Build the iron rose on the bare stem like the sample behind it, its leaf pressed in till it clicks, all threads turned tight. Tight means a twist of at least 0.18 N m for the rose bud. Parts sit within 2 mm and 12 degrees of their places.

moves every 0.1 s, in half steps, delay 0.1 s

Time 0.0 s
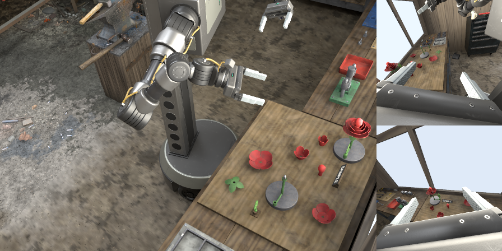C548 R541724483594530483483499402110e429740482 L566752606463533413423541548110e587766715

hold
B500500498
B500500491
B500500482
B500500472
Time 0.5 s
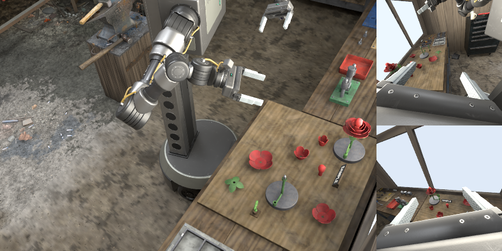C548 R538724482594530482481499402110e427740482 L566752605462533414423541549110e587766714

R497500497 B500500464
B500500456
R497500499 L499500498 B500500449
B500500442
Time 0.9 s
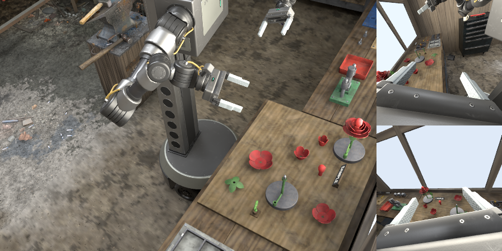C548 R521724475591530471470499405110e413740488 L562752595452533418429541558110e595766702

R498500501 B500500435
B500500429
L497498499 B500500426
R498498501 B500500420
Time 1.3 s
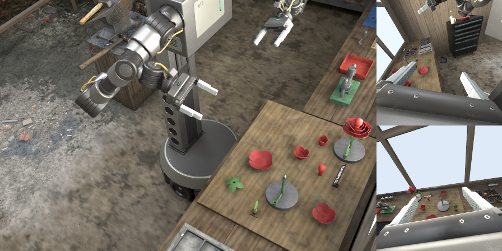C548 R490724469584530454452499412110e387740501 L553752578438533429442541570110e606766679

B500500418
B500500416
R498500501 B500500416
B500500415
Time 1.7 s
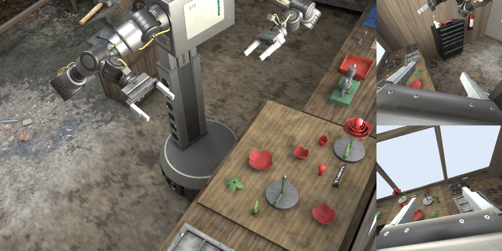C548 R450724470570530436433499426110e358740525 L538752560422533446460541582110e613766646

B500500415
B500500417
B500500421
B500500425
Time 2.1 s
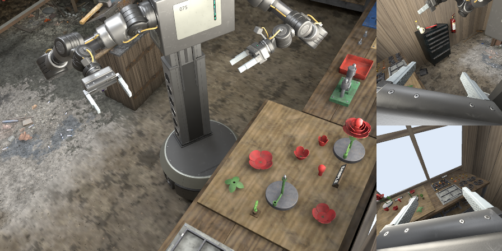C548 R411724480553530420417499445110e336740557 L518752547412533467482541589110e612766611

B500500428
B500500434
R502500499 B500500442
B500500448
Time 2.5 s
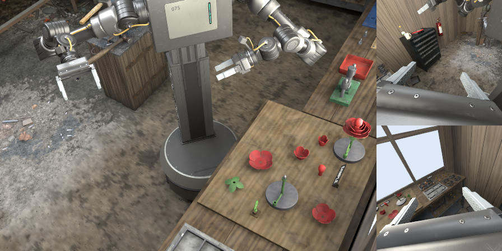C548 R381724496535530411407499463110e323740587 L500752539407533485500541591110e604766582

B500500456
R504498500 B500500464
L503500501 B500500473
B500500481
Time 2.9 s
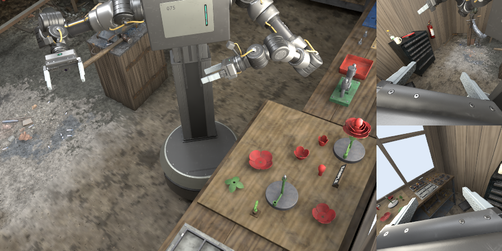C548 R366724508524530408403499474110e318740608 L488752537406533497511541591110e596766565

R502500499 B500500490
R503500497 B505500497
B517500500
L503502497 B533500501
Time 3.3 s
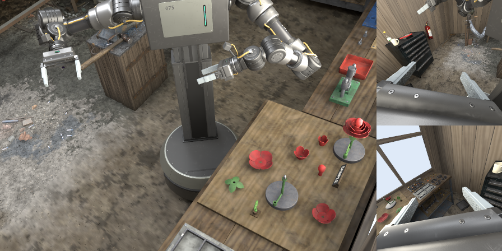C548 R363724510522530407403499477110e317740612 L486752536406533499514541590110e594766560

B546500500
R500506485 B553500500
B553500499
B545500499
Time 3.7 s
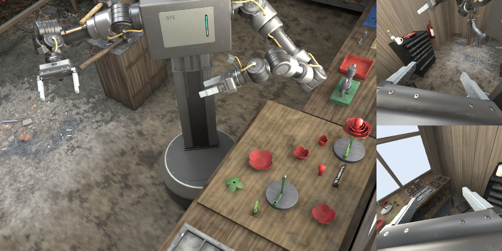C548 R364724489522530407403499477110e319740595 L488752515406533499514541590110e595766543

B531500500
B514500500
hold
hold
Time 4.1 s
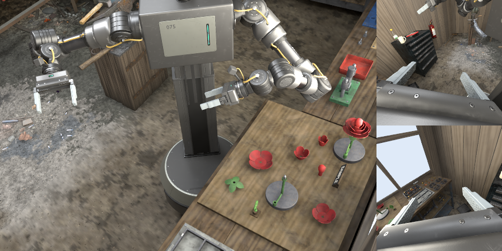C548 R365724478522530407403499477110e319740581 L488752504406533500514540590110e596766529

hold
hold
hold
L506506489501496497460
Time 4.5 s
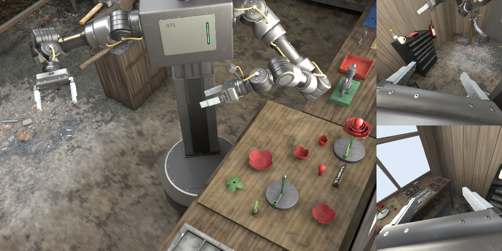C548 R364724479522530407403499477110e319740582 L488752505406533499514541590110e596766529

L513512479501492493460
L524524456503484488460
L537538431504476481460
L549550408509464472460e517464488
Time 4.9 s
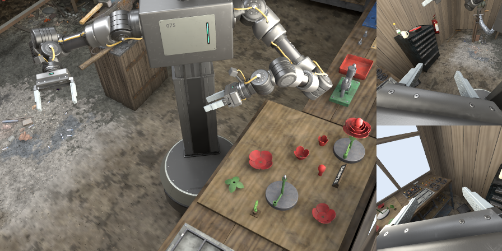C548 R364724480522530407403499477110e319740582 L492756499408539493509539592072e597765529

L556558399513456466471e522446480
L558558398517452464500e517430469
L558556404519450463500e512420462
L557552407521448464500e504408455
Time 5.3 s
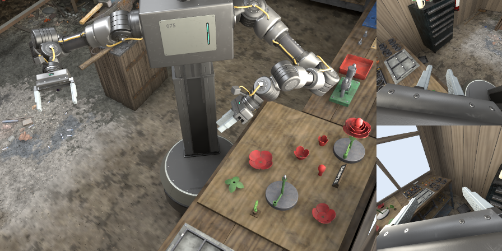C548 R365724479522530407403499477110e319740582 L502767479424560473489529595035e601755525

L557550411524450465500e493404450
L556550414527450468500e478402446
L556550418528450470500e462406445
L556550418531450471500e449412444
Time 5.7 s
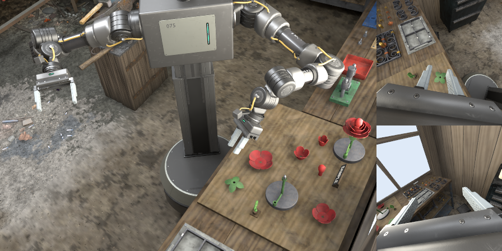C548 R365724479522530407403499477110e319740582 L514778461452580464462518591035e600737516

L555550421533450475500e436420445
L555554417533450476500e418436442
L555560417534450478500e404452446
L551562423532456484500e394474449
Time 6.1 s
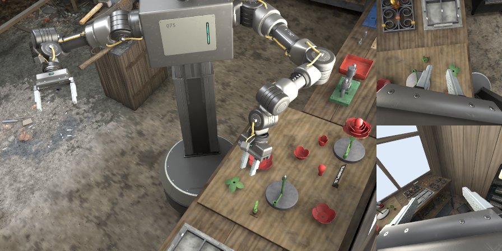C548 R365724480522530407403499477110e319740582 L525788444478594472435507575035e587721505

L544562430529462487500e381482454
L532560449523470492500
L519556463515480495500
L508544483507490497500
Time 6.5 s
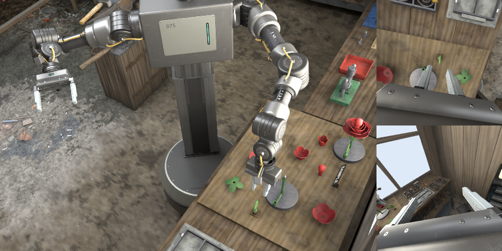C548 R364724479522530407403499477110e319740582 L534800431491599487418500557035e565718496

L500532496
L498518501
hold
hold
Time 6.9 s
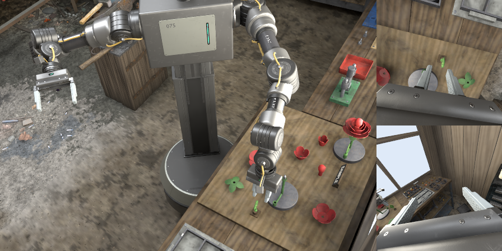C548 R365724479522530407403499477110e319740582 L535806430493599489417500555035e557722494

hold
hold
hold
hold
L492510501501498502500
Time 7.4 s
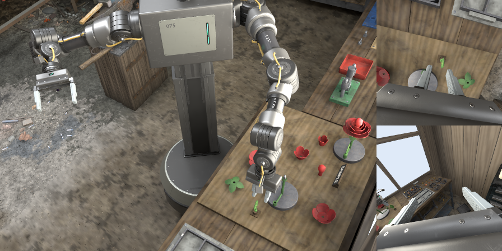C548 R364724479522530407403499477110e319740582 L534806430493599488417500555035e557722494

L483522501
L480550500500496500500
L486570498500496500500
L492576497
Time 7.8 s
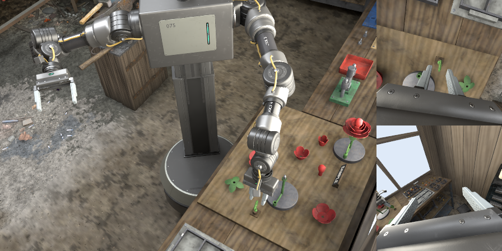C548 R364724479522530407403499477110e319740582 L531813430492599489416500553035e554725494

L498566496
L501548497
L500530500
hold
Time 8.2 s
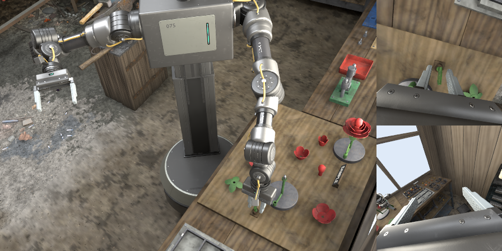C548 R365724479522530407403499477110e319740582 L531825429492599489415499553035e545735495

L500504500
hold
L502500499500500500464
L500500500
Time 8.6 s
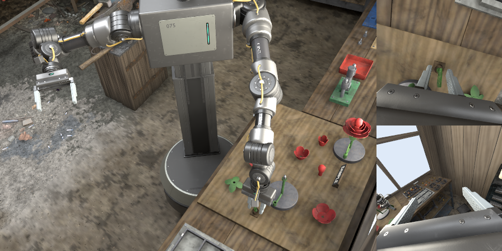C548 R365724479522530407403499477110e319740582 L531826429492599489415499553035e544736495

hold
hold
hold
hold
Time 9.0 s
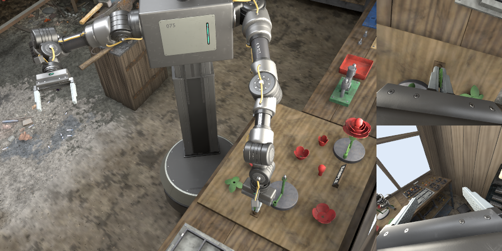C548 R364724479522530407403499477110e319740582 L531826429492599489415499553005e544736495

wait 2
L500492500
L502480499
L504466500
L511456504
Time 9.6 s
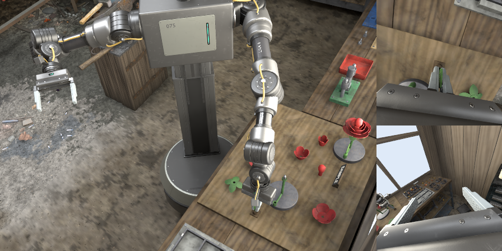C548 R364724479522530407403499477110e319740582 L531823429492599489415499553004e545735495

L533442505500502500500
L556436508500504500500
L569440509501504502500
L568456509503504501500
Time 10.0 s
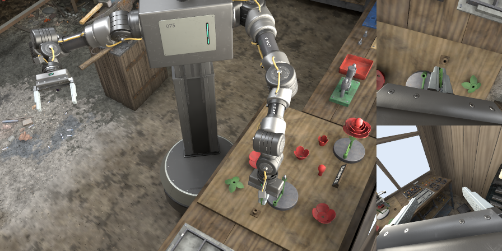C548 R364724479522530407403499477110e319740582 L538812430492599488416500554004e557727495

L552484508502504499500
L535506504
L517522503500502500500
L507522501
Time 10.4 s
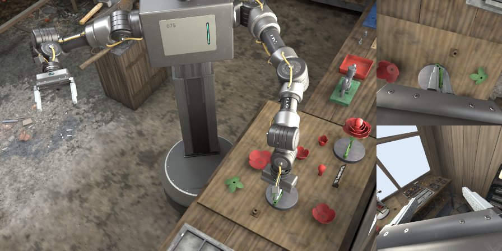C548 R365724479522530407403499477110e319740582 L548809432492599489417499556004e565723496

hold
L500504500
hold
hold
hold
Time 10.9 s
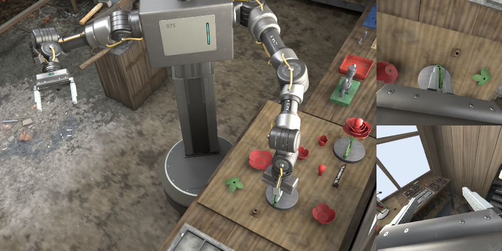C548 R365724479522530407403499477110e319740582 L548812432492599489417499557004e566725496

hold
L500502500
L501506502
L501508502
L501510502
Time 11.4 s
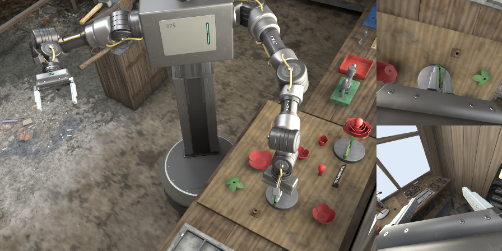C548 R365724479522530407403499477110e319740582 L548813432492599489417499557004e566726496

L500510500
L500510500
L500510500
L501510502
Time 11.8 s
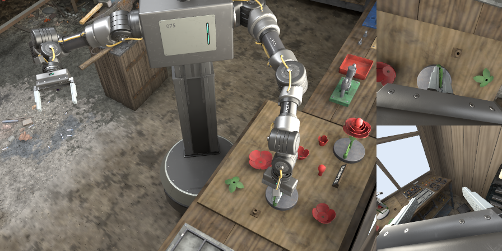C548 R365724479522530407403499477110e319740582 L548815432492599489417499556004e565727496

L500510500
L500510500
L500510500
L500508500
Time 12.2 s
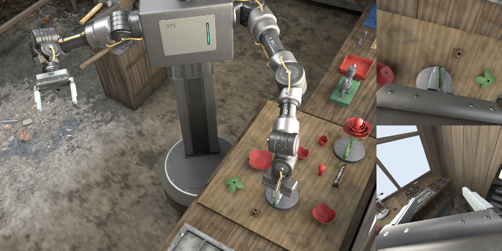C548 R365724479522530407403499477110e319740582 L548817432492599489418499557004e564728496

L500510500
L500512500
L500516500500500500500
L500518500
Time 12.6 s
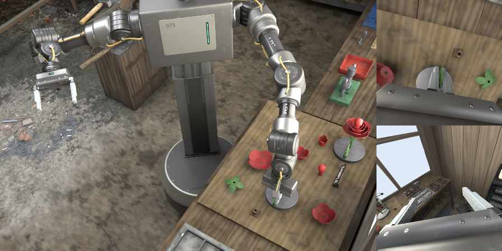C548 R364724480522530407403499477110e319740582 L548817432492599489417499556004e564729496

L500522500
L500524500
L500526500
hold
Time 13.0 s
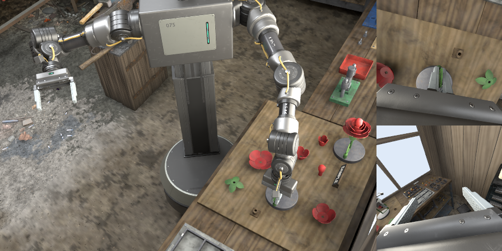C548 R364724480522530407403499477110e319740582 L548817432492599488417500556004e564729496

hold
hold
L500518500
L500510500500500500500
L500502500
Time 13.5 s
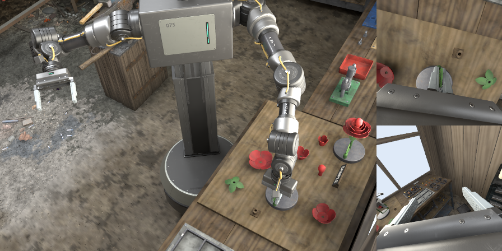C548 R364724480522530407403499477110e319740582 L548817432492599488417500556004e564729496

L500496500
hold
hold
hold
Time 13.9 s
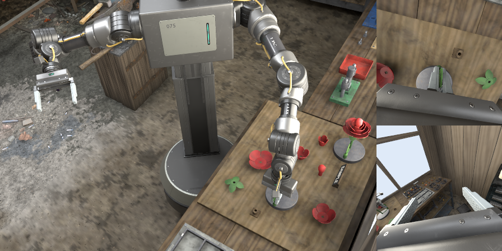C548 R365724479522530407403499477110e319740582 L548817432492599488417500556004e566728497

L500494500500500500526
hold
hold
hold
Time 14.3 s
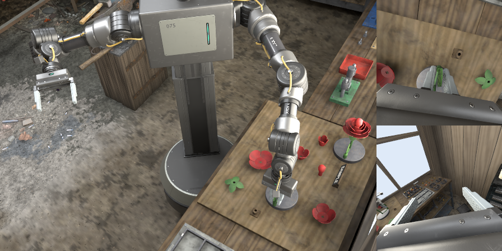C548 R365724479522530407403499477110e319740582 L548816432492599488417500556027e566728497

L500502500
hold
L500496500
L501482502
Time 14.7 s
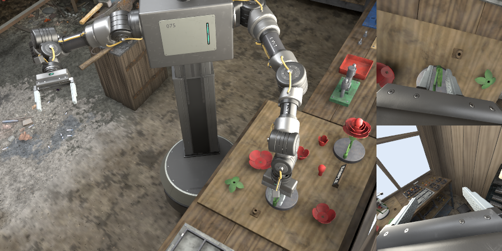C548 R365724479522530407403499477110e319740582 L548817432492599489417500556030e565728497

L500456500498496501500
L498428501496492502500
L492410506495482502500
L480402515493472503500
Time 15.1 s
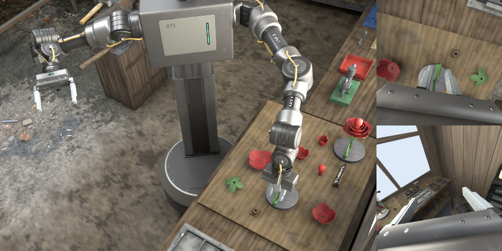C548 R365724479522530407403499477110e319740582 L548806432492599486415500553030e570723497

L462422532489462505500e557456521
L440458553487456506500e549480522
L427504567487450506540e527508512
L418536571485444505540e500522500
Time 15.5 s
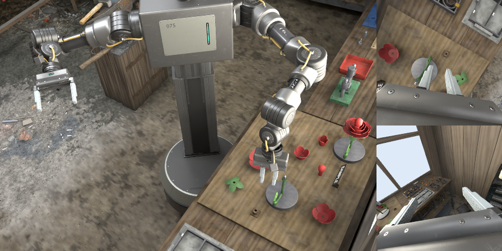C548 R365724480522530407403499477110e319740582 L539793440494597476404501528030e580715501

L418562571482440504540e473530488
L420572571481442502531e437524476
L423574567485446500500e407512467
L432574563486452498500e389512466
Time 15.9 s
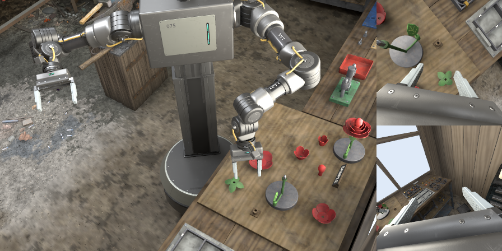C548 R365724479522530407403499477110e319740582 L523805454504593464401500488078e576720499

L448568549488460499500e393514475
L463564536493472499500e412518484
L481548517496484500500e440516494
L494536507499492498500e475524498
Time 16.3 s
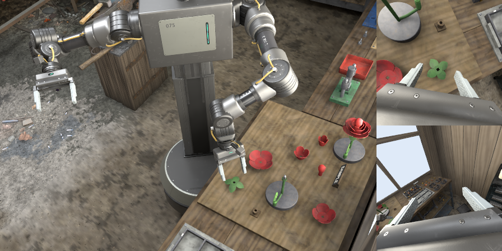C548 R364724479522530407403499477110e319739582 L513819463515590459406500465078e555723494

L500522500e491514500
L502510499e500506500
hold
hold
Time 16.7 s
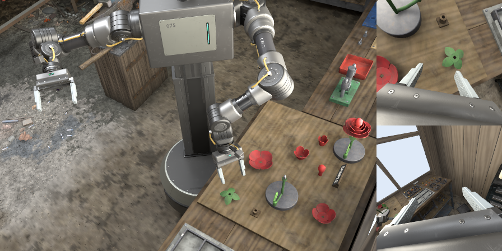C548 R365724479522530407403499477110e319739582 L513823463516590460407500463078e551726494

hold
hold
L499500492
L494500481
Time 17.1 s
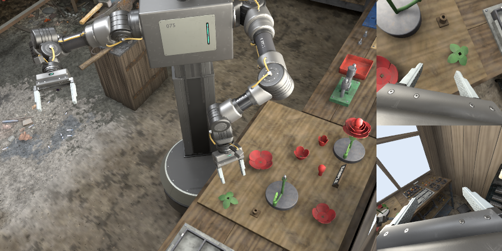C548 R365724479522530407403499477110e319740582 L513823463516590460407500463078e551726494

L485500467500498500500
L482498453498496501500
L480498450498496501500
L482498455
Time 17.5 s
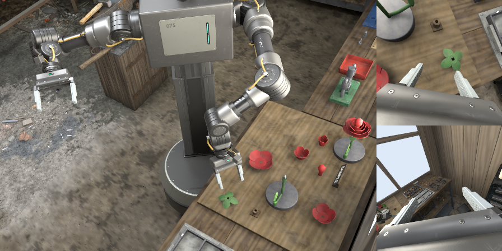C548 R364724479522530407403499477110e319740582 L510823455517590460408500461078e548726493

L488500468500498500500
L492500482
L497500493
hold
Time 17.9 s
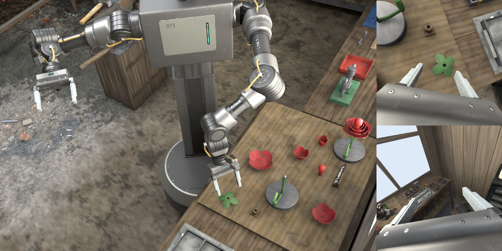C548 R364724479522530407403499477110e319740582 L507823450518590460408500460078e544727493

hold
hold
L502500499
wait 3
L497504488
L493514479
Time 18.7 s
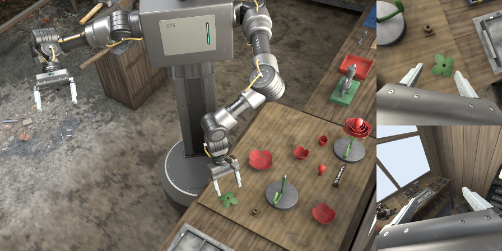C548 R365724479522530407403499477110e319740582 L508823449518590460408500460078e544727493

L493530475
L496542476
L499538483
L499526494
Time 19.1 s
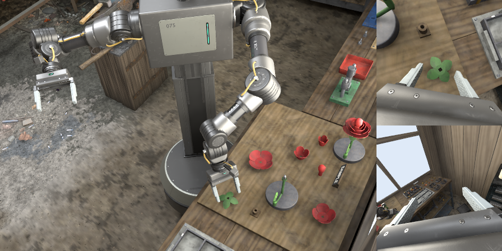C548 R364724479522530407403499477110e319740582 L506828445518590460408500460078e540731494

L501512497
hold
hold
L501500502500500500471
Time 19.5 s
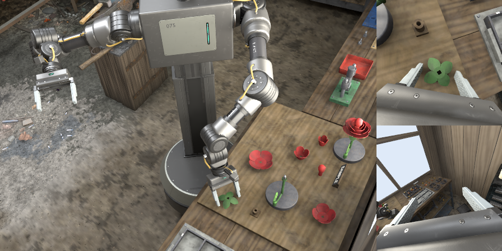C548 R365724479522530407403499477110e319740582 L506831444518590460408500460078e539734494

hold
hold
hold
hold
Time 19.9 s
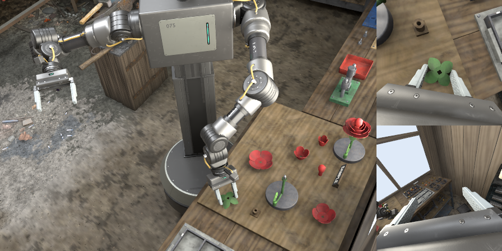C548 R365724479522530407403499477110e319740582 L506831444518590460408500460055e539734494

hold
L500500500500500500493
L500500500500500500504
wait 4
L500490500
L502474499
L504448500
L512426501500504500500
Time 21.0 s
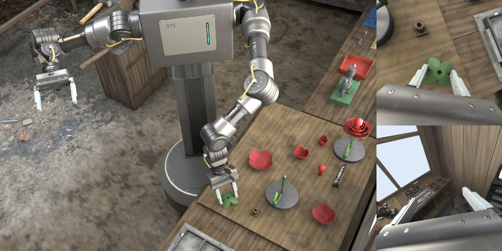C548 R364724479522530407403499477110e319740582 L506829444518590460408500460055e540732494

L527404501500508500500e545424493
L548394500500510500500e568410496
L569400502500510500500
L589412502502512499500
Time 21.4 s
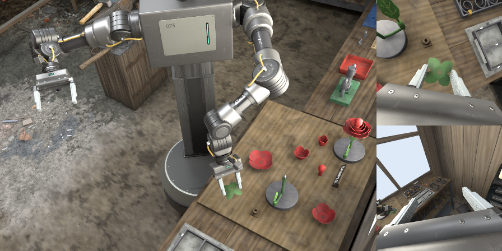C548 R364724479522530407403499477110e319740582 L511812444516590459407500464055e549719493

L604430502503512501500
L613442503501512502500
L615454504500512500500
L614462504500512500500
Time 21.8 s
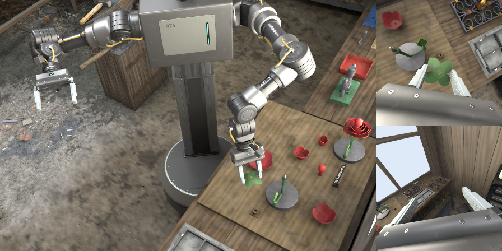C548 R364724479522530407403499477110e319740582 L531797444512590458404500472055e571706498

L603470505500508500500e591478547
L589482504500506500500e574484544
L566498501
L545512502500504500500
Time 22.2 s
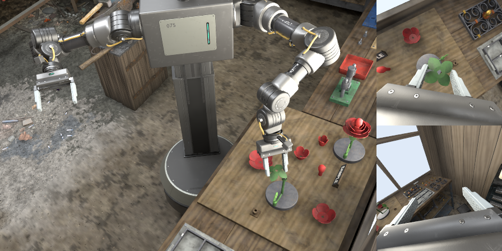C548 R365724479522530407403499477110e319740582 L552790445509590457402500478055e590702507

L522520501
L508520499
hold
L498504501
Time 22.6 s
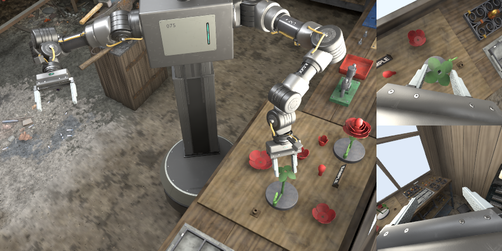C548 R365724479522530407403499477110e319740582 L558794446508590457402500480055e595704510

hold
hold
hold
hold
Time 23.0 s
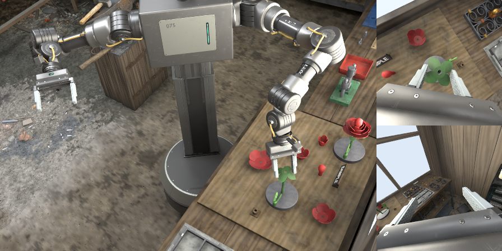C548 R365724479522530407403499477110e319740582 L558794446508590457402500480055e595705510

L500502500
L500506500
L500510500
L500512500
L500512500
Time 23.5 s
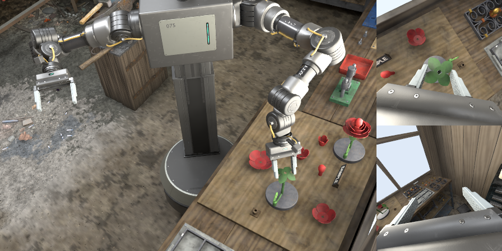C548 R365724479522530407403499477110e319740582 L558796446508590457402500480055e595705510

L501510502
L501510502
L501510502
L500510500
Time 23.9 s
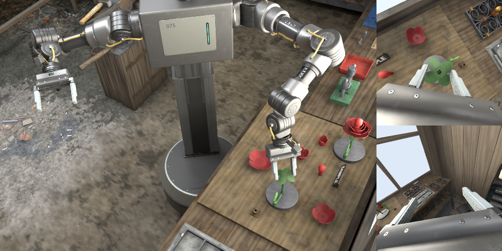C548 R365724479522530407403499477110e319740582 L558798446508590457402500480055e595707510

L500510500
L500510500
L500510500
L500510500
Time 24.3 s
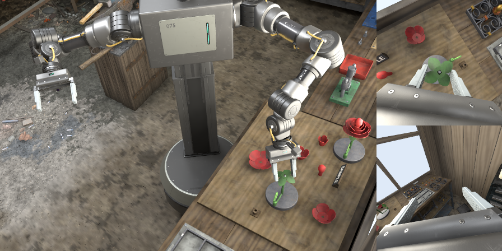C548 R365724479522530407403499477110e319740582 L558800446508590457402500480055e594708509

L500512500
L500510500
L500510500
L501510502
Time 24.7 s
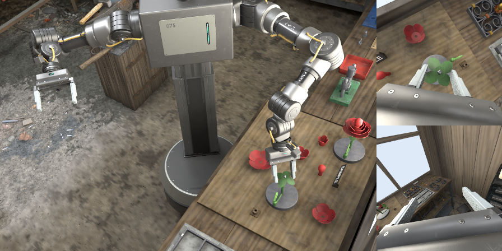C548 R365724479522530407403499477110e319740582 L558802446508590457402500480055e594710509

L501510502
hold
hold
L500502500502500499515
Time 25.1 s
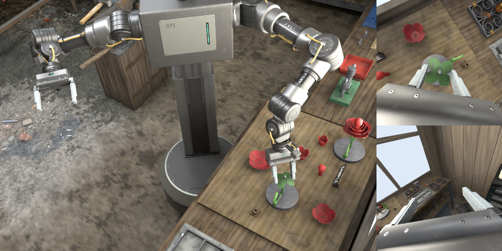C548 R364724479522530407403499477110e319740582 L558804446508590457402500480055e594711509

hold
hold
hold
hold
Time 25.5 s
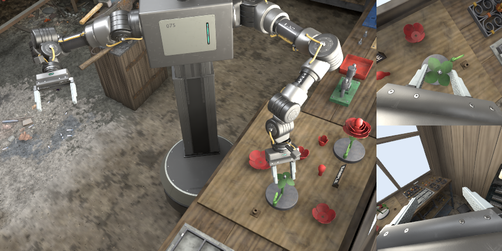C548 R365724479522530407403499477110e319740582 L558804446509590457402500480060e594711509

hold
L501498502
L501488502
L499476503
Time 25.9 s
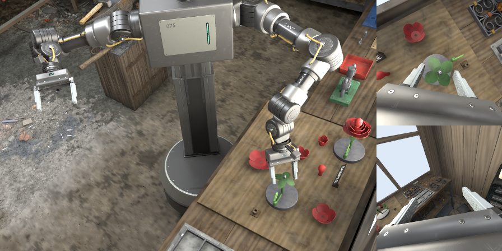C548 R365724479522530407403499477110e319740582 L558804446509590458402500480070e594711509

L496470506
L494472516
L487488541500504500500e510484509
L479506566499510498540e516494512
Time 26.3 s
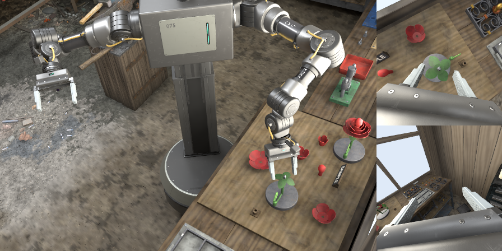C548 R365724479522530407403499477110e319740582 L557799448509590457402500480070e595708509

L470524590497518499500e522508514
L466536605498522501500
L463544613501526502500
L462548611500528500500
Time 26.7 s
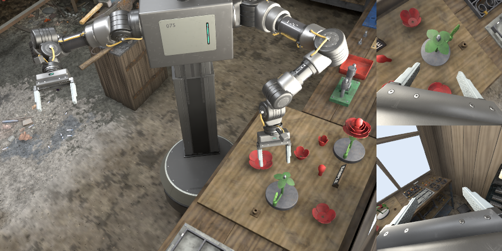C548 R365724479522530407403499477110e319740582 L551804466504589455400500493098e599709512

L464550601498524501500
L469550588498520501500e504546505
L477548561500514500500
L484546538500510500500
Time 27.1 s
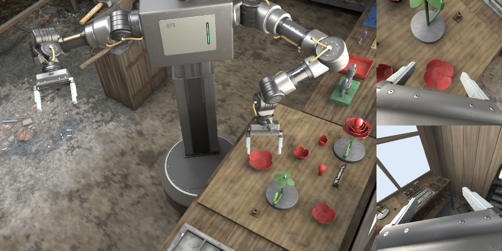C548 R365724479522530407403499477110e319740582 L544813486496589455400500509110e601718514

L492538517
L500528504
L501514497
hold
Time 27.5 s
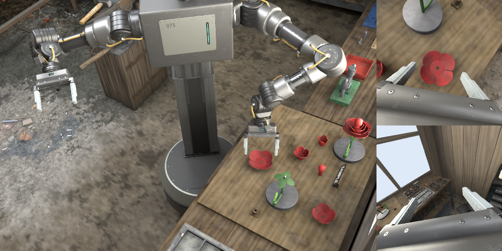C548 R365724479522530407403499477110e319740582 L543821489495589455401500512110e601725515

hold
hold
hold
hold
L501510497
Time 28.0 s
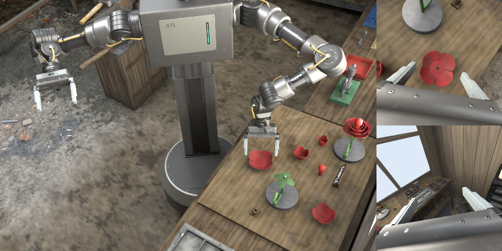C548 R365724479522530407403499477110e319740582 L542821489495589455401500512110e602726515

L500520496500502500500
L501532493
L500538491501502502500
L501534493
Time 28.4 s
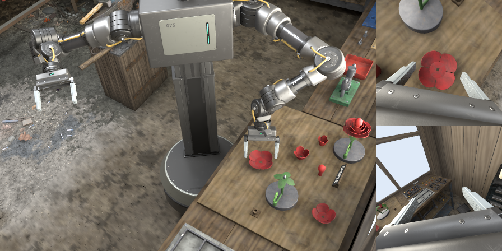C548 R364724479522530407403499477110e319740582 L542825488494589455401500513110e602729516

L501522497
L500510500
hold
hold
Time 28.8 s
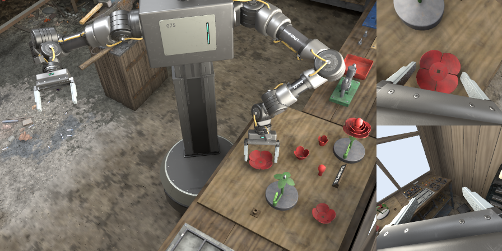C548 R365724479522530407403499477110e319740582 L543830487494589455401500513110e603733518

L500500500500500500478
L500500500
hold
hold
hold
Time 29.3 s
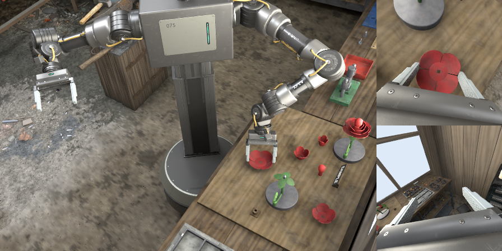C548 R365724479522530407403499477110e319740582 L543830487494589455401500513095e603733518

hold
L500486500
L500470500
L500440496500506500500e506448493
L503414488500512500500
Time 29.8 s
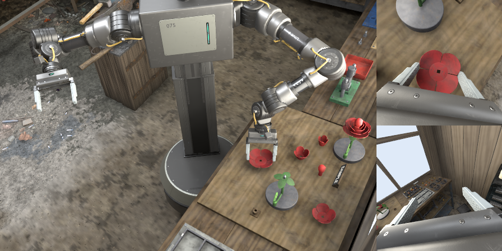C548 R365724479522530407403499477110e319740582 L543826487493589455401499513095e603731517

L509394470500520500500
L516386451500526500500
L525392428500530500500
L533408411500530500500e524434529
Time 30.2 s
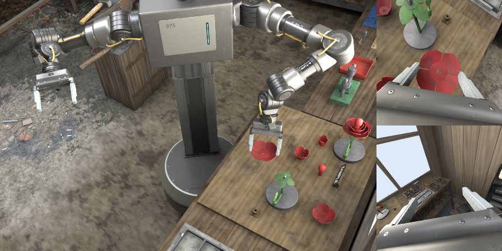C548 R364724479522530407403499477110e319740582 L545805480487589457404499528095e608715520

L539426395500530500500
L539440391500528500500
L538456398500524500500
L532468409498520501500
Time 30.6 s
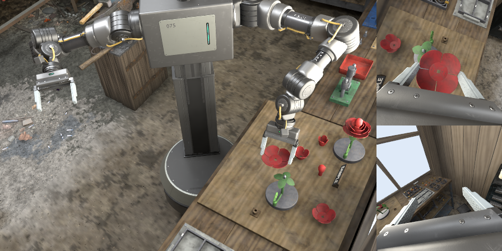C548 R365724479522530407403499477110e319740582 L552791459478590461412499547095e611705524

L526488430497514499500
L518504451497508499500
L511518475500504500500
L503520492
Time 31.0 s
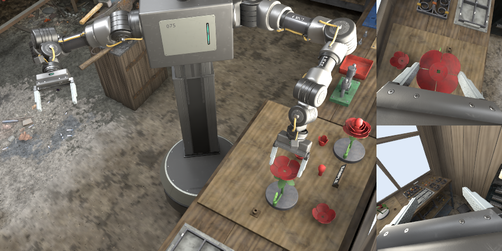C548 R365724479522530407403499477110e319740582 L557789446475589463416500555095e607705521

L500514500
hold
hold
hold
hold
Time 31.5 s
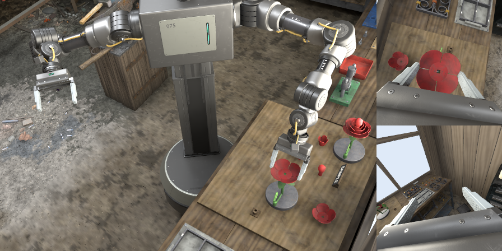C548 R365724479522530407403499477110e319740582 L557792446475589463417499555095e607707520

hold
L501502502
L501506502499500498500
L501510502
L500510500
L500510500
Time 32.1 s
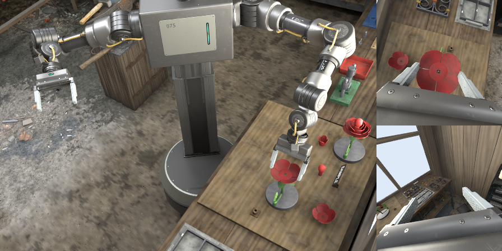C548 R365724479522530407403499477110e319740582 L557793446475589463417500555095e607707519

L500510500
L500510500
L500510500
L500510500
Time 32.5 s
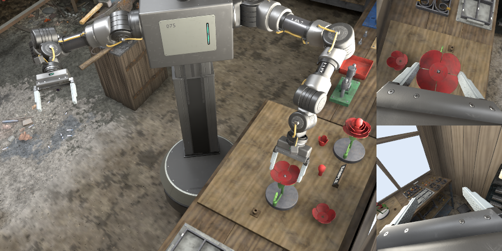C548 R365724479522530407403499477110e319740582 L557795446475589463417500555095e606709519

L501510502e500498500
L501508502
L498508501
L498506501
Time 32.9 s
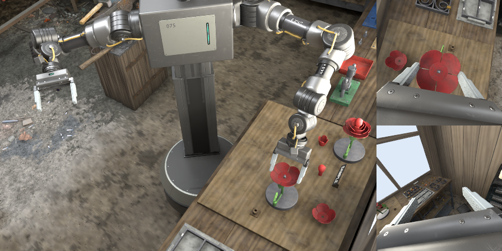C548 R365724479522530407403499477110e319740582 L557797446475589463417500555095e606709519

hold
hold
L500500500500500500500
hold
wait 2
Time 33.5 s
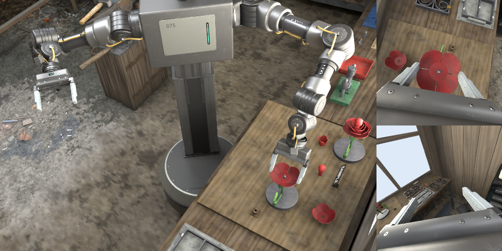C548 R365724479522530407403499477110e319740582 L557798446475589462417500555095e606709519

L500500500500500500515
hold
hold
hold
hold
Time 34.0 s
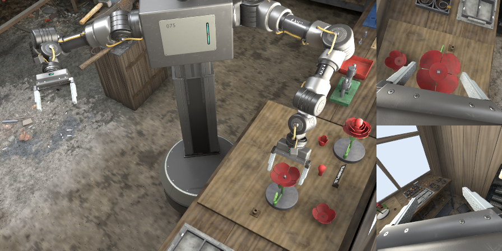C548 R365724479522530407403499477110e319740582 L557798446475589462417500555110e606709519

L500492500
L501480502
L504452500
L511426495500496500492
L535408485498490501500
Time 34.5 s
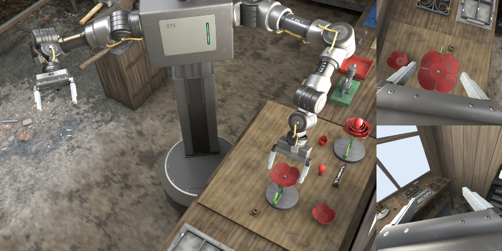C548 R365724479522530407403499477110e319740582 L558793446475589462417500555110e607707519

L562402472498486501500
L586414462497482503500
L600432454497480503500
L600472454496480502500
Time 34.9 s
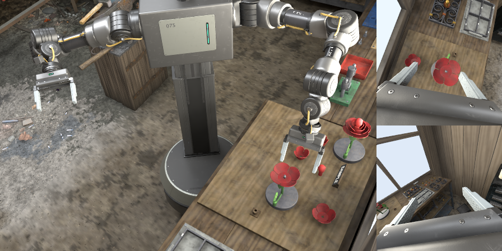C548 R364724480522530407403499477110e319740582 L568775441478588459412500548102e609699524

L590508451496480500500e495504493
L571558458497478499500e494534485
L552592459496476500500e490556478
L532620468496476502500
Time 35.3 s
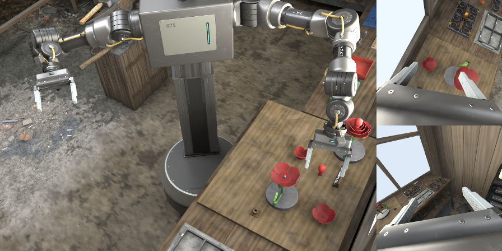C548 R365724480522530407403499477110e319740582 L587775431483587454406500534102e609700523

L521630473494476501500
L509628481494480501500
L502620486496482500500
L500602489497486499500
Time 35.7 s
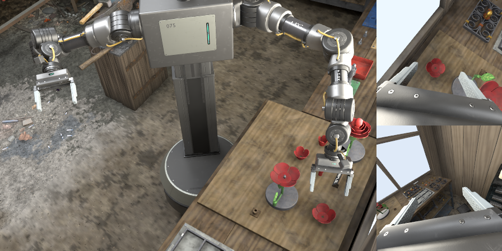C548 R365724479522530407403499477110e319740582 L592799426490586450402500519102e606716518

L496584491497490499500
L498556495
L497536497498498501500
L497516499
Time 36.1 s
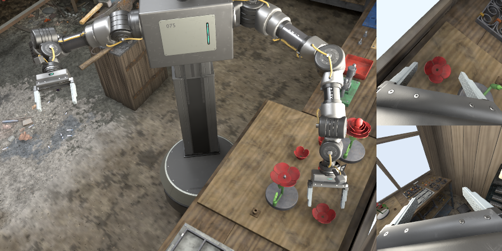C548 R364724479522530407403499477110e319740582 L592817424494585448401500512102e601727515

L498508501
hold
hold
hold
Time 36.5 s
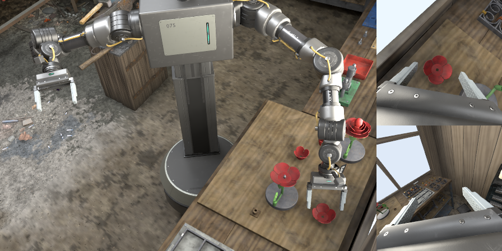C548 R365724479522530407403499477110e319740582 L592819424494585447401500512102e600729515

L501508497
L499516494500502500500
L498528490
L499534487
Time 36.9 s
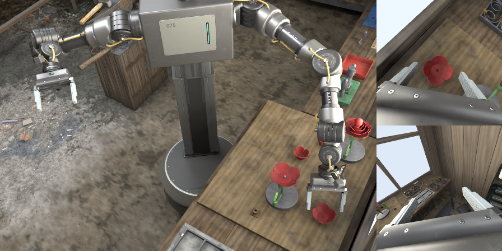C548 R365724480522530407403499477110e319740582 L591821423493585448401500513102e599730514

L500530489
L501520493
L498508496
hold
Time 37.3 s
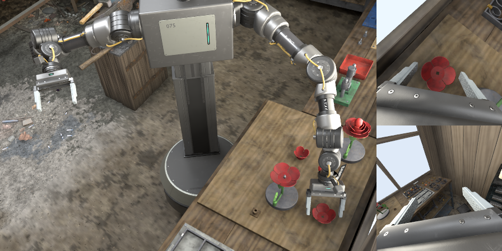C548 R365724479522530407403499477110e319740582 L591826421493585448401500513102e595735512

L500500500
L500500500500500500474
hold
hold
hold
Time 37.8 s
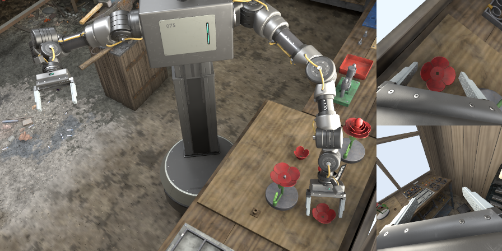C548 R365724479522530407403499477110e319740582 L591826421493585448401500513097e595736512

hold
hold
L501500502500500500493
L501500502500500500504
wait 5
L502488499
L502474499500502500500
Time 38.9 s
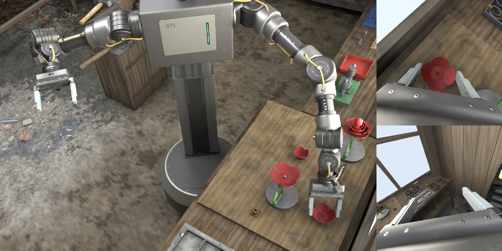C548 R365724479522530407403499477110e319740582 L591826421493585448401500513082e595736512

L499446498500504500500
L496424502500510500500
L491398504500516500500
L487384510500520500500e533416516
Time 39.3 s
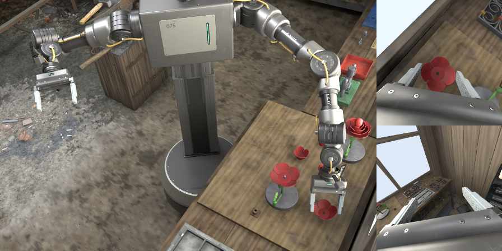C548 R365724479522530407403499477110e319740582 L591817421492585448401500516082e598729513

L478376514500522500500e530410519
L468378521501524502500
L450390535501526502500
L432408548501528502500
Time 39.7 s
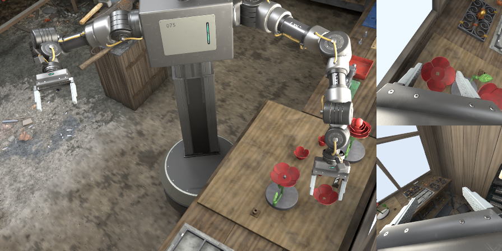C548 R365724479522530407403499477110e319740582 L587794423484585449405500530082e605712517

L413440560502528499500
L403466567502526499500
L405492566500522500500
L417504559501516502500
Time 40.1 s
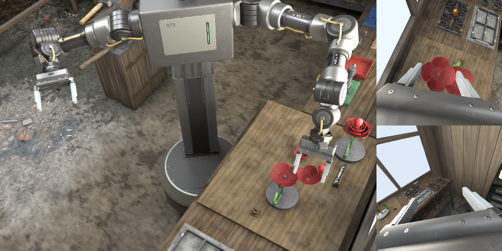C548 R365724480522530407403499477110e319740582 L571780435476585453412500547082e609703523

L437518545501512502500
L459528531501508502500e499508498
L479530516
L492522506500502500500
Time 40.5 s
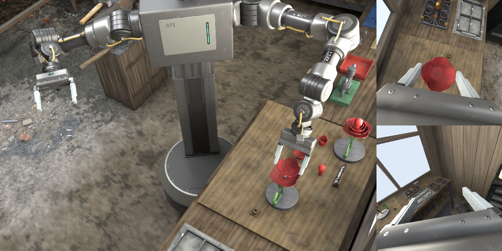C548 R365724479522530407403499477110e319740582 L558783444471585456416500555082e610704524

L498512501
hold
L500500500
hold
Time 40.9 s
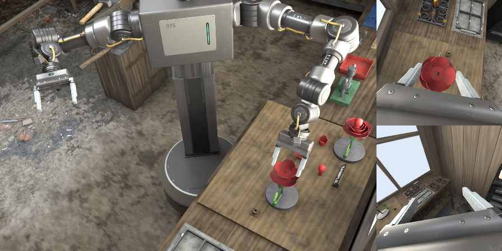C548 R365724479522530407403499477110e319740582 L557786445471585456417500556082e610705523

hold
L502502499
L502504499
L499508498
L500510500
L500510500
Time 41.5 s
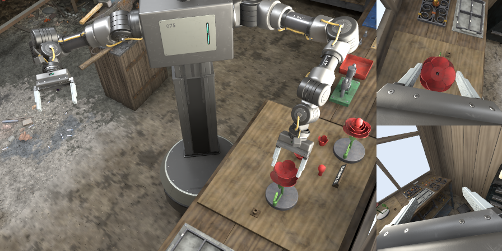C548 R365724479522530407403499477110e319740582 L557787444471585456417500556082e610705523

L500510500
L500510500
L501510502
L501510502
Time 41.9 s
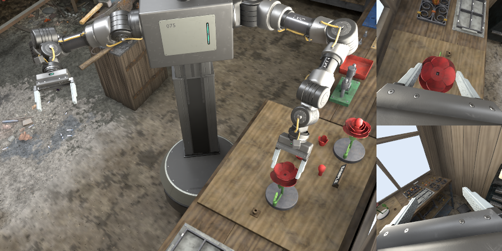C548 R365724479522530407403499477110e319740582 L557790444471585456417500556082e610707523

L500510500
L500510500
L500508500
L500508500
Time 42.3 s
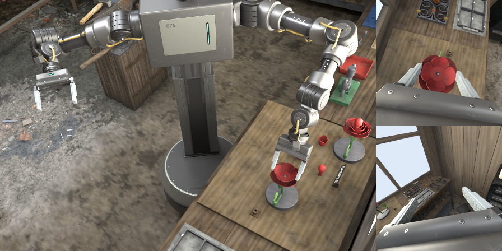C548 R365724479522530407403499477110e319740582 L557792444471585456417500556082e610708522

L500510500
L500508500
hold
hold
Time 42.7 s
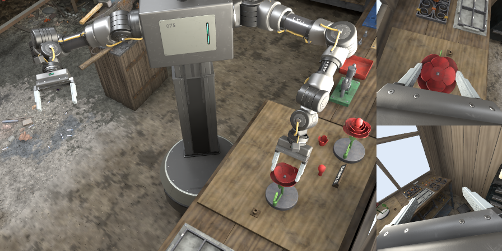C548 R365724479522530407403499477110e319740582 L557794444471585456417500556082e609709522

L500502500500500500510
hold
hold
hold
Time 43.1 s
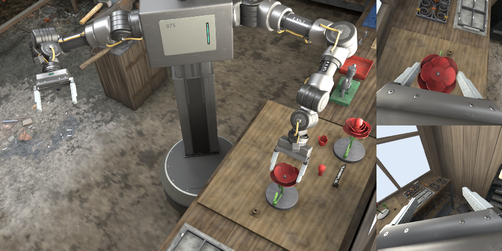C548 R365724479522530407403499477110e319740582 L557794444471585456417500556092e609709522

L501494502
L501482502
L502472504
L504470509
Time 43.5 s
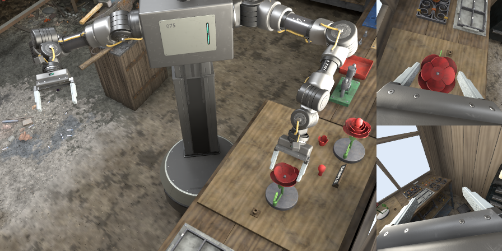C548 R365724479522530407403499477110e319740582 L557792445471585456417500556092e610709522

L514482527500496500500
L526500550502488499500
L541520572502478499488
L550536589504470498500e546512559
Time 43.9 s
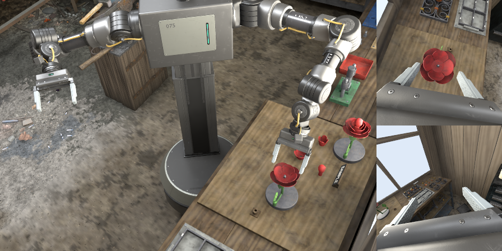C548 R364724479522530407403499477110e319740582 L560790451473585455414500551092e614707527

L558548601504462498500e545516563
L558550606504456498500
L557554604505454498500
L555554600506454499500
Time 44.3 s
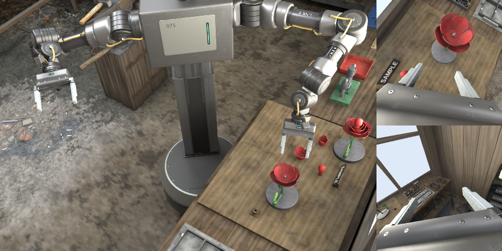C548 R365724479522530407403499477110e319740582 L572799472487586451403500526080e623710540

L554556597504458500500
L549554586504464500500
L539552564504474498500e514534537
L526548539502484499500
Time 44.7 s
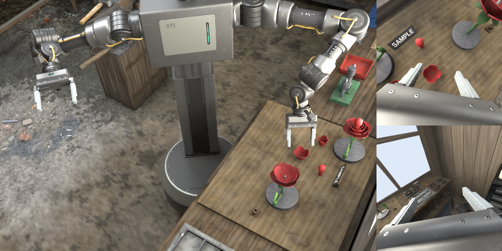C548 R365724480522530407403499477110e319740582 L582810490501588453400500498080e629717551

L514540518502490499500
L505530502
L500518496
hold
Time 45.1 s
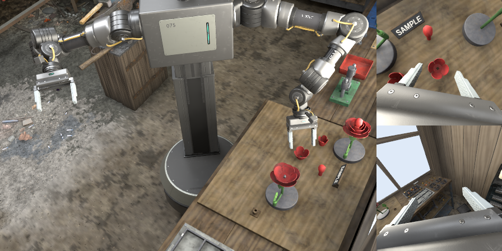C548 R365724479522530407403499477110e319740582 L585817493504588454400500492080e629722553

hold
hold
hold
hold
L500508496
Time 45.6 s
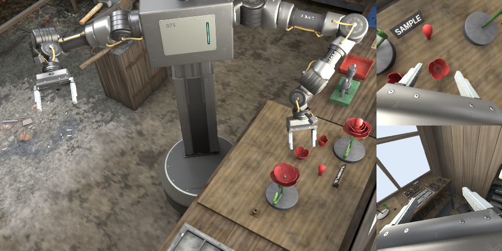C548 R365724479522530407403499477110e319740582 L585818493504588454400500492080e629722553

L500516491498500501500
L501526488
L501532488
L500528491
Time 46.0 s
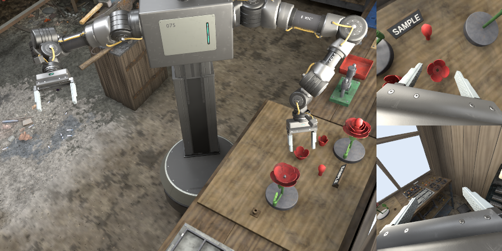C548 R365724479522530407403499477110e319740582 L585821492504588453400500492080e629724552

L501518493
L500508496
hold
hold
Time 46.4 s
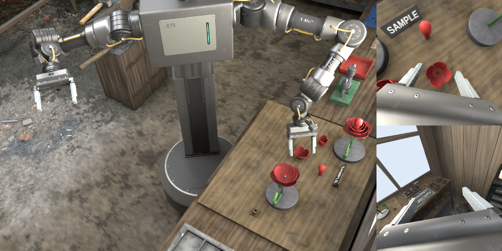C548 R365724479522530407403499477110e319740582 L585825490504588453400500492080e628726550

L501498502500502500473
hold
L500500500
hold
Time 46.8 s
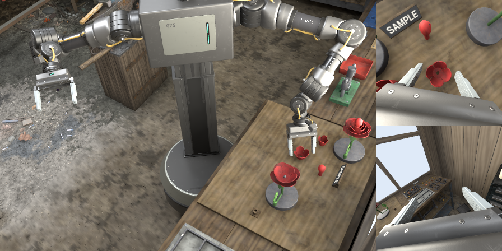C548 R365724479522530407403499477110e319740582 L585825490503588453400500493078e628726551

hold
hold
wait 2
L500488500500500500504
L500470500
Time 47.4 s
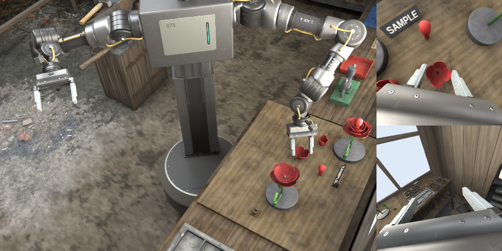C548 R365724479522530407403499477110e319740582 L585825490503588453400500493060e628726551

L498440496500498500500
L497416493500496500500
L490394483500496500500e499440487
L482382469500494500500
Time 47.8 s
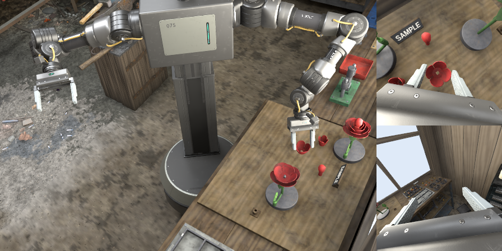C548 R365724479522530407403499477110e319740582 L584812489504588453400500491060e629721552

L471384449502494499500
L461392432502492499500
L451414414502492499500
L444430402499494498500
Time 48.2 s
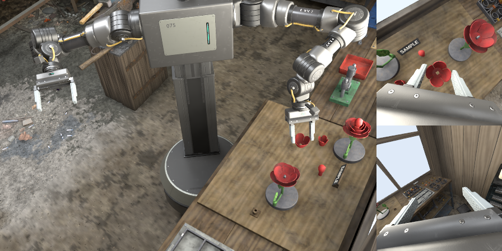C548 R365724479522530407403499477110e319740582 L578790479506588453401499487060e624708543

L438448394499494498500e419454402
L434460391500494500500e416464408
L439474398500494500500e419476420
L446484412
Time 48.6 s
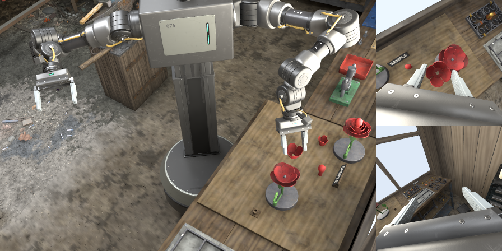C548 R365724479522530407403499477110e319740582 L566780457508589454402500483060e609699524

L460500435
L473512455498498501500
L487520475
L496520491
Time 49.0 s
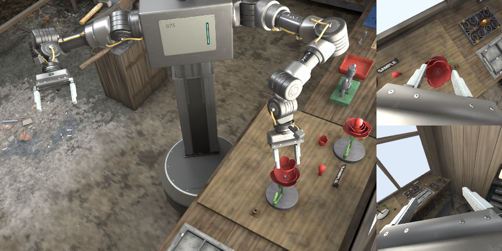C548 R364724479522530407403499477110e319740582 L558780445509588454402500481060e597698513

L500512500
L501506502
hold
hold
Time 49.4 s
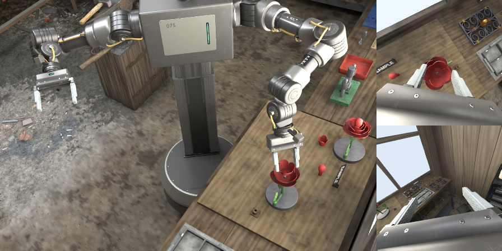C548 R365724479522530407403499477110e319740582 L558783444509588454402500481060e596700512

hold
L501500502
L503504503
L503508503499500498500
L501510502
L500510500
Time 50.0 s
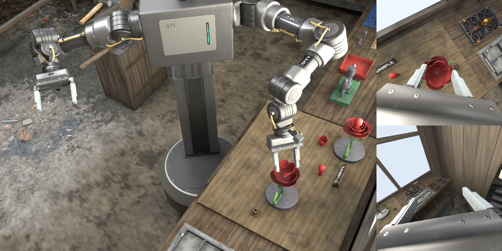C548 R365724479522530407403499477110e319740582 L558784445509588454402500481060e597701512

L500510500
L500510500
L500510500
L500512500
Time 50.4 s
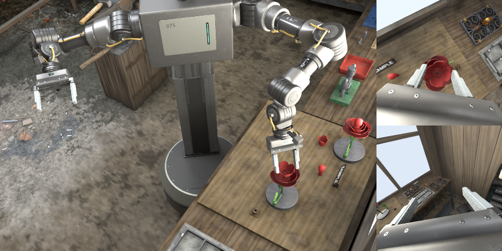C548 R365724479522530407403499477110e319740582 L558786444510588454402501481060e596702512

L500512500
L500510500
L500510500
L501510502
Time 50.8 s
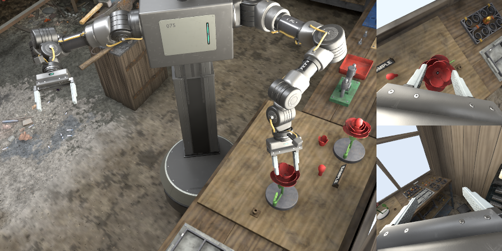C548 R365724479522530407403499477110e319740582 L558788444510588454402501481060e596704511

L501510502
L500510500
L500510500
L500508500
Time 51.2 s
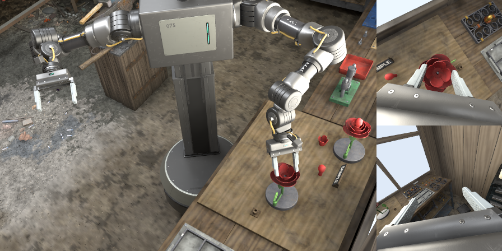C548 R365724479522530407403499477110e319740582 L558791444510588454402501481060e596705511

hold
L501502502
hold
hold
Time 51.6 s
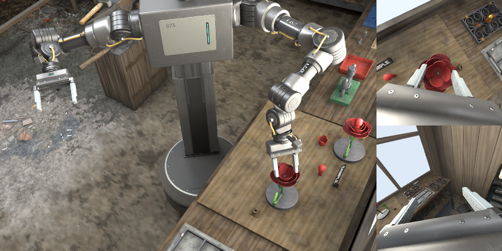C548 R365724479522530407403499477110e319740582 L558791444509588453402500481060e596706511

L500502500502500499510
hold
hold
hold
hold
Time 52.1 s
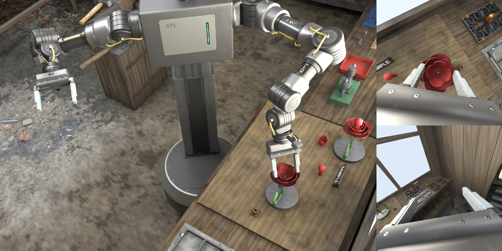C548 R365724479522530407403499477110e319740582 L558792444510588454402501481070e596706511

L500488500
L501476502
L506464508500498500500
L515462520500496500500
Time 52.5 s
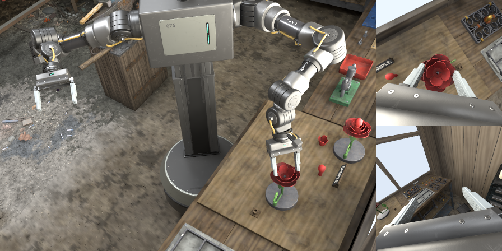C548 R365724479522530407403499477110e319740582 L558789445510588454402501481070e596705511

L534476542501490502500e529478526
L554498568501482502492e546486541
L571520587503474501500
L581534598503468501500
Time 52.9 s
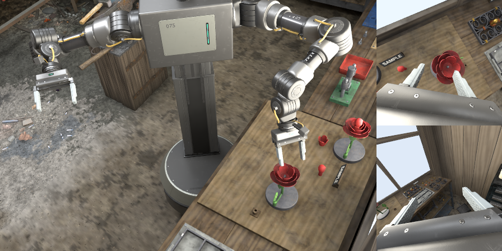C548 R364724479522530407403499477110e319740582 L566786455513588455404500472070e602701516

L582544601503462501500
L580548602503458501500
L578548603503456501500
L578548601503458501500
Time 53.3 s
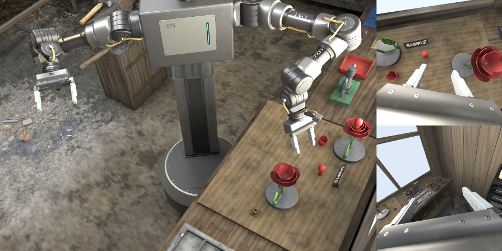C548 R365724479522530407403499477110e319740582 L582794475524589461415500447062e613705526

L580550600503458501500e541526554
L580552600503460503500e541522558
L576552593503464501500e539528564
L569554586503468501500e536534563
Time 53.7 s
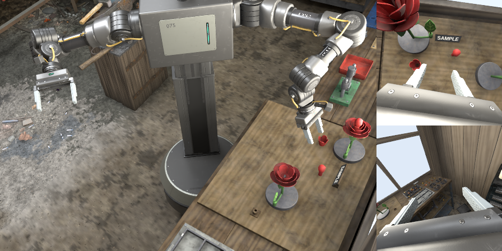C548 R365724479522530407403499477110e319740582 L598804495532590471433499426062e621710537

L555550565503476501500e529528551
L544548544503484501500
L527538521500492500500
L514528507
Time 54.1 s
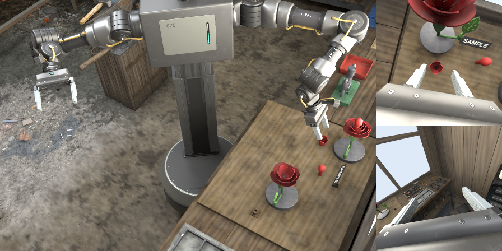C548 R365724480522530407403499477110e319740582 L609814507535591477445500416062e627716548

L504516500
hold
hold
hold
hold
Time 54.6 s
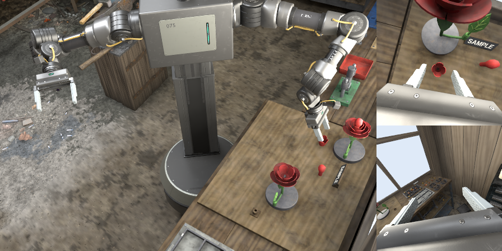C548 R365724479522530407403499477110e319740582 L610817508536591477446500416062e628718550

L501508497500502500500
L504516494
L506526493500504500500e501524508
L506530493
L507526497
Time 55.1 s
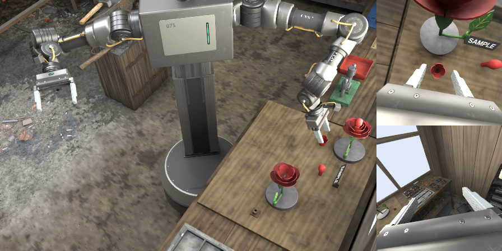C548 R365724479522530407403499477110e319740582 L610820507535591477445500417062e628721550

L505516498
L502508499
hold
hold
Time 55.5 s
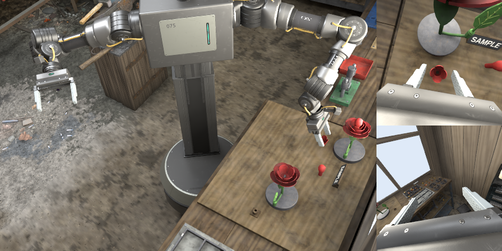C548 R365724479522530407403499477110e319740582 L611824506535591476444500417062e628723551

L500500500500500500471
hold
hold
hold
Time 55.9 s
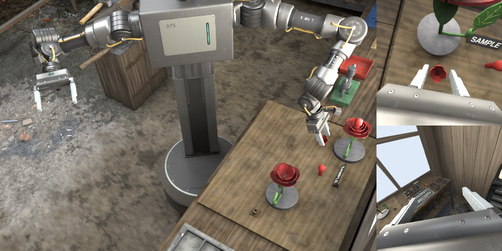C548 R365724479522530407403499477110e319740582 L611824506535591476444500417044e628723550

hold
hold
hold
L501500502500500500504
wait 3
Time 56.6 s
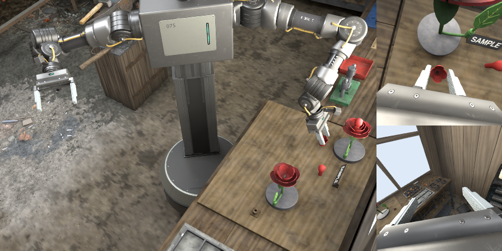C548 R365724479522530407403499477110e319740582 L611824506535591476444500417040e628723551

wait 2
L500488500
L497474497500502500500
L483456481500512500500
L470444463500522500500
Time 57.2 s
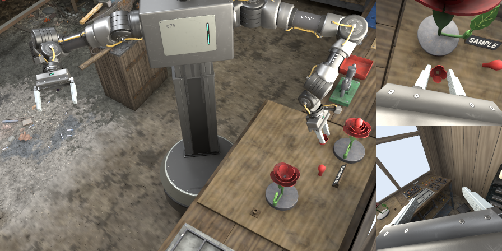C548 R365724479522530407403499477110e319740582 L611821506535591476443500418040e628722551

L451434439500536500500
L438430425500548500500
L430430417500558500500
L430432417500562500500e487464471
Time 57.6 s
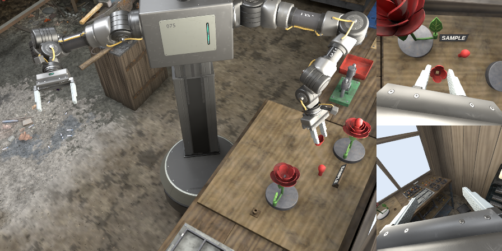C548 R365724479522530407403499477110e319740582 L601808493527591467423500436040e627717547

L430436422500564500500
L431438423500562500500
L432442425498562501500
L432442425499564503500
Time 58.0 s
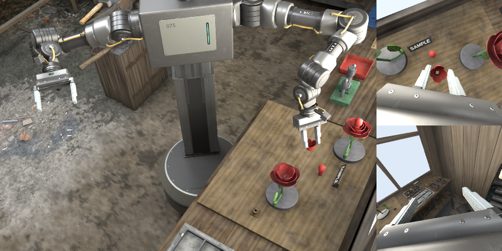C548 R365724479522530407403499477110e319740582 L587795477511591459403500475040e624711542

L432442425501564502500
L431440423500562500500
L428442421498560501500e459468448
L425448420498558501500
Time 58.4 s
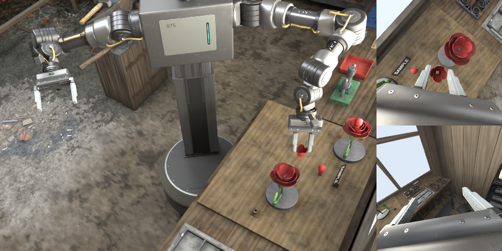C548 R365724479522530407403499477110e319740582 L573783462492591459402500519040e619706535

L430460426500550500500
L440474435500540500500
L457498451498528501500
L473520468498518501500
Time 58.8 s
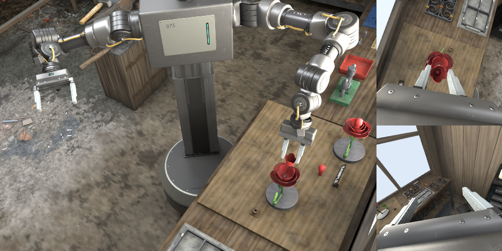C548 R364724479522530407403499477110e319740582 L559776447479591464413499550040e609701523

L488530488500510500500
L497524497
L500512500
L501504502
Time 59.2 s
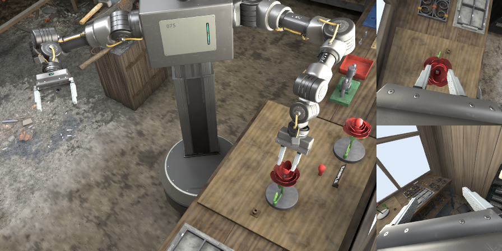C548 R365724479522530407403499477110e319740582 L557781444476591465417499555040e606703519

hold
hold
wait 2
L500504500
L498508501498498501500
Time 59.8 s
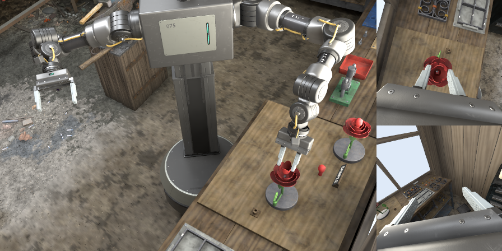C548 R365724479522530407403499477110e319740582 L557781445476591465417499555040e606704519

L498510501
L500510500
L500510500
L501512502
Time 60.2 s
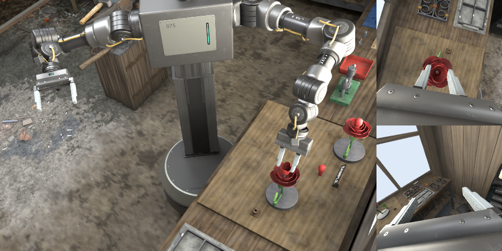C548 R365724479522530407403499477110e319740582 L557783445476590464416499555040e606705519

L501510502
L500512500
L500510500
L500512500
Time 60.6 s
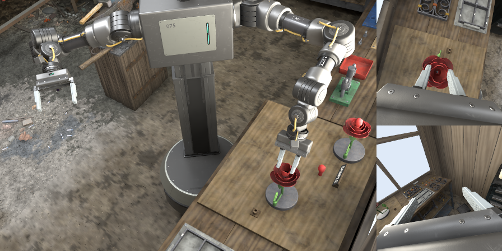C548 R365724479522530407403499477110e319740582 L557786445476590464416499555040e606706519

L500510500
L500512500
L500510500
L500512500
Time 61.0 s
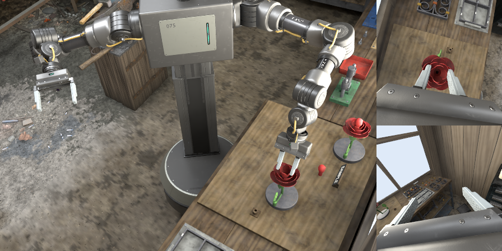C548 R365724479522530407403499477110e319740582 L557788445476590464416499555040e606708519

L501512502
L501510502
L500506500
hold
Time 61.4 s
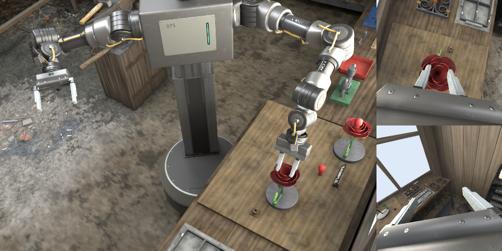C548 R365724479522530407403499477110e319740582 L557790445476590464416499555040e606709519

hold
hold
L502500499
hold
hold
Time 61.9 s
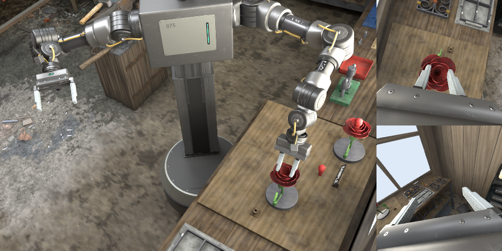C548 R365724480522530407403499477110e319740582 L557790445476590464416499555040e606709518

hold
L500500500500500500510
L500502500500500500509
hold
hold
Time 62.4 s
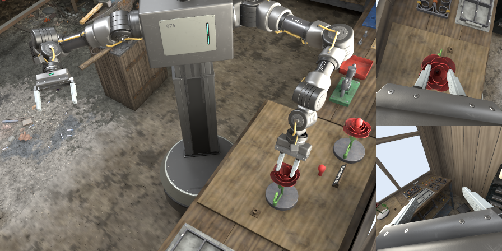C548 R365724479522530407403499477110e319740582 L557790445476590465416499555047e606709518

L500498500
L500490500
L498480501
L504474505
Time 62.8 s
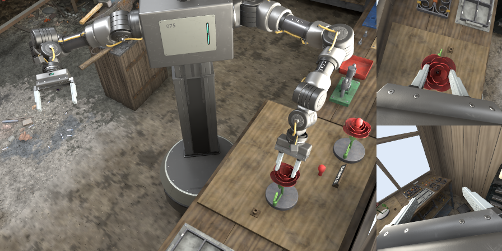C548 R365724479522530407403499477110e319740582 L557790444476590465416499555049e606709518

L515472509
L539480518503488497500
L561496530508470494500
L577512540515454494500
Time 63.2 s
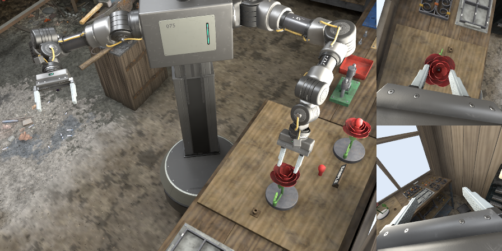C548 R364724479522530407403499477110e319740582 L560785446478591464415500552049e608706521

L584518542519446494500
L581522540521440493500
L576524538522438495500
L570526539521438497500
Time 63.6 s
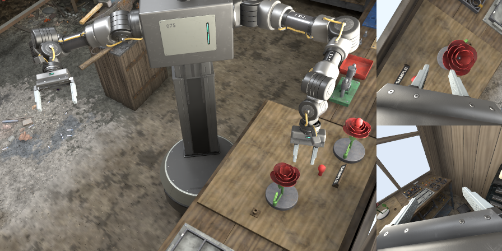C548 R365724479522530407403499477110e319740582 L576788454494595470402499519049e612706525

L567528538520440500500e500502500
L565536539521440504500
L563544538522438506500
L554556533520440506500
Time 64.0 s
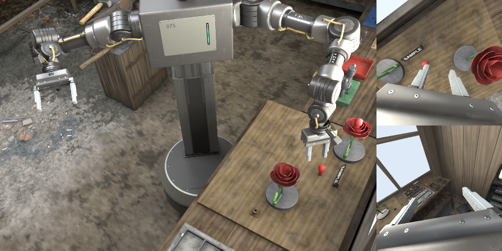C548 R365724479522530407403499477110e319740582 L590794462503599484403499476049e612707525

L543564527517446508500
L529568520514456507500
L516566512510464507500
L507552506506478504500
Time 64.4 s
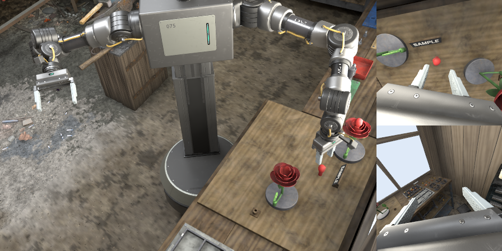C548 R365724479522530407403499477110e319740582 L599806468501600498419500441049e612715524

L502536504
L500518500
hold
L500500500
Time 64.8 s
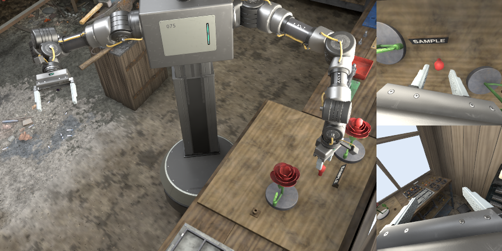C548 R365724479522530407403499477110e319740582 L600814469500600501425500434049e610720523

hold
hold
L500508500
L498518501499500498500
L499532503
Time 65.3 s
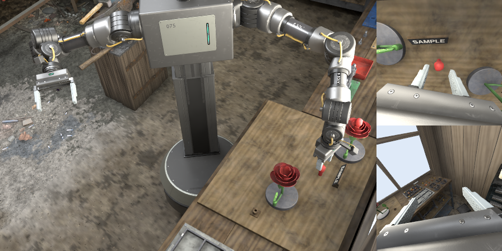C548 R365724479522530407403499477110e319740582 L600815469500600500425500434049e610720523

L499536503
L500530500
L500520500
L500510500
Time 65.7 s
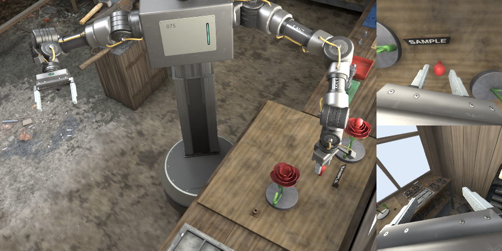C548 R365724479522530407403499477110e319740582 L599822469500600500425500434049e609724522

hold
L500500500
L500500500498500501471
hold
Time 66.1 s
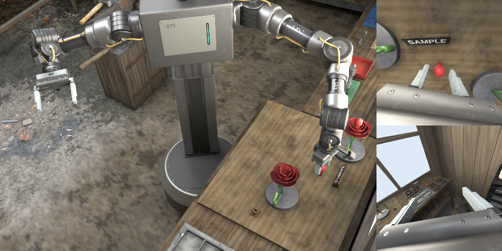C548 R365724479522530407403499477110e319740582 L599822469500600500425500434049e609725522

L501500502500500500500
hold
hold
hold
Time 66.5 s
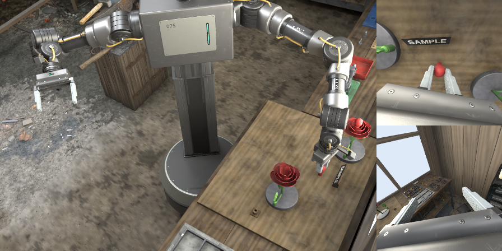C548 R365724479522530407403499477110e319740582 L600822469500600500425500434027e609725522

hold
L500498500500500500493
L500498500500500500504
hold
hold
L500500500
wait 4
L500488500
L499472498500498500500
L494444496500490500500
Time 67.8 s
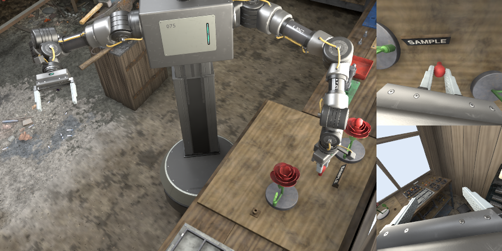C548 R365724479522530407403499477110e319740582 L600822469500600500425500434027e609724522

L483422492500478500500
L467404484500464500500e491438491
L449396474500454500500e473416475
L434394464500446500500e458414464
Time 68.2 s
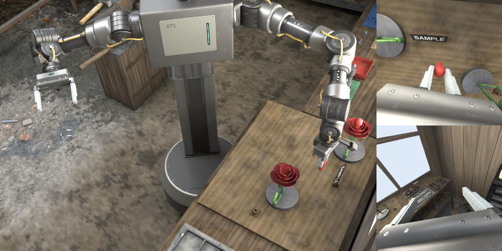C548 R365724479522530407403499477110e319740582 L597808467500600499435500424027e610717522

L422400458501440502500e445420459
L418412458503438501500e436428459
L416414454500438500500e426432456
L414422453500442500500e420442457
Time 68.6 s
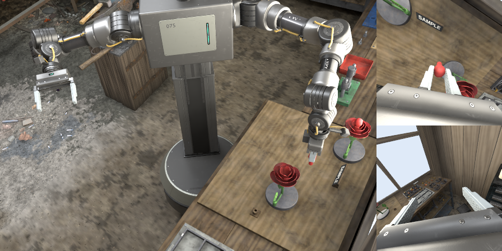C548 R365724479522530407403499477110e319740582 L582788459500600500470500405027e600700515

L414430453500446500500e417452460
L418446458500456500500e418462464
L430468465500466500500e428474471
L448496473500476500500e446492478
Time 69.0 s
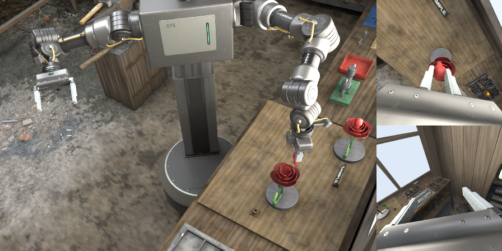C548 R365724479522530407403499477110e319739582 L565774450500600500507500400027e584690507

L470520483500484500500
L488530492500492500500
L497524497
L500512500
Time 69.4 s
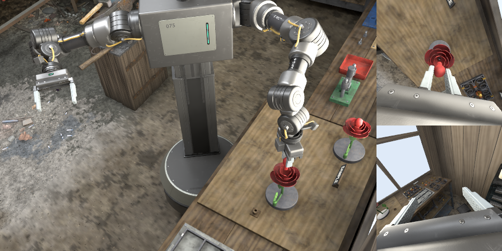C548 R364724479522530407403499477110e319739582 L557776446501600501519500402027e576691503

hold
hold
hold
hold
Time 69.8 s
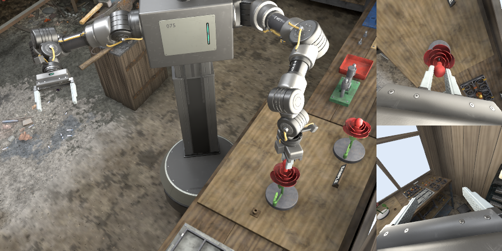C548 R365724479522530407403499477110e319739582 L557778446501600500519500402027e576692502

hold
hold
L501500502
L501504502498498501500
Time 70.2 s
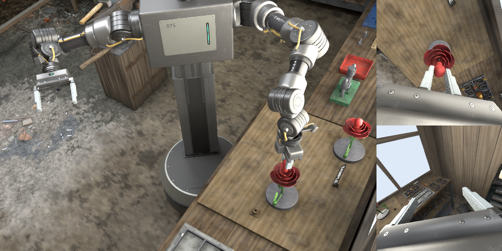C548 R365724479522530407403499477110e319740582 L557778446500600500519500402027e576692502

L503506501
L503508501
L503510501
L500512500
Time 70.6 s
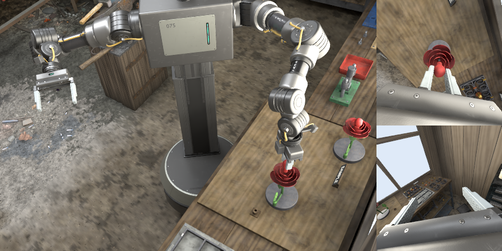C548 R365724479522530407403499477110e319739582 L558779446500600500520500402027e577693503

L500510500
L500510500
L501510502
L501510502
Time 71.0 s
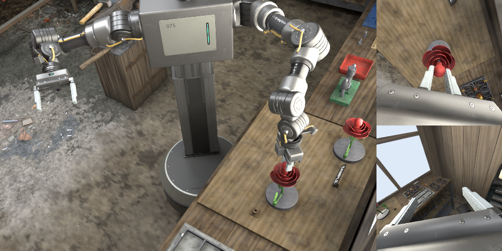C548 R365724479522530407403499477110e319739582 L558782446500600500520500402027e577694502

L500510500
L500510500
L500510500
L500510500
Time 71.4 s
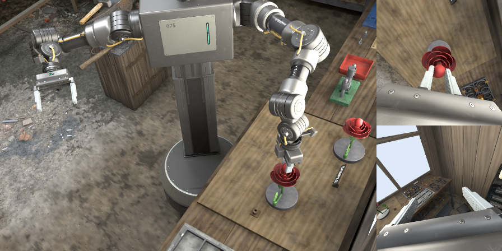C548 R365724479522530407403499477110e319739582 L558784446500600500520500402027e577696502

L500510500
L500510500
L501510502
hold
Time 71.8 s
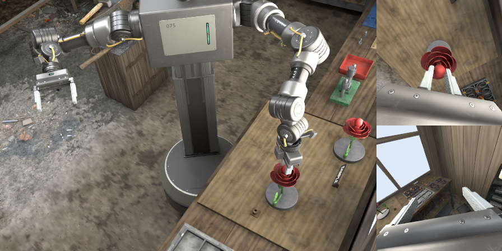C548 R365724479522530407403499477110e319739582 L558786446500600500520500402027e577697502

L500498500
hold
hold
hold
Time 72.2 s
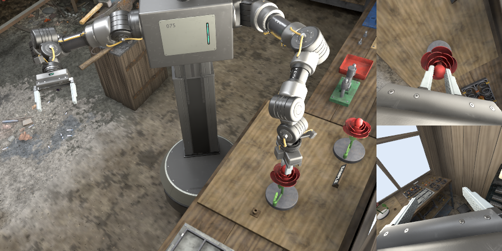C548 R365724479522530407403499477110e319740582 L558787446500600500520500402027e577697502

hold
hold
L500498500501528502500
L500498500501558502500
L500498500500588500500
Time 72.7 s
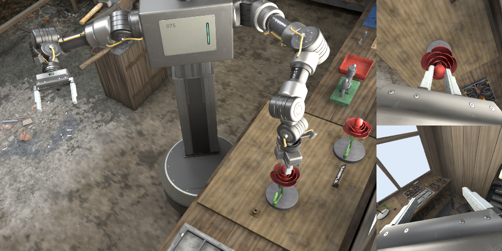C548 R365724479522530407403499477110e319739582 L558787446500600500514500401027e577697502

L500498500499608498500e493490499
L500500500499618498500e497498499
L500500500500620500500
L500500500500618500500e501498502
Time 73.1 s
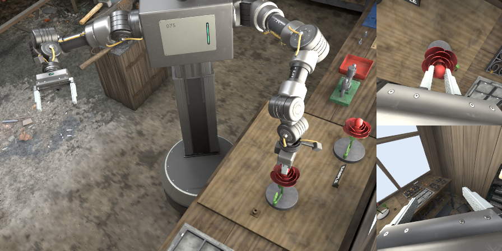C548 R365724479522530407403499477110e319739582 L558787446500600500447500415027e576696502

L500500500500618500500e503504501
L500500500500620500500e504508500
L499500498498618501500
L499500498498620501500e500498500
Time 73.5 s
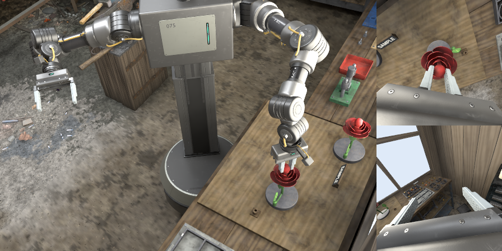C548 R365724479522530407403499477110e319739582 L558787446500600500402500482027e577696502

L499500498498620501500e500500500
L499500498500620500500e500502500
L499500498500620500500e500502500
L499500498500620500500e500502500
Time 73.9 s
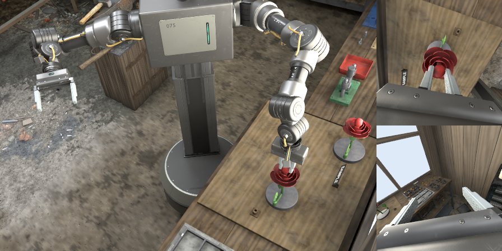C548 R365724480522530407403499477110e319740582 L558787446500600500420500561027e576695502

L499500498498620501500
L500500500498620501500e503498501
L498500501498616501500
L498500501500600500500
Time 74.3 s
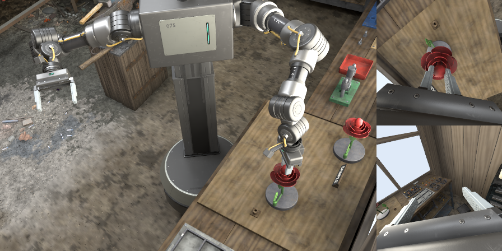C548 R365724479522530407403499477110e319739582 L558787446500600500492500600027e576695502

L498500501500578500500
L498500501500546500500
L498500501500518500500
hold
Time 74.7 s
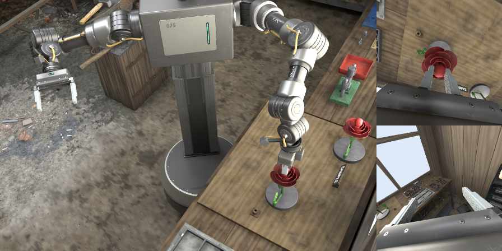C548 R365724479522530407403499477110e319739582 L558787446500600500546500589027e575693502

hold
hold
L498500501500500500510
hold
hold
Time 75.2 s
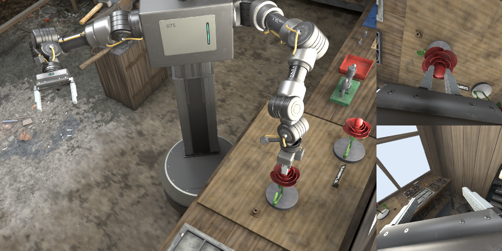C548 R365724479522530407403499477110e319739582 L558787446500600500547500588027e575693502

hold
L502500499500484500500
L502500499500456500500
L502500499500424500500
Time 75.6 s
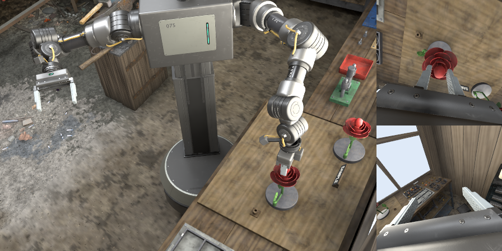C548 R364724479522530407403499477110e319739582 L557787446500600500545500590037e575693502

L503500501500398500500
L501500502500382500500
L500500500500376500500
L500500500500376500500
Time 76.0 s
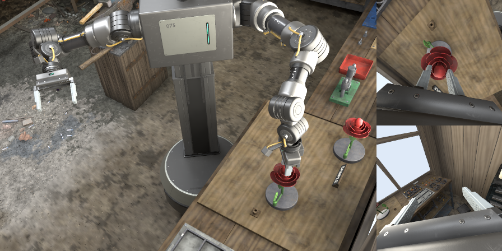C548 R365724479522530407403499477110e319739582 L558787446500600500481500598037e577697502

L500500500500376500500e507514501
L500500500500376500500e503498503
L500500500500376500500
L498500501500376500500e500500500
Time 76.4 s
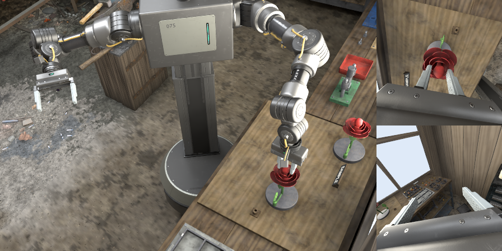C548 R365724479522530407403499477110e319740582 L558787446500600500413500549037e578700502

L501502502500376500500e500498500
L500498500500376500500
L500500500501378502500e500500500
L500500500500376500500e498496501
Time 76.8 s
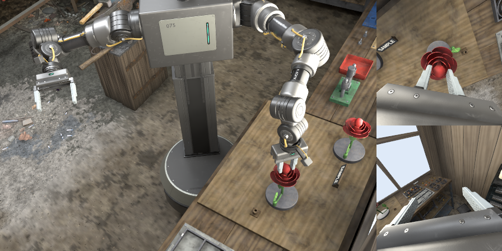C548 R365724479522530407403499477110e319739582 L558787446500600500406500465037e578700501

L500498500500376500500e500500500
L500498500500376500500e500500500
L501500502501376502500e500496500
L500500500500376500500e497498499
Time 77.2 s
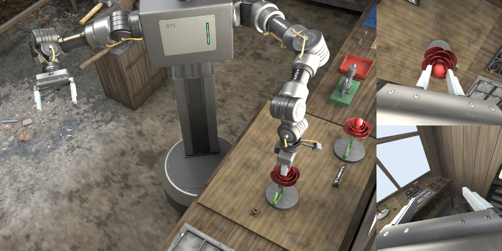C548 R364724479522530407403499477110e319739582 L558787446500600500465499406037e578700502

L500500500500376500500e497498499
L500500500500376500500
L501500502501374502500e499502498
L501502502501376502500e497496499
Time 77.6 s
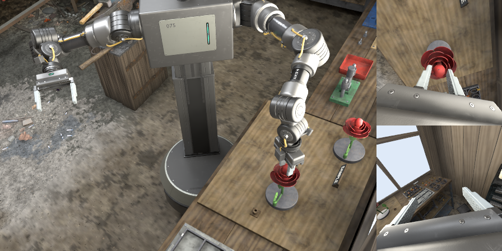C548 R365724479522530407403499477110e319739582 L558787446500600499549499413037e578700502

L502500499500376500500
L500498500500376500500e500502500
L501500502501376502500e503500501
L500500500501388502500e497496499
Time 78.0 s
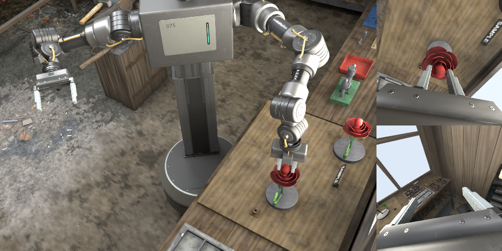C548 R365724479522530407403499477110e319739582 L558787446500600500598500481037e578701501

L500500500500404500500
L500500500500434500483
L500500500500468500500
hold
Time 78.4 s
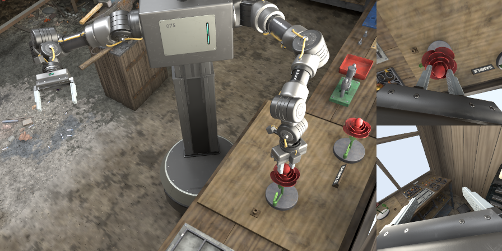C548 R365724479522530407403499477110e319739582 L558787446500600500589500546037e578701501

hold
hold
hold
L500500500500516500504
L500500500500544500500
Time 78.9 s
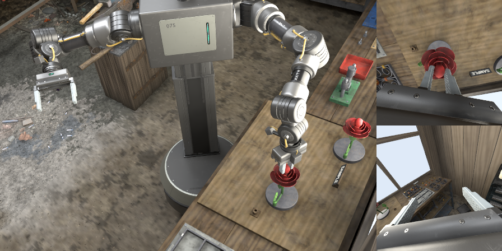C548 R365724479522530407403499477110e319739582 L558787446500600500587500549026e578701501

L500500500500576500500
L498500501500604500500e492476501
L500500500500620500500
L500500500500624500500
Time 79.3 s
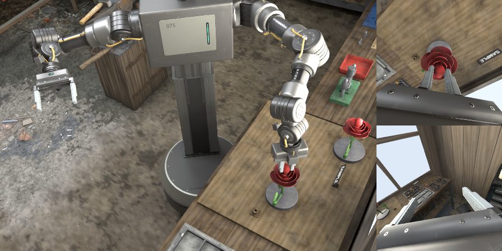C548 R365724479522530407403499477110e319739582 L558787446500600500600500504026e578699502

L500500500500624500500
L500500500499626498500e501496502
L500500500499626498500
L500500500500626500500e503502501
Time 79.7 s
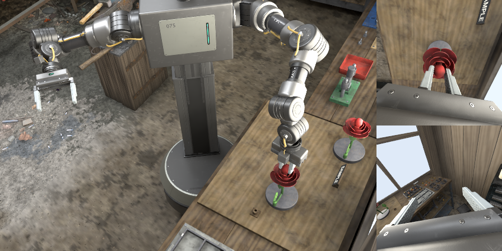C548 R364724479522530407403499477110e319739582 L558787446500600500567500426027e576695502

L500500500498626501500e502502499
L500500500498626501500e504504500
L500500500500626500500e500502500
L500500500498626501500
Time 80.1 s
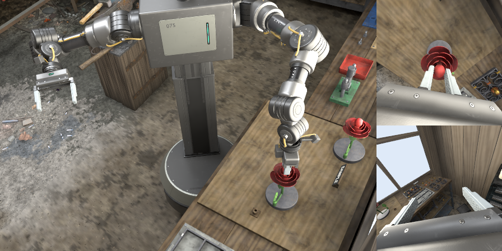C548 R365724479522530407403499477110e319739582 L558787446500600500486500401026e576696502

L500500500498626501500e503500501
L500500500497626499500e502502499
L500500500498626501500e502502499
L500500500500626500500e500500500
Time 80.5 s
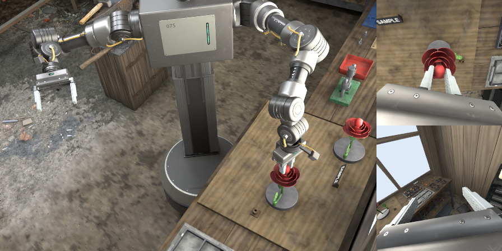C548 R365724479522530407403499477110e319739582 L558787446500600500415500448026e576696502

L499500498500626500500e500504500
L499500498498626501500e502504499
L499500498498626501500e503500501
L499500498498628501500e503500501
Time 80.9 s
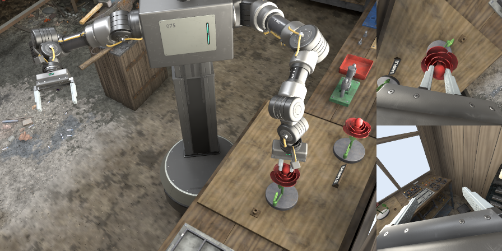C548 R365724479522530407403499477110e319739582 L558787446500600500405500532026e576696502

L500500500500628500500e500500500
L500500500500624500500e500500500
L500500500500624500500e500500500
L500500500498628501500
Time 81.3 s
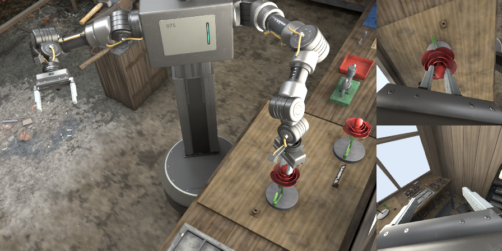C548 R365724479522530407403499477110e319739582 L558787446500600500464500593026e576696502

L498500501498616501500
L498500501498598501500
L498500501499566498500
L498500501500532500500
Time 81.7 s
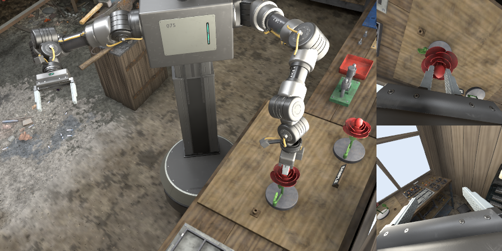C548 R365724479522530407403499477110e319739582 L558787446499600500542500591026e575693502

L498500501500510500500
hold
hold
L498500501500498500510
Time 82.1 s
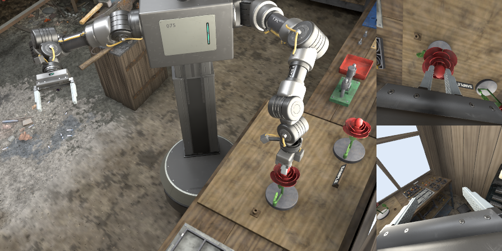C548 R365724479522530407403499477110e319739582 L558787446500600500555500584026e575692502

hold
L500500500
hold
L502500499500484500500
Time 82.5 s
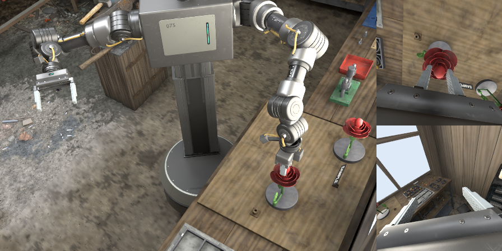C548 R364724479522530407403499477110e319739582 L557787446500600500554500584036e575692502

L502500499500456500500
L500500500501424502500
L501500502501396502500
L501500502500380500500
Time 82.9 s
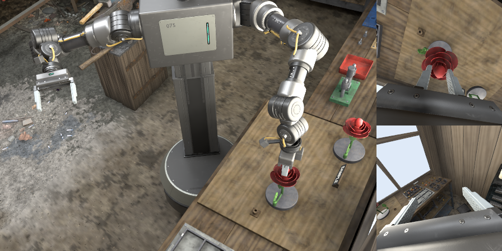C548 R365724479522530407403499477110e319739582 L557787446500600500529500596036e576694502

L500500500500376500500
L500500500500374500500
L500500500500376500500e504516498
L500500500500374500500e502510499
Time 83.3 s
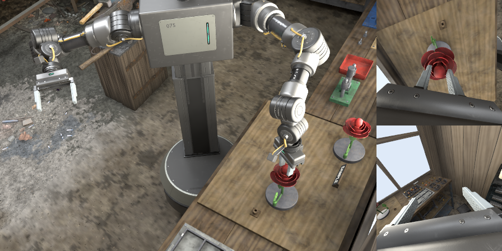C548 R365724479522530407403499477110e319739582 L558787446500600499448500585036e578699502

L500500500500376500500e500500500
L501500502501374502500e500498500
L500498500501374502500
L500500500500374500500e500502500
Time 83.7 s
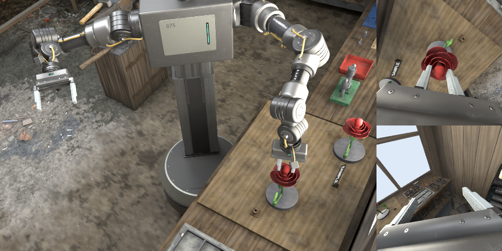C548 R365724479522530407403499477110e319739582 L558787446500600500401500514036e578700502

L500500500500374500500e497496499
L500500500500374500500e497496499
L500498500501376502500e497498499
L500500500501374502500e497498499
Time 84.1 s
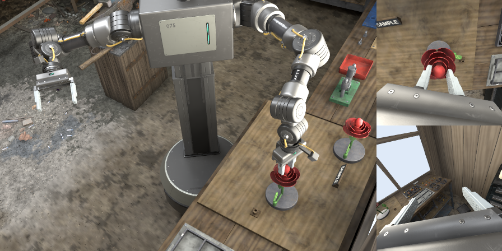C548 R365724479522530407403499477110e319739582 L558787446500600499426499433036e578700502

L500500500500374500500e500500500
L501500502502374499500e500502500
L501500502502376499500e500502500
L500500500500376500500e500500500
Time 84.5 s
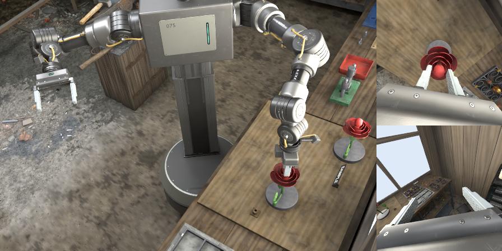C548 R365724479522530407403499477110e319739582 L558787446500600500504500400036e578700501

L500500500500374500500e497498499
L500500500501374502500e500502500
L500498500501372502500e500500500
L500500500500374500500e500500500
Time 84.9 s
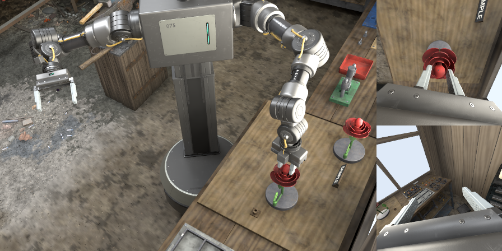C548 R365724479522530407403499477110e319739582 L558787446500600500579500439036e578700501

L500500500500374500500e503502501
L500500500500384500500
L501500502500402500500e502508499
L501500502500434500483
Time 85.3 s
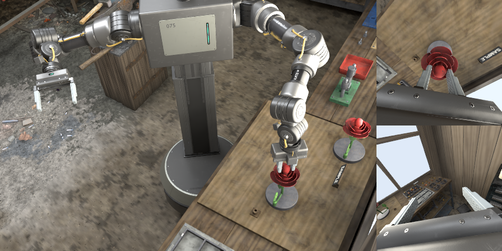C548 R365724479522530407403499477110e319739582 L558787446500600500598500520036e578701501

L501500502500468500500e501492502
hold
hold
hold
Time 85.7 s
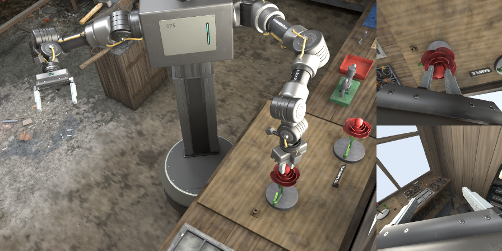C548 R365724479522530407403499477110e319739582 L558787446500600500588500548027e578701501

hold
L500500500500516500500
L500500500500544500504
L500500500500576500500
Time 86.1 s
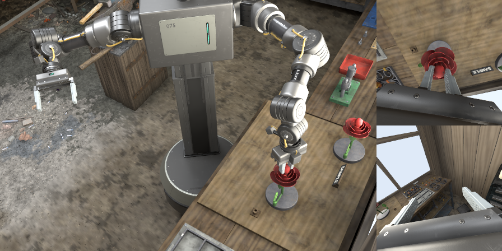C548 R365724479522530407403499477110e319739582 L558787446500600500591500542026e578701501

L500500500500604500500
L500500500500620500500e489474500
L500500500500624500500
L500500500500626500500e496488502
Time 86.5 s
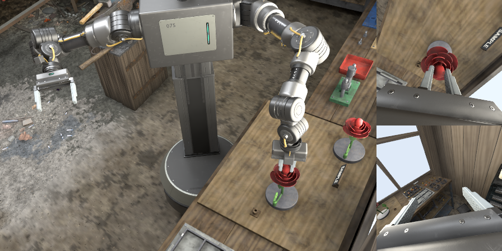C548 R365724479522530407403499477110e319739582 L558787446500600500595500470027e577697502

L500500500500626500500e500500500
L500500500500624500500e503504501
L500500500499626498500
L500500500497626499500e500498500
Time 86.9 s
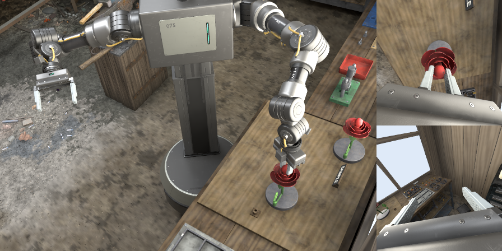C548 R365724479522530407403499477110e319739582 L558787446499600500539500408026e577696502

L500500500498628501500e502502499
L500500500498626501500e504504500
L500500500500624500500e500502500
L500500500498624501500e499502498
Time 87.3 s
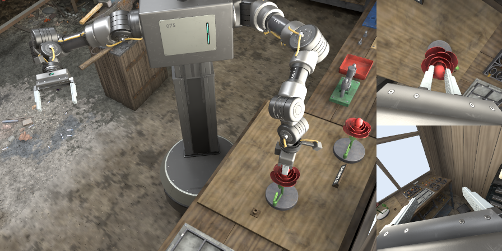C548 R365724479522530407403499477110e319739582 L558787446500600500453500412027e576696502

L500500500498626501500e504504500
L500500500498626501500e502502499
L500500500498628501500e503500501
L500500500498626501500e503500501
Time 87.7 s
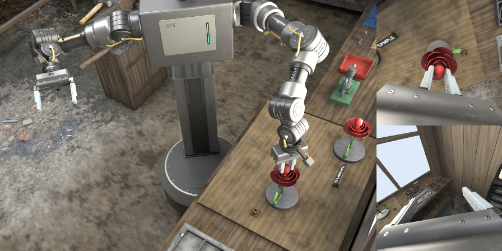C548 R365724479522530407403499477110e319739582 L558787446500600500402500479026e576696502

L500500500498626501500e503500501
L500500500500626500500e500500500
L500500500500626500500e500500500
L500500500500628500500e500502500
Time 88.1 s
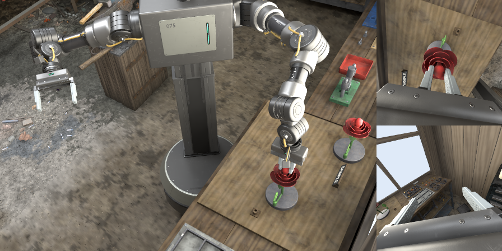C548 R365724479522530407403499477110e319739582 L558787446500600500421500562026e577696502

L500500500500628500500e500502500
L500500500500626500500
L500500500498626501500e496488500
L500500500498616501500
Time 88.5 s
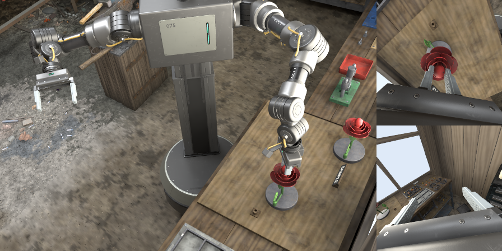C548 R365724479522530407403499477110e319739582 L558787446500600500498500600026e576696502

L500500500497598499500
L500500500499566498500
L500500500500532500500
hold
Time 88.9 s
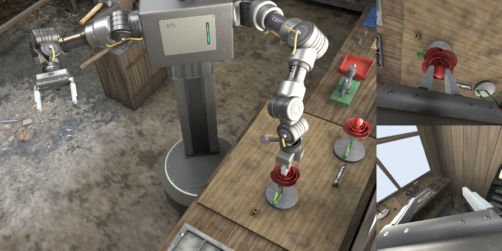C548 R365724479522530407403499477110e319739582 L558787446500600500554500584027e575692502

hold
L500500500500500500510
hold
hold
hold
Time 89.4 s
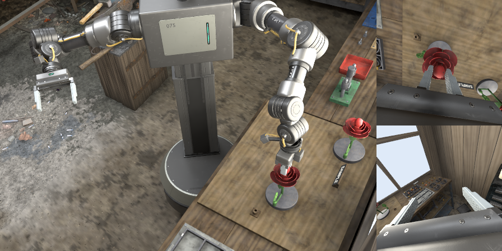C548 R365724479522530407403499477110e319739582 L558787446500600500556500583037e575692502

L500500500500494500500
L500500500500470500500
L500500500500440500500
L500500500500408500500
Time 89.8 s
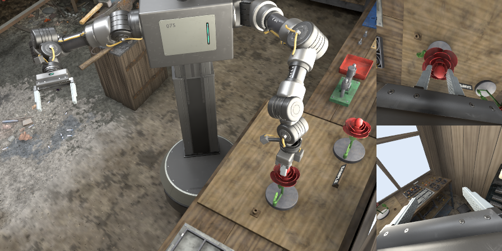C548 R365724479522530407403499477110e319739582 L558787446500600500549500587036e575693502

L500500500500388500500
L503500501500376500500
L500500500500374500500
L500500500501374502500
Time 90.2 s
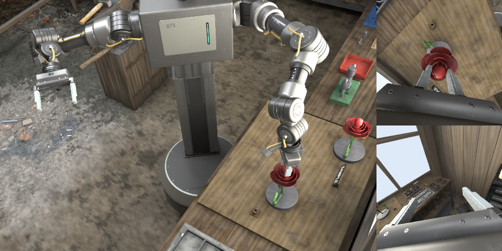C548 R365724479522530407403499477110e319739582 L558787446500600500480500598037e577697502

L500500500500374500500e504512500
L501500502500374500500e503502501
L498498501500374500500e500500500
L500498500500374500500e500500500
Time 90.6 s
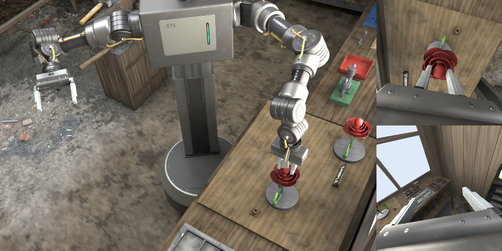C548 R365724479522530407403499477110e319739582 L558787446500600500411500547037e578700501

L500500500500376500500e500500500
L500500500500374500500e500500500
L500500500501374502500e500498500
L500500500501376502500
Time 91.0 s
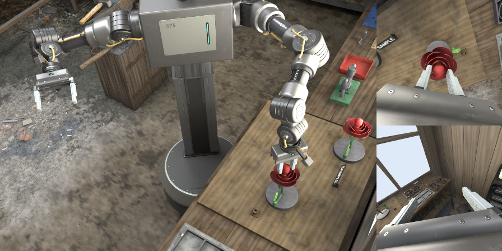C548 R365724479522530407403499477110e319739582 L558787446500600500408500461037e578700501

L500500500500374500500e500500500
L501500502500372500500e497496499
L500500500500374500500
L500500500500374500500e500502500
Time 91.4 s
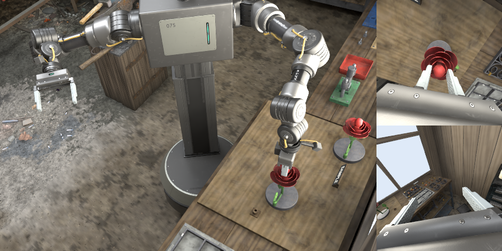C548 R365724479522530407403499477110e319739582 L558787446500600499471499404037e578700501

L500500500501374502500e497496499
L500500500501376502500e498492501
L501500502500374500500e500500500
L501500502500372500500e497502497
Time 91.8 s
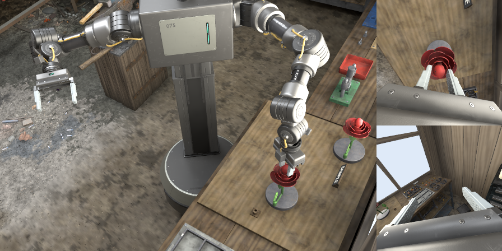C548 R365724479522530407403499477110e319739582 L558787446499600499554500416037e578700502

L500500500501374502500e503502501
L500500500501374502500e500500500
L500500500501376502500
L500498500500392500500
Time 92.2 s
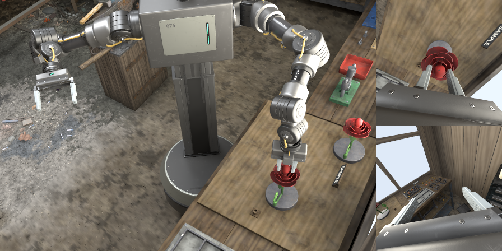C548 R365724479522530407403499477110e319739582 L558787446499600500599500488037e578700502

L503500501500416500483e501514497
L503500501500452500500
L501500502500480500500
hold
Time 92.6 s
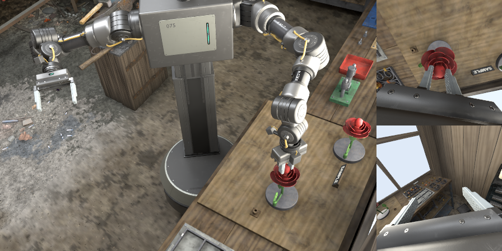C548 R365724479522530407403499477110e319739582 L558787446500600499589500546027e579703501

L498500501500506500500
L498500501500530500500
L498500501500560500504
L498500501500592500500e494480501
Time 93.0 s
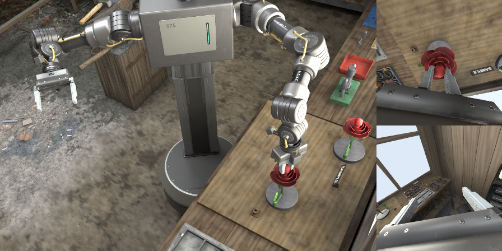C548 R365724479522530407403499477110e319739582 L558787446500600499591500541026e579703501

L498500501500614500500
L500500500500624500500
L500500500500626500500
L500500500499626498500
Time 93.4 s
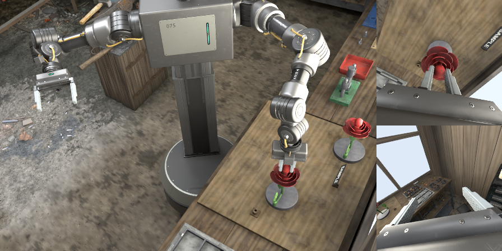C548 R365724479522530407403499477110e319739582 L558787446499600499596501470027e578699502

L500500500499626498500
L500500500499626498500e496492500
L500500500499628498500e503502501
L500500500499628498500e504508500
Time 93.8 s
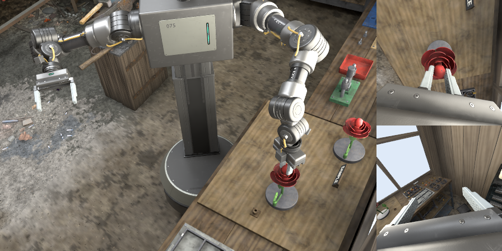C548 R365724479522530407403499477110e319739582 L558787446499600500539500408027e576696502

L500500500498626501500
L500500500498626501500e503500501
L500500500498628501500e503500501
L500500500498626501500e503500501
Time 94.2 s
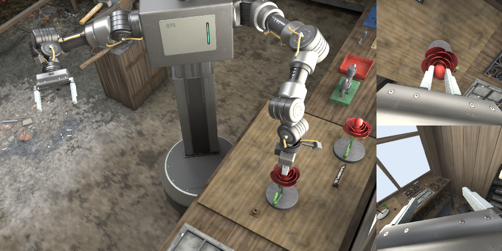C548 R365724479522530407403499477110e319739582 L558787446500600500453500412027e576696501

L500500500498626501500e503498501
L499500498498626501500e503502501
L499500498498626501500e502504499
L499500498498626501500
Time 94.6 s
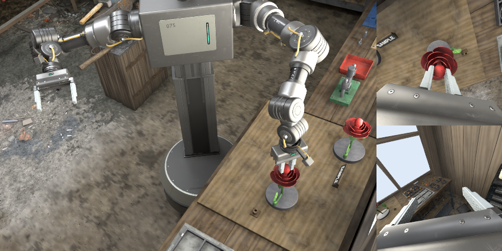C548 R365724479522530407403499477110e319739582 L558788446500600500402500480027e576696502

L499500498498628501500e503498501
L499500498500626500500e503504501
L499500498500626500500e503504501
L499500498500628500500e500502500
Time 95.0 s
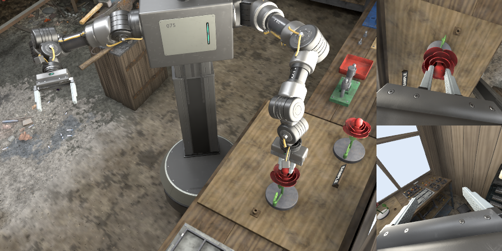C548 R365724479522530407403499477110e319739582 L558788446500600500422500562027e576696502

L499500498500626500500e503500503
L497500499498624501500
L498500501498622501500
L498500501500606500500
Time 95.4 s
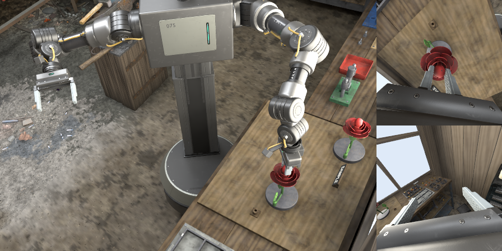C548 R365724479522530407403499477110e319739582 L558788446500600500499500600027e576696502

L498500501500586500500
L498500501500550500500
hold
hold
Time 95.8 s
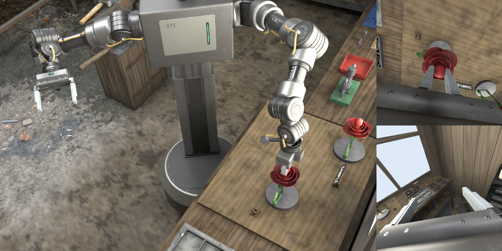C548 R365724479522530407403499477110e319739582 L558788446500600500555500583027e574692502

hold
L498500501500498500510
hold
hold
hold
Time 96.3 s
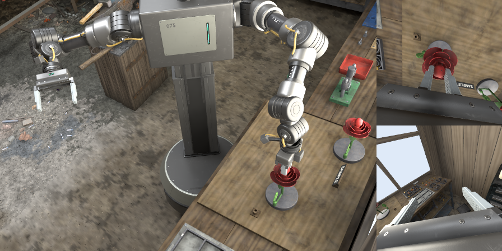C548 R365724479522530407403499477110e319739582 L558788446500600500556500583028e574692502

hold
L502500499500500500500
L502500499500486500500
L502500499500460500500
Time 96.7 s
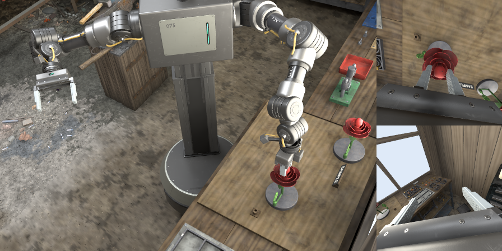C548 R365724479522530407403499477110e319739582 L558788446500600500556500583036e574692502

L501500502500428500500
L500500500500402500500
L500500500501388502500
L500500500501382502500
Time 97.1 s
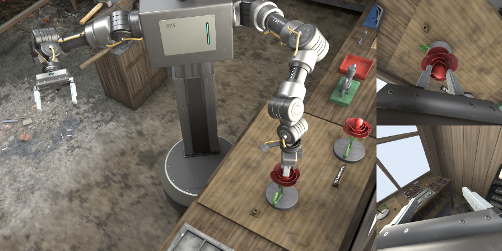C548 R364724479522530407403499477110e319739582 L558788446500600500505500600037e576695502

L501500502500382500500
L501500502500382500500
L500500500500380500500e504516498
L500500500500382500500e499506498
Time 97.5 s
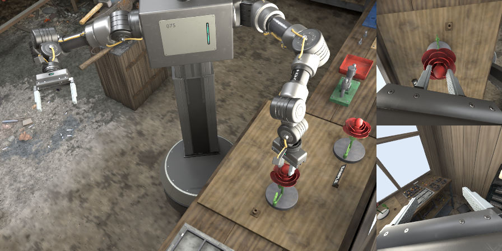C548 R365724479522530407403499477110e319739582 L558788446500600500430500571037e578700502

L500500500500384500500e500500500
L500500500500382500500e500500500
L500500500500380500500e500502500
L500498500500382500500e497498499
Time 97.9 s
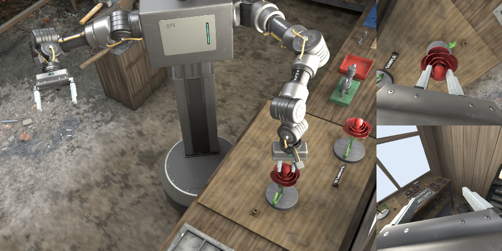C548 R365724479522530407403499477110e319739582 L558788446500600500400500498037e578701501

L500498500501380502500
L500500500501382502500e500500500
L501502502500382500500e495494498
L500500500500384500500
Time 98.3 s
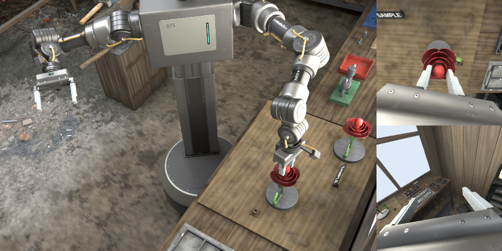C548 R365724479522530407403499477110e319739582 L558788446499600500434499424037e579701501

L500498500500382500500e500500500
L501500502501382502500e500498500
L500500500501382502500e497496499
L500500500500382500500e497498499
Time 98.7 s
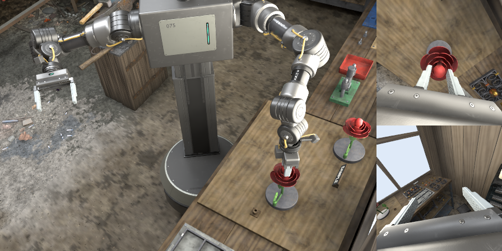C548 R365724479522530407403499477110e319739582 L558788446499600500510500401037e578701501

L500500500500392500500
L500500500500410500500e500500500
L501500502501438502483
L500500500500470500500
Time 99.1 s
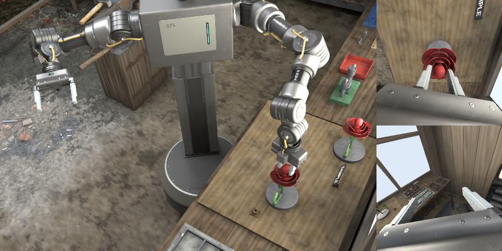C548 R365724479522530407403499477110e319739582 L558788446500600499572500431036e578701501

L500500500e498494501
hold
hold
hold
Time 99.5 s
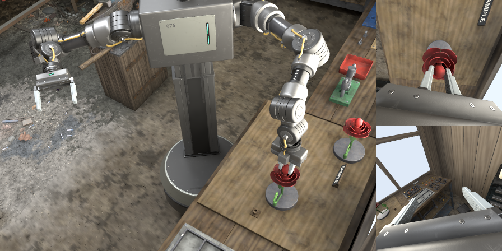C548 R364724479522530407403499477110e319739582 L558788446500600499577500436026e578700502

L500500500500516500500
L500500500500542500504
L500500500500572500500
L500500500500598500500
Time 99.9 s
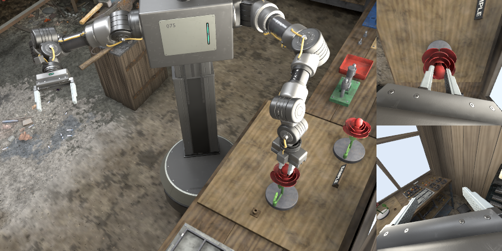C548 R365724479522530407403499477110e319739582 L558788446500600499564500423026e578699502

L500500500500614500500
L500500500500620500500
L500500500499622498500e497498499
L500500500499620498500
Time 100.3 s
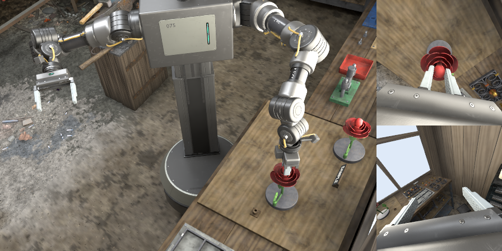C548 R365724479522530407403499477110e319739582 L558788446499600500491500400026e576696502

L500500500500622500500e503502501
L500500500500622500500e500502500
L500500500500620500500e503504501
L500500500498620501500e502502499
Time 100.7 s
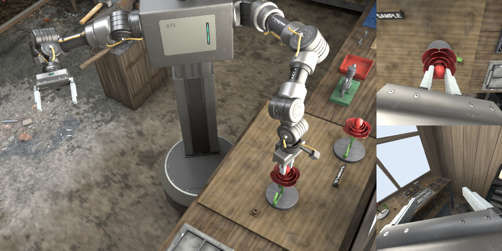C548 R365724479522530407403499477110e319739582 L558788446500600500420500441026e576696502

L499500498498622501500e500498500
L499500498498622501500e500498500
L499500498498620501500e500500500
L499500498498622501500e503500501
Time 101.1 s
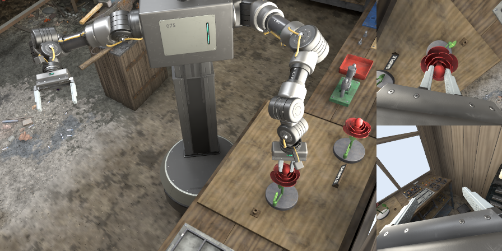C548 R365724480522530407403499477110e319739582 L558788446500600500402500520026e576696502

L499500498500622500500e503502501
L499500498500622500500e503502501
L499500498500610500500
L499500498498594501500e500498500
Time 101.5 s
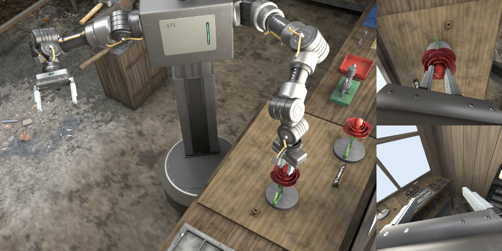C548 R365724479522530407403499477110e319739582 L558788446500600500450500586026e576696501

L497500499498564501500
hold
L498500501500508500500
L498500501500502500500
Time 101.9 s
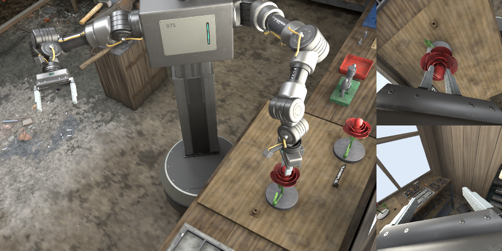C548 R365724479522530407403499477110e319739582 L558788446500600500484500599026e576696502

hold
hold
L497500499500510500500
L497500499500522500500
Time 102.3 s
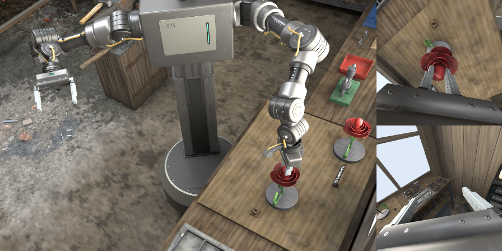C548 R365724479522530407403499477110e319739582 L558788446500600500486500599026e576696502

L497500499500534500500e503504501
L498500501500540500500
L498500501500538500500e505504502
L500500500500532500500
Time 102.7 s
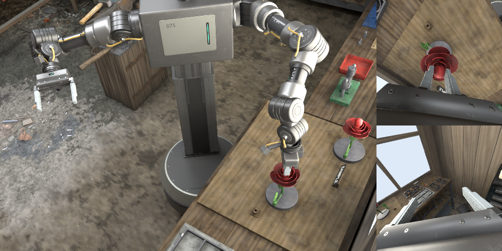C548 R365724479522530407403499477110e319739582 L558788446500600500509500600027e576696501

L500500500500520500500
hold
hold
L502500499500518500500
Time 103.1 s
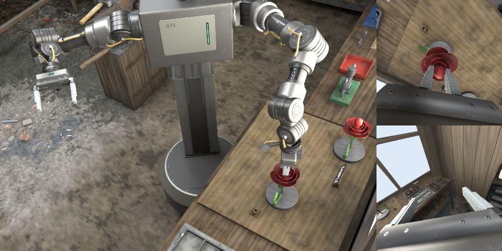C548 R364724480522530407403499477110e319739582 L558788446500600500520500598026e576696501

L502500499500532500500
L500500500500526500500
hold
hold
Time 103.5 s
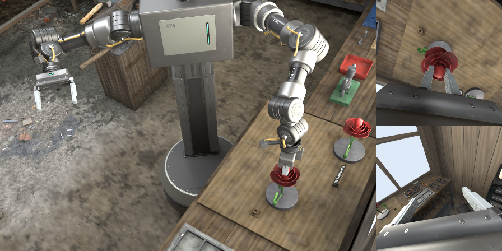C548 R365724479522530407403499477110e319739582 L558788446500600500534500594027e576695501

L500500500500502500490
hold
L500500500500504500500
L500500500500512500500
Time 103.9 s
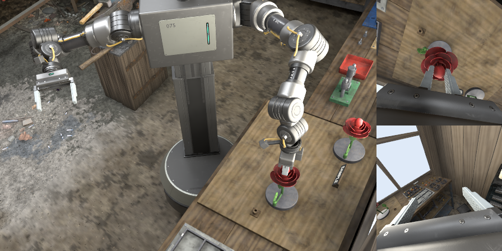C548 R365724479522530407403499477110e319739582 L558788446500600500534500594026e576695502

L500500500500524500500
L500500500500530500500
L500500500500530500500
L500500500500520500500
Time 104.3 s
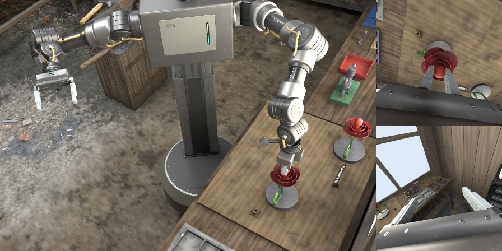C548 R365724479522530407403499477110e319739582 L558788446500600500547500588026e575694502

hold
hold
L500500500498502501516
hold
hold
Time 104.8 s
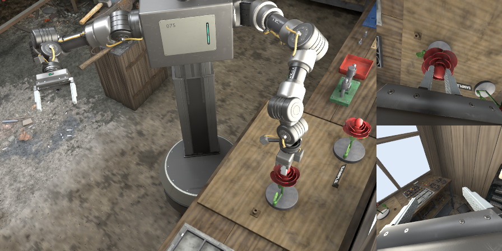C548 R365724479522530407403499477110e319739582 L558788446500600500552500585026e575694502

hold
L502498499500500500518
L502488499
L500472500
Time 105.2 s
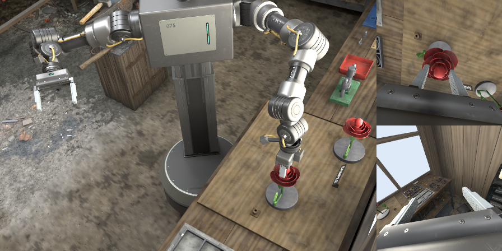C548 R365724479522530407403499477110e319739582 L558788446500600499553501585056e575694502

L498448505
L498430514
L497424538
L493432564
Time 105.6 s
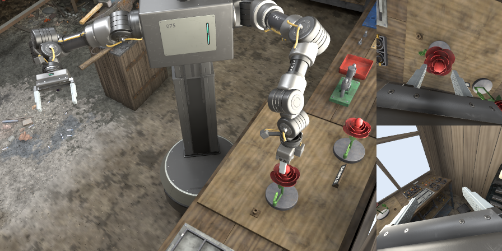C548 R365724479522530407403499477110e319739582 L557779447500600499553501585060e576688504

L495450572
L495468563
L496482545
L495490528
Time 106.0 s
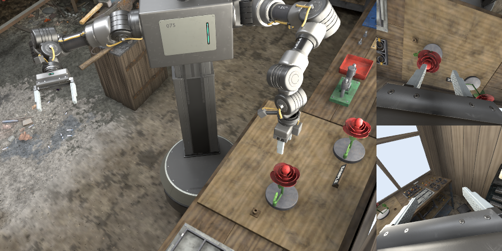C548 R365724480522530407403499477110e319739582 L556768460500600499553501585060e585678512

hold
hold
hold
L501500502
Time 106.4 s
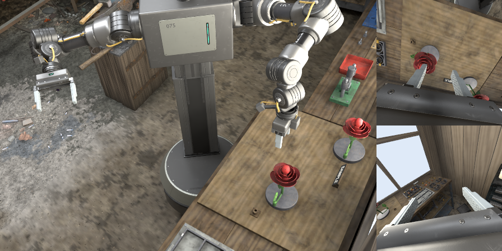C548 R364724479522530407403499477110e319739582 L555766463500600499553501585060e587677514

hold
hold
hold
hold
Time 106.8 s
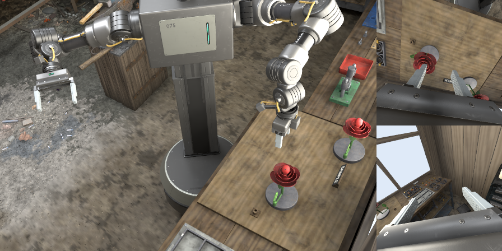C548 R365724479522530407403499477110e319739582 L556767464500600499553501585060e587677514

hold
hold
hold
hold
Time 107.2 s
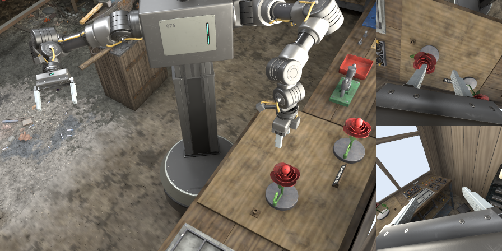C548 R365724479522530407403499477110e319739582 L556766463500600499553501585060e587677514

hold
hold
hold
hold
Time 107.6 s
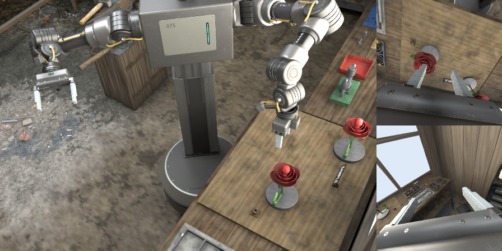C548 R365724479522530407403499477110e319739582 L556766463500600499553501585060e587677514

done
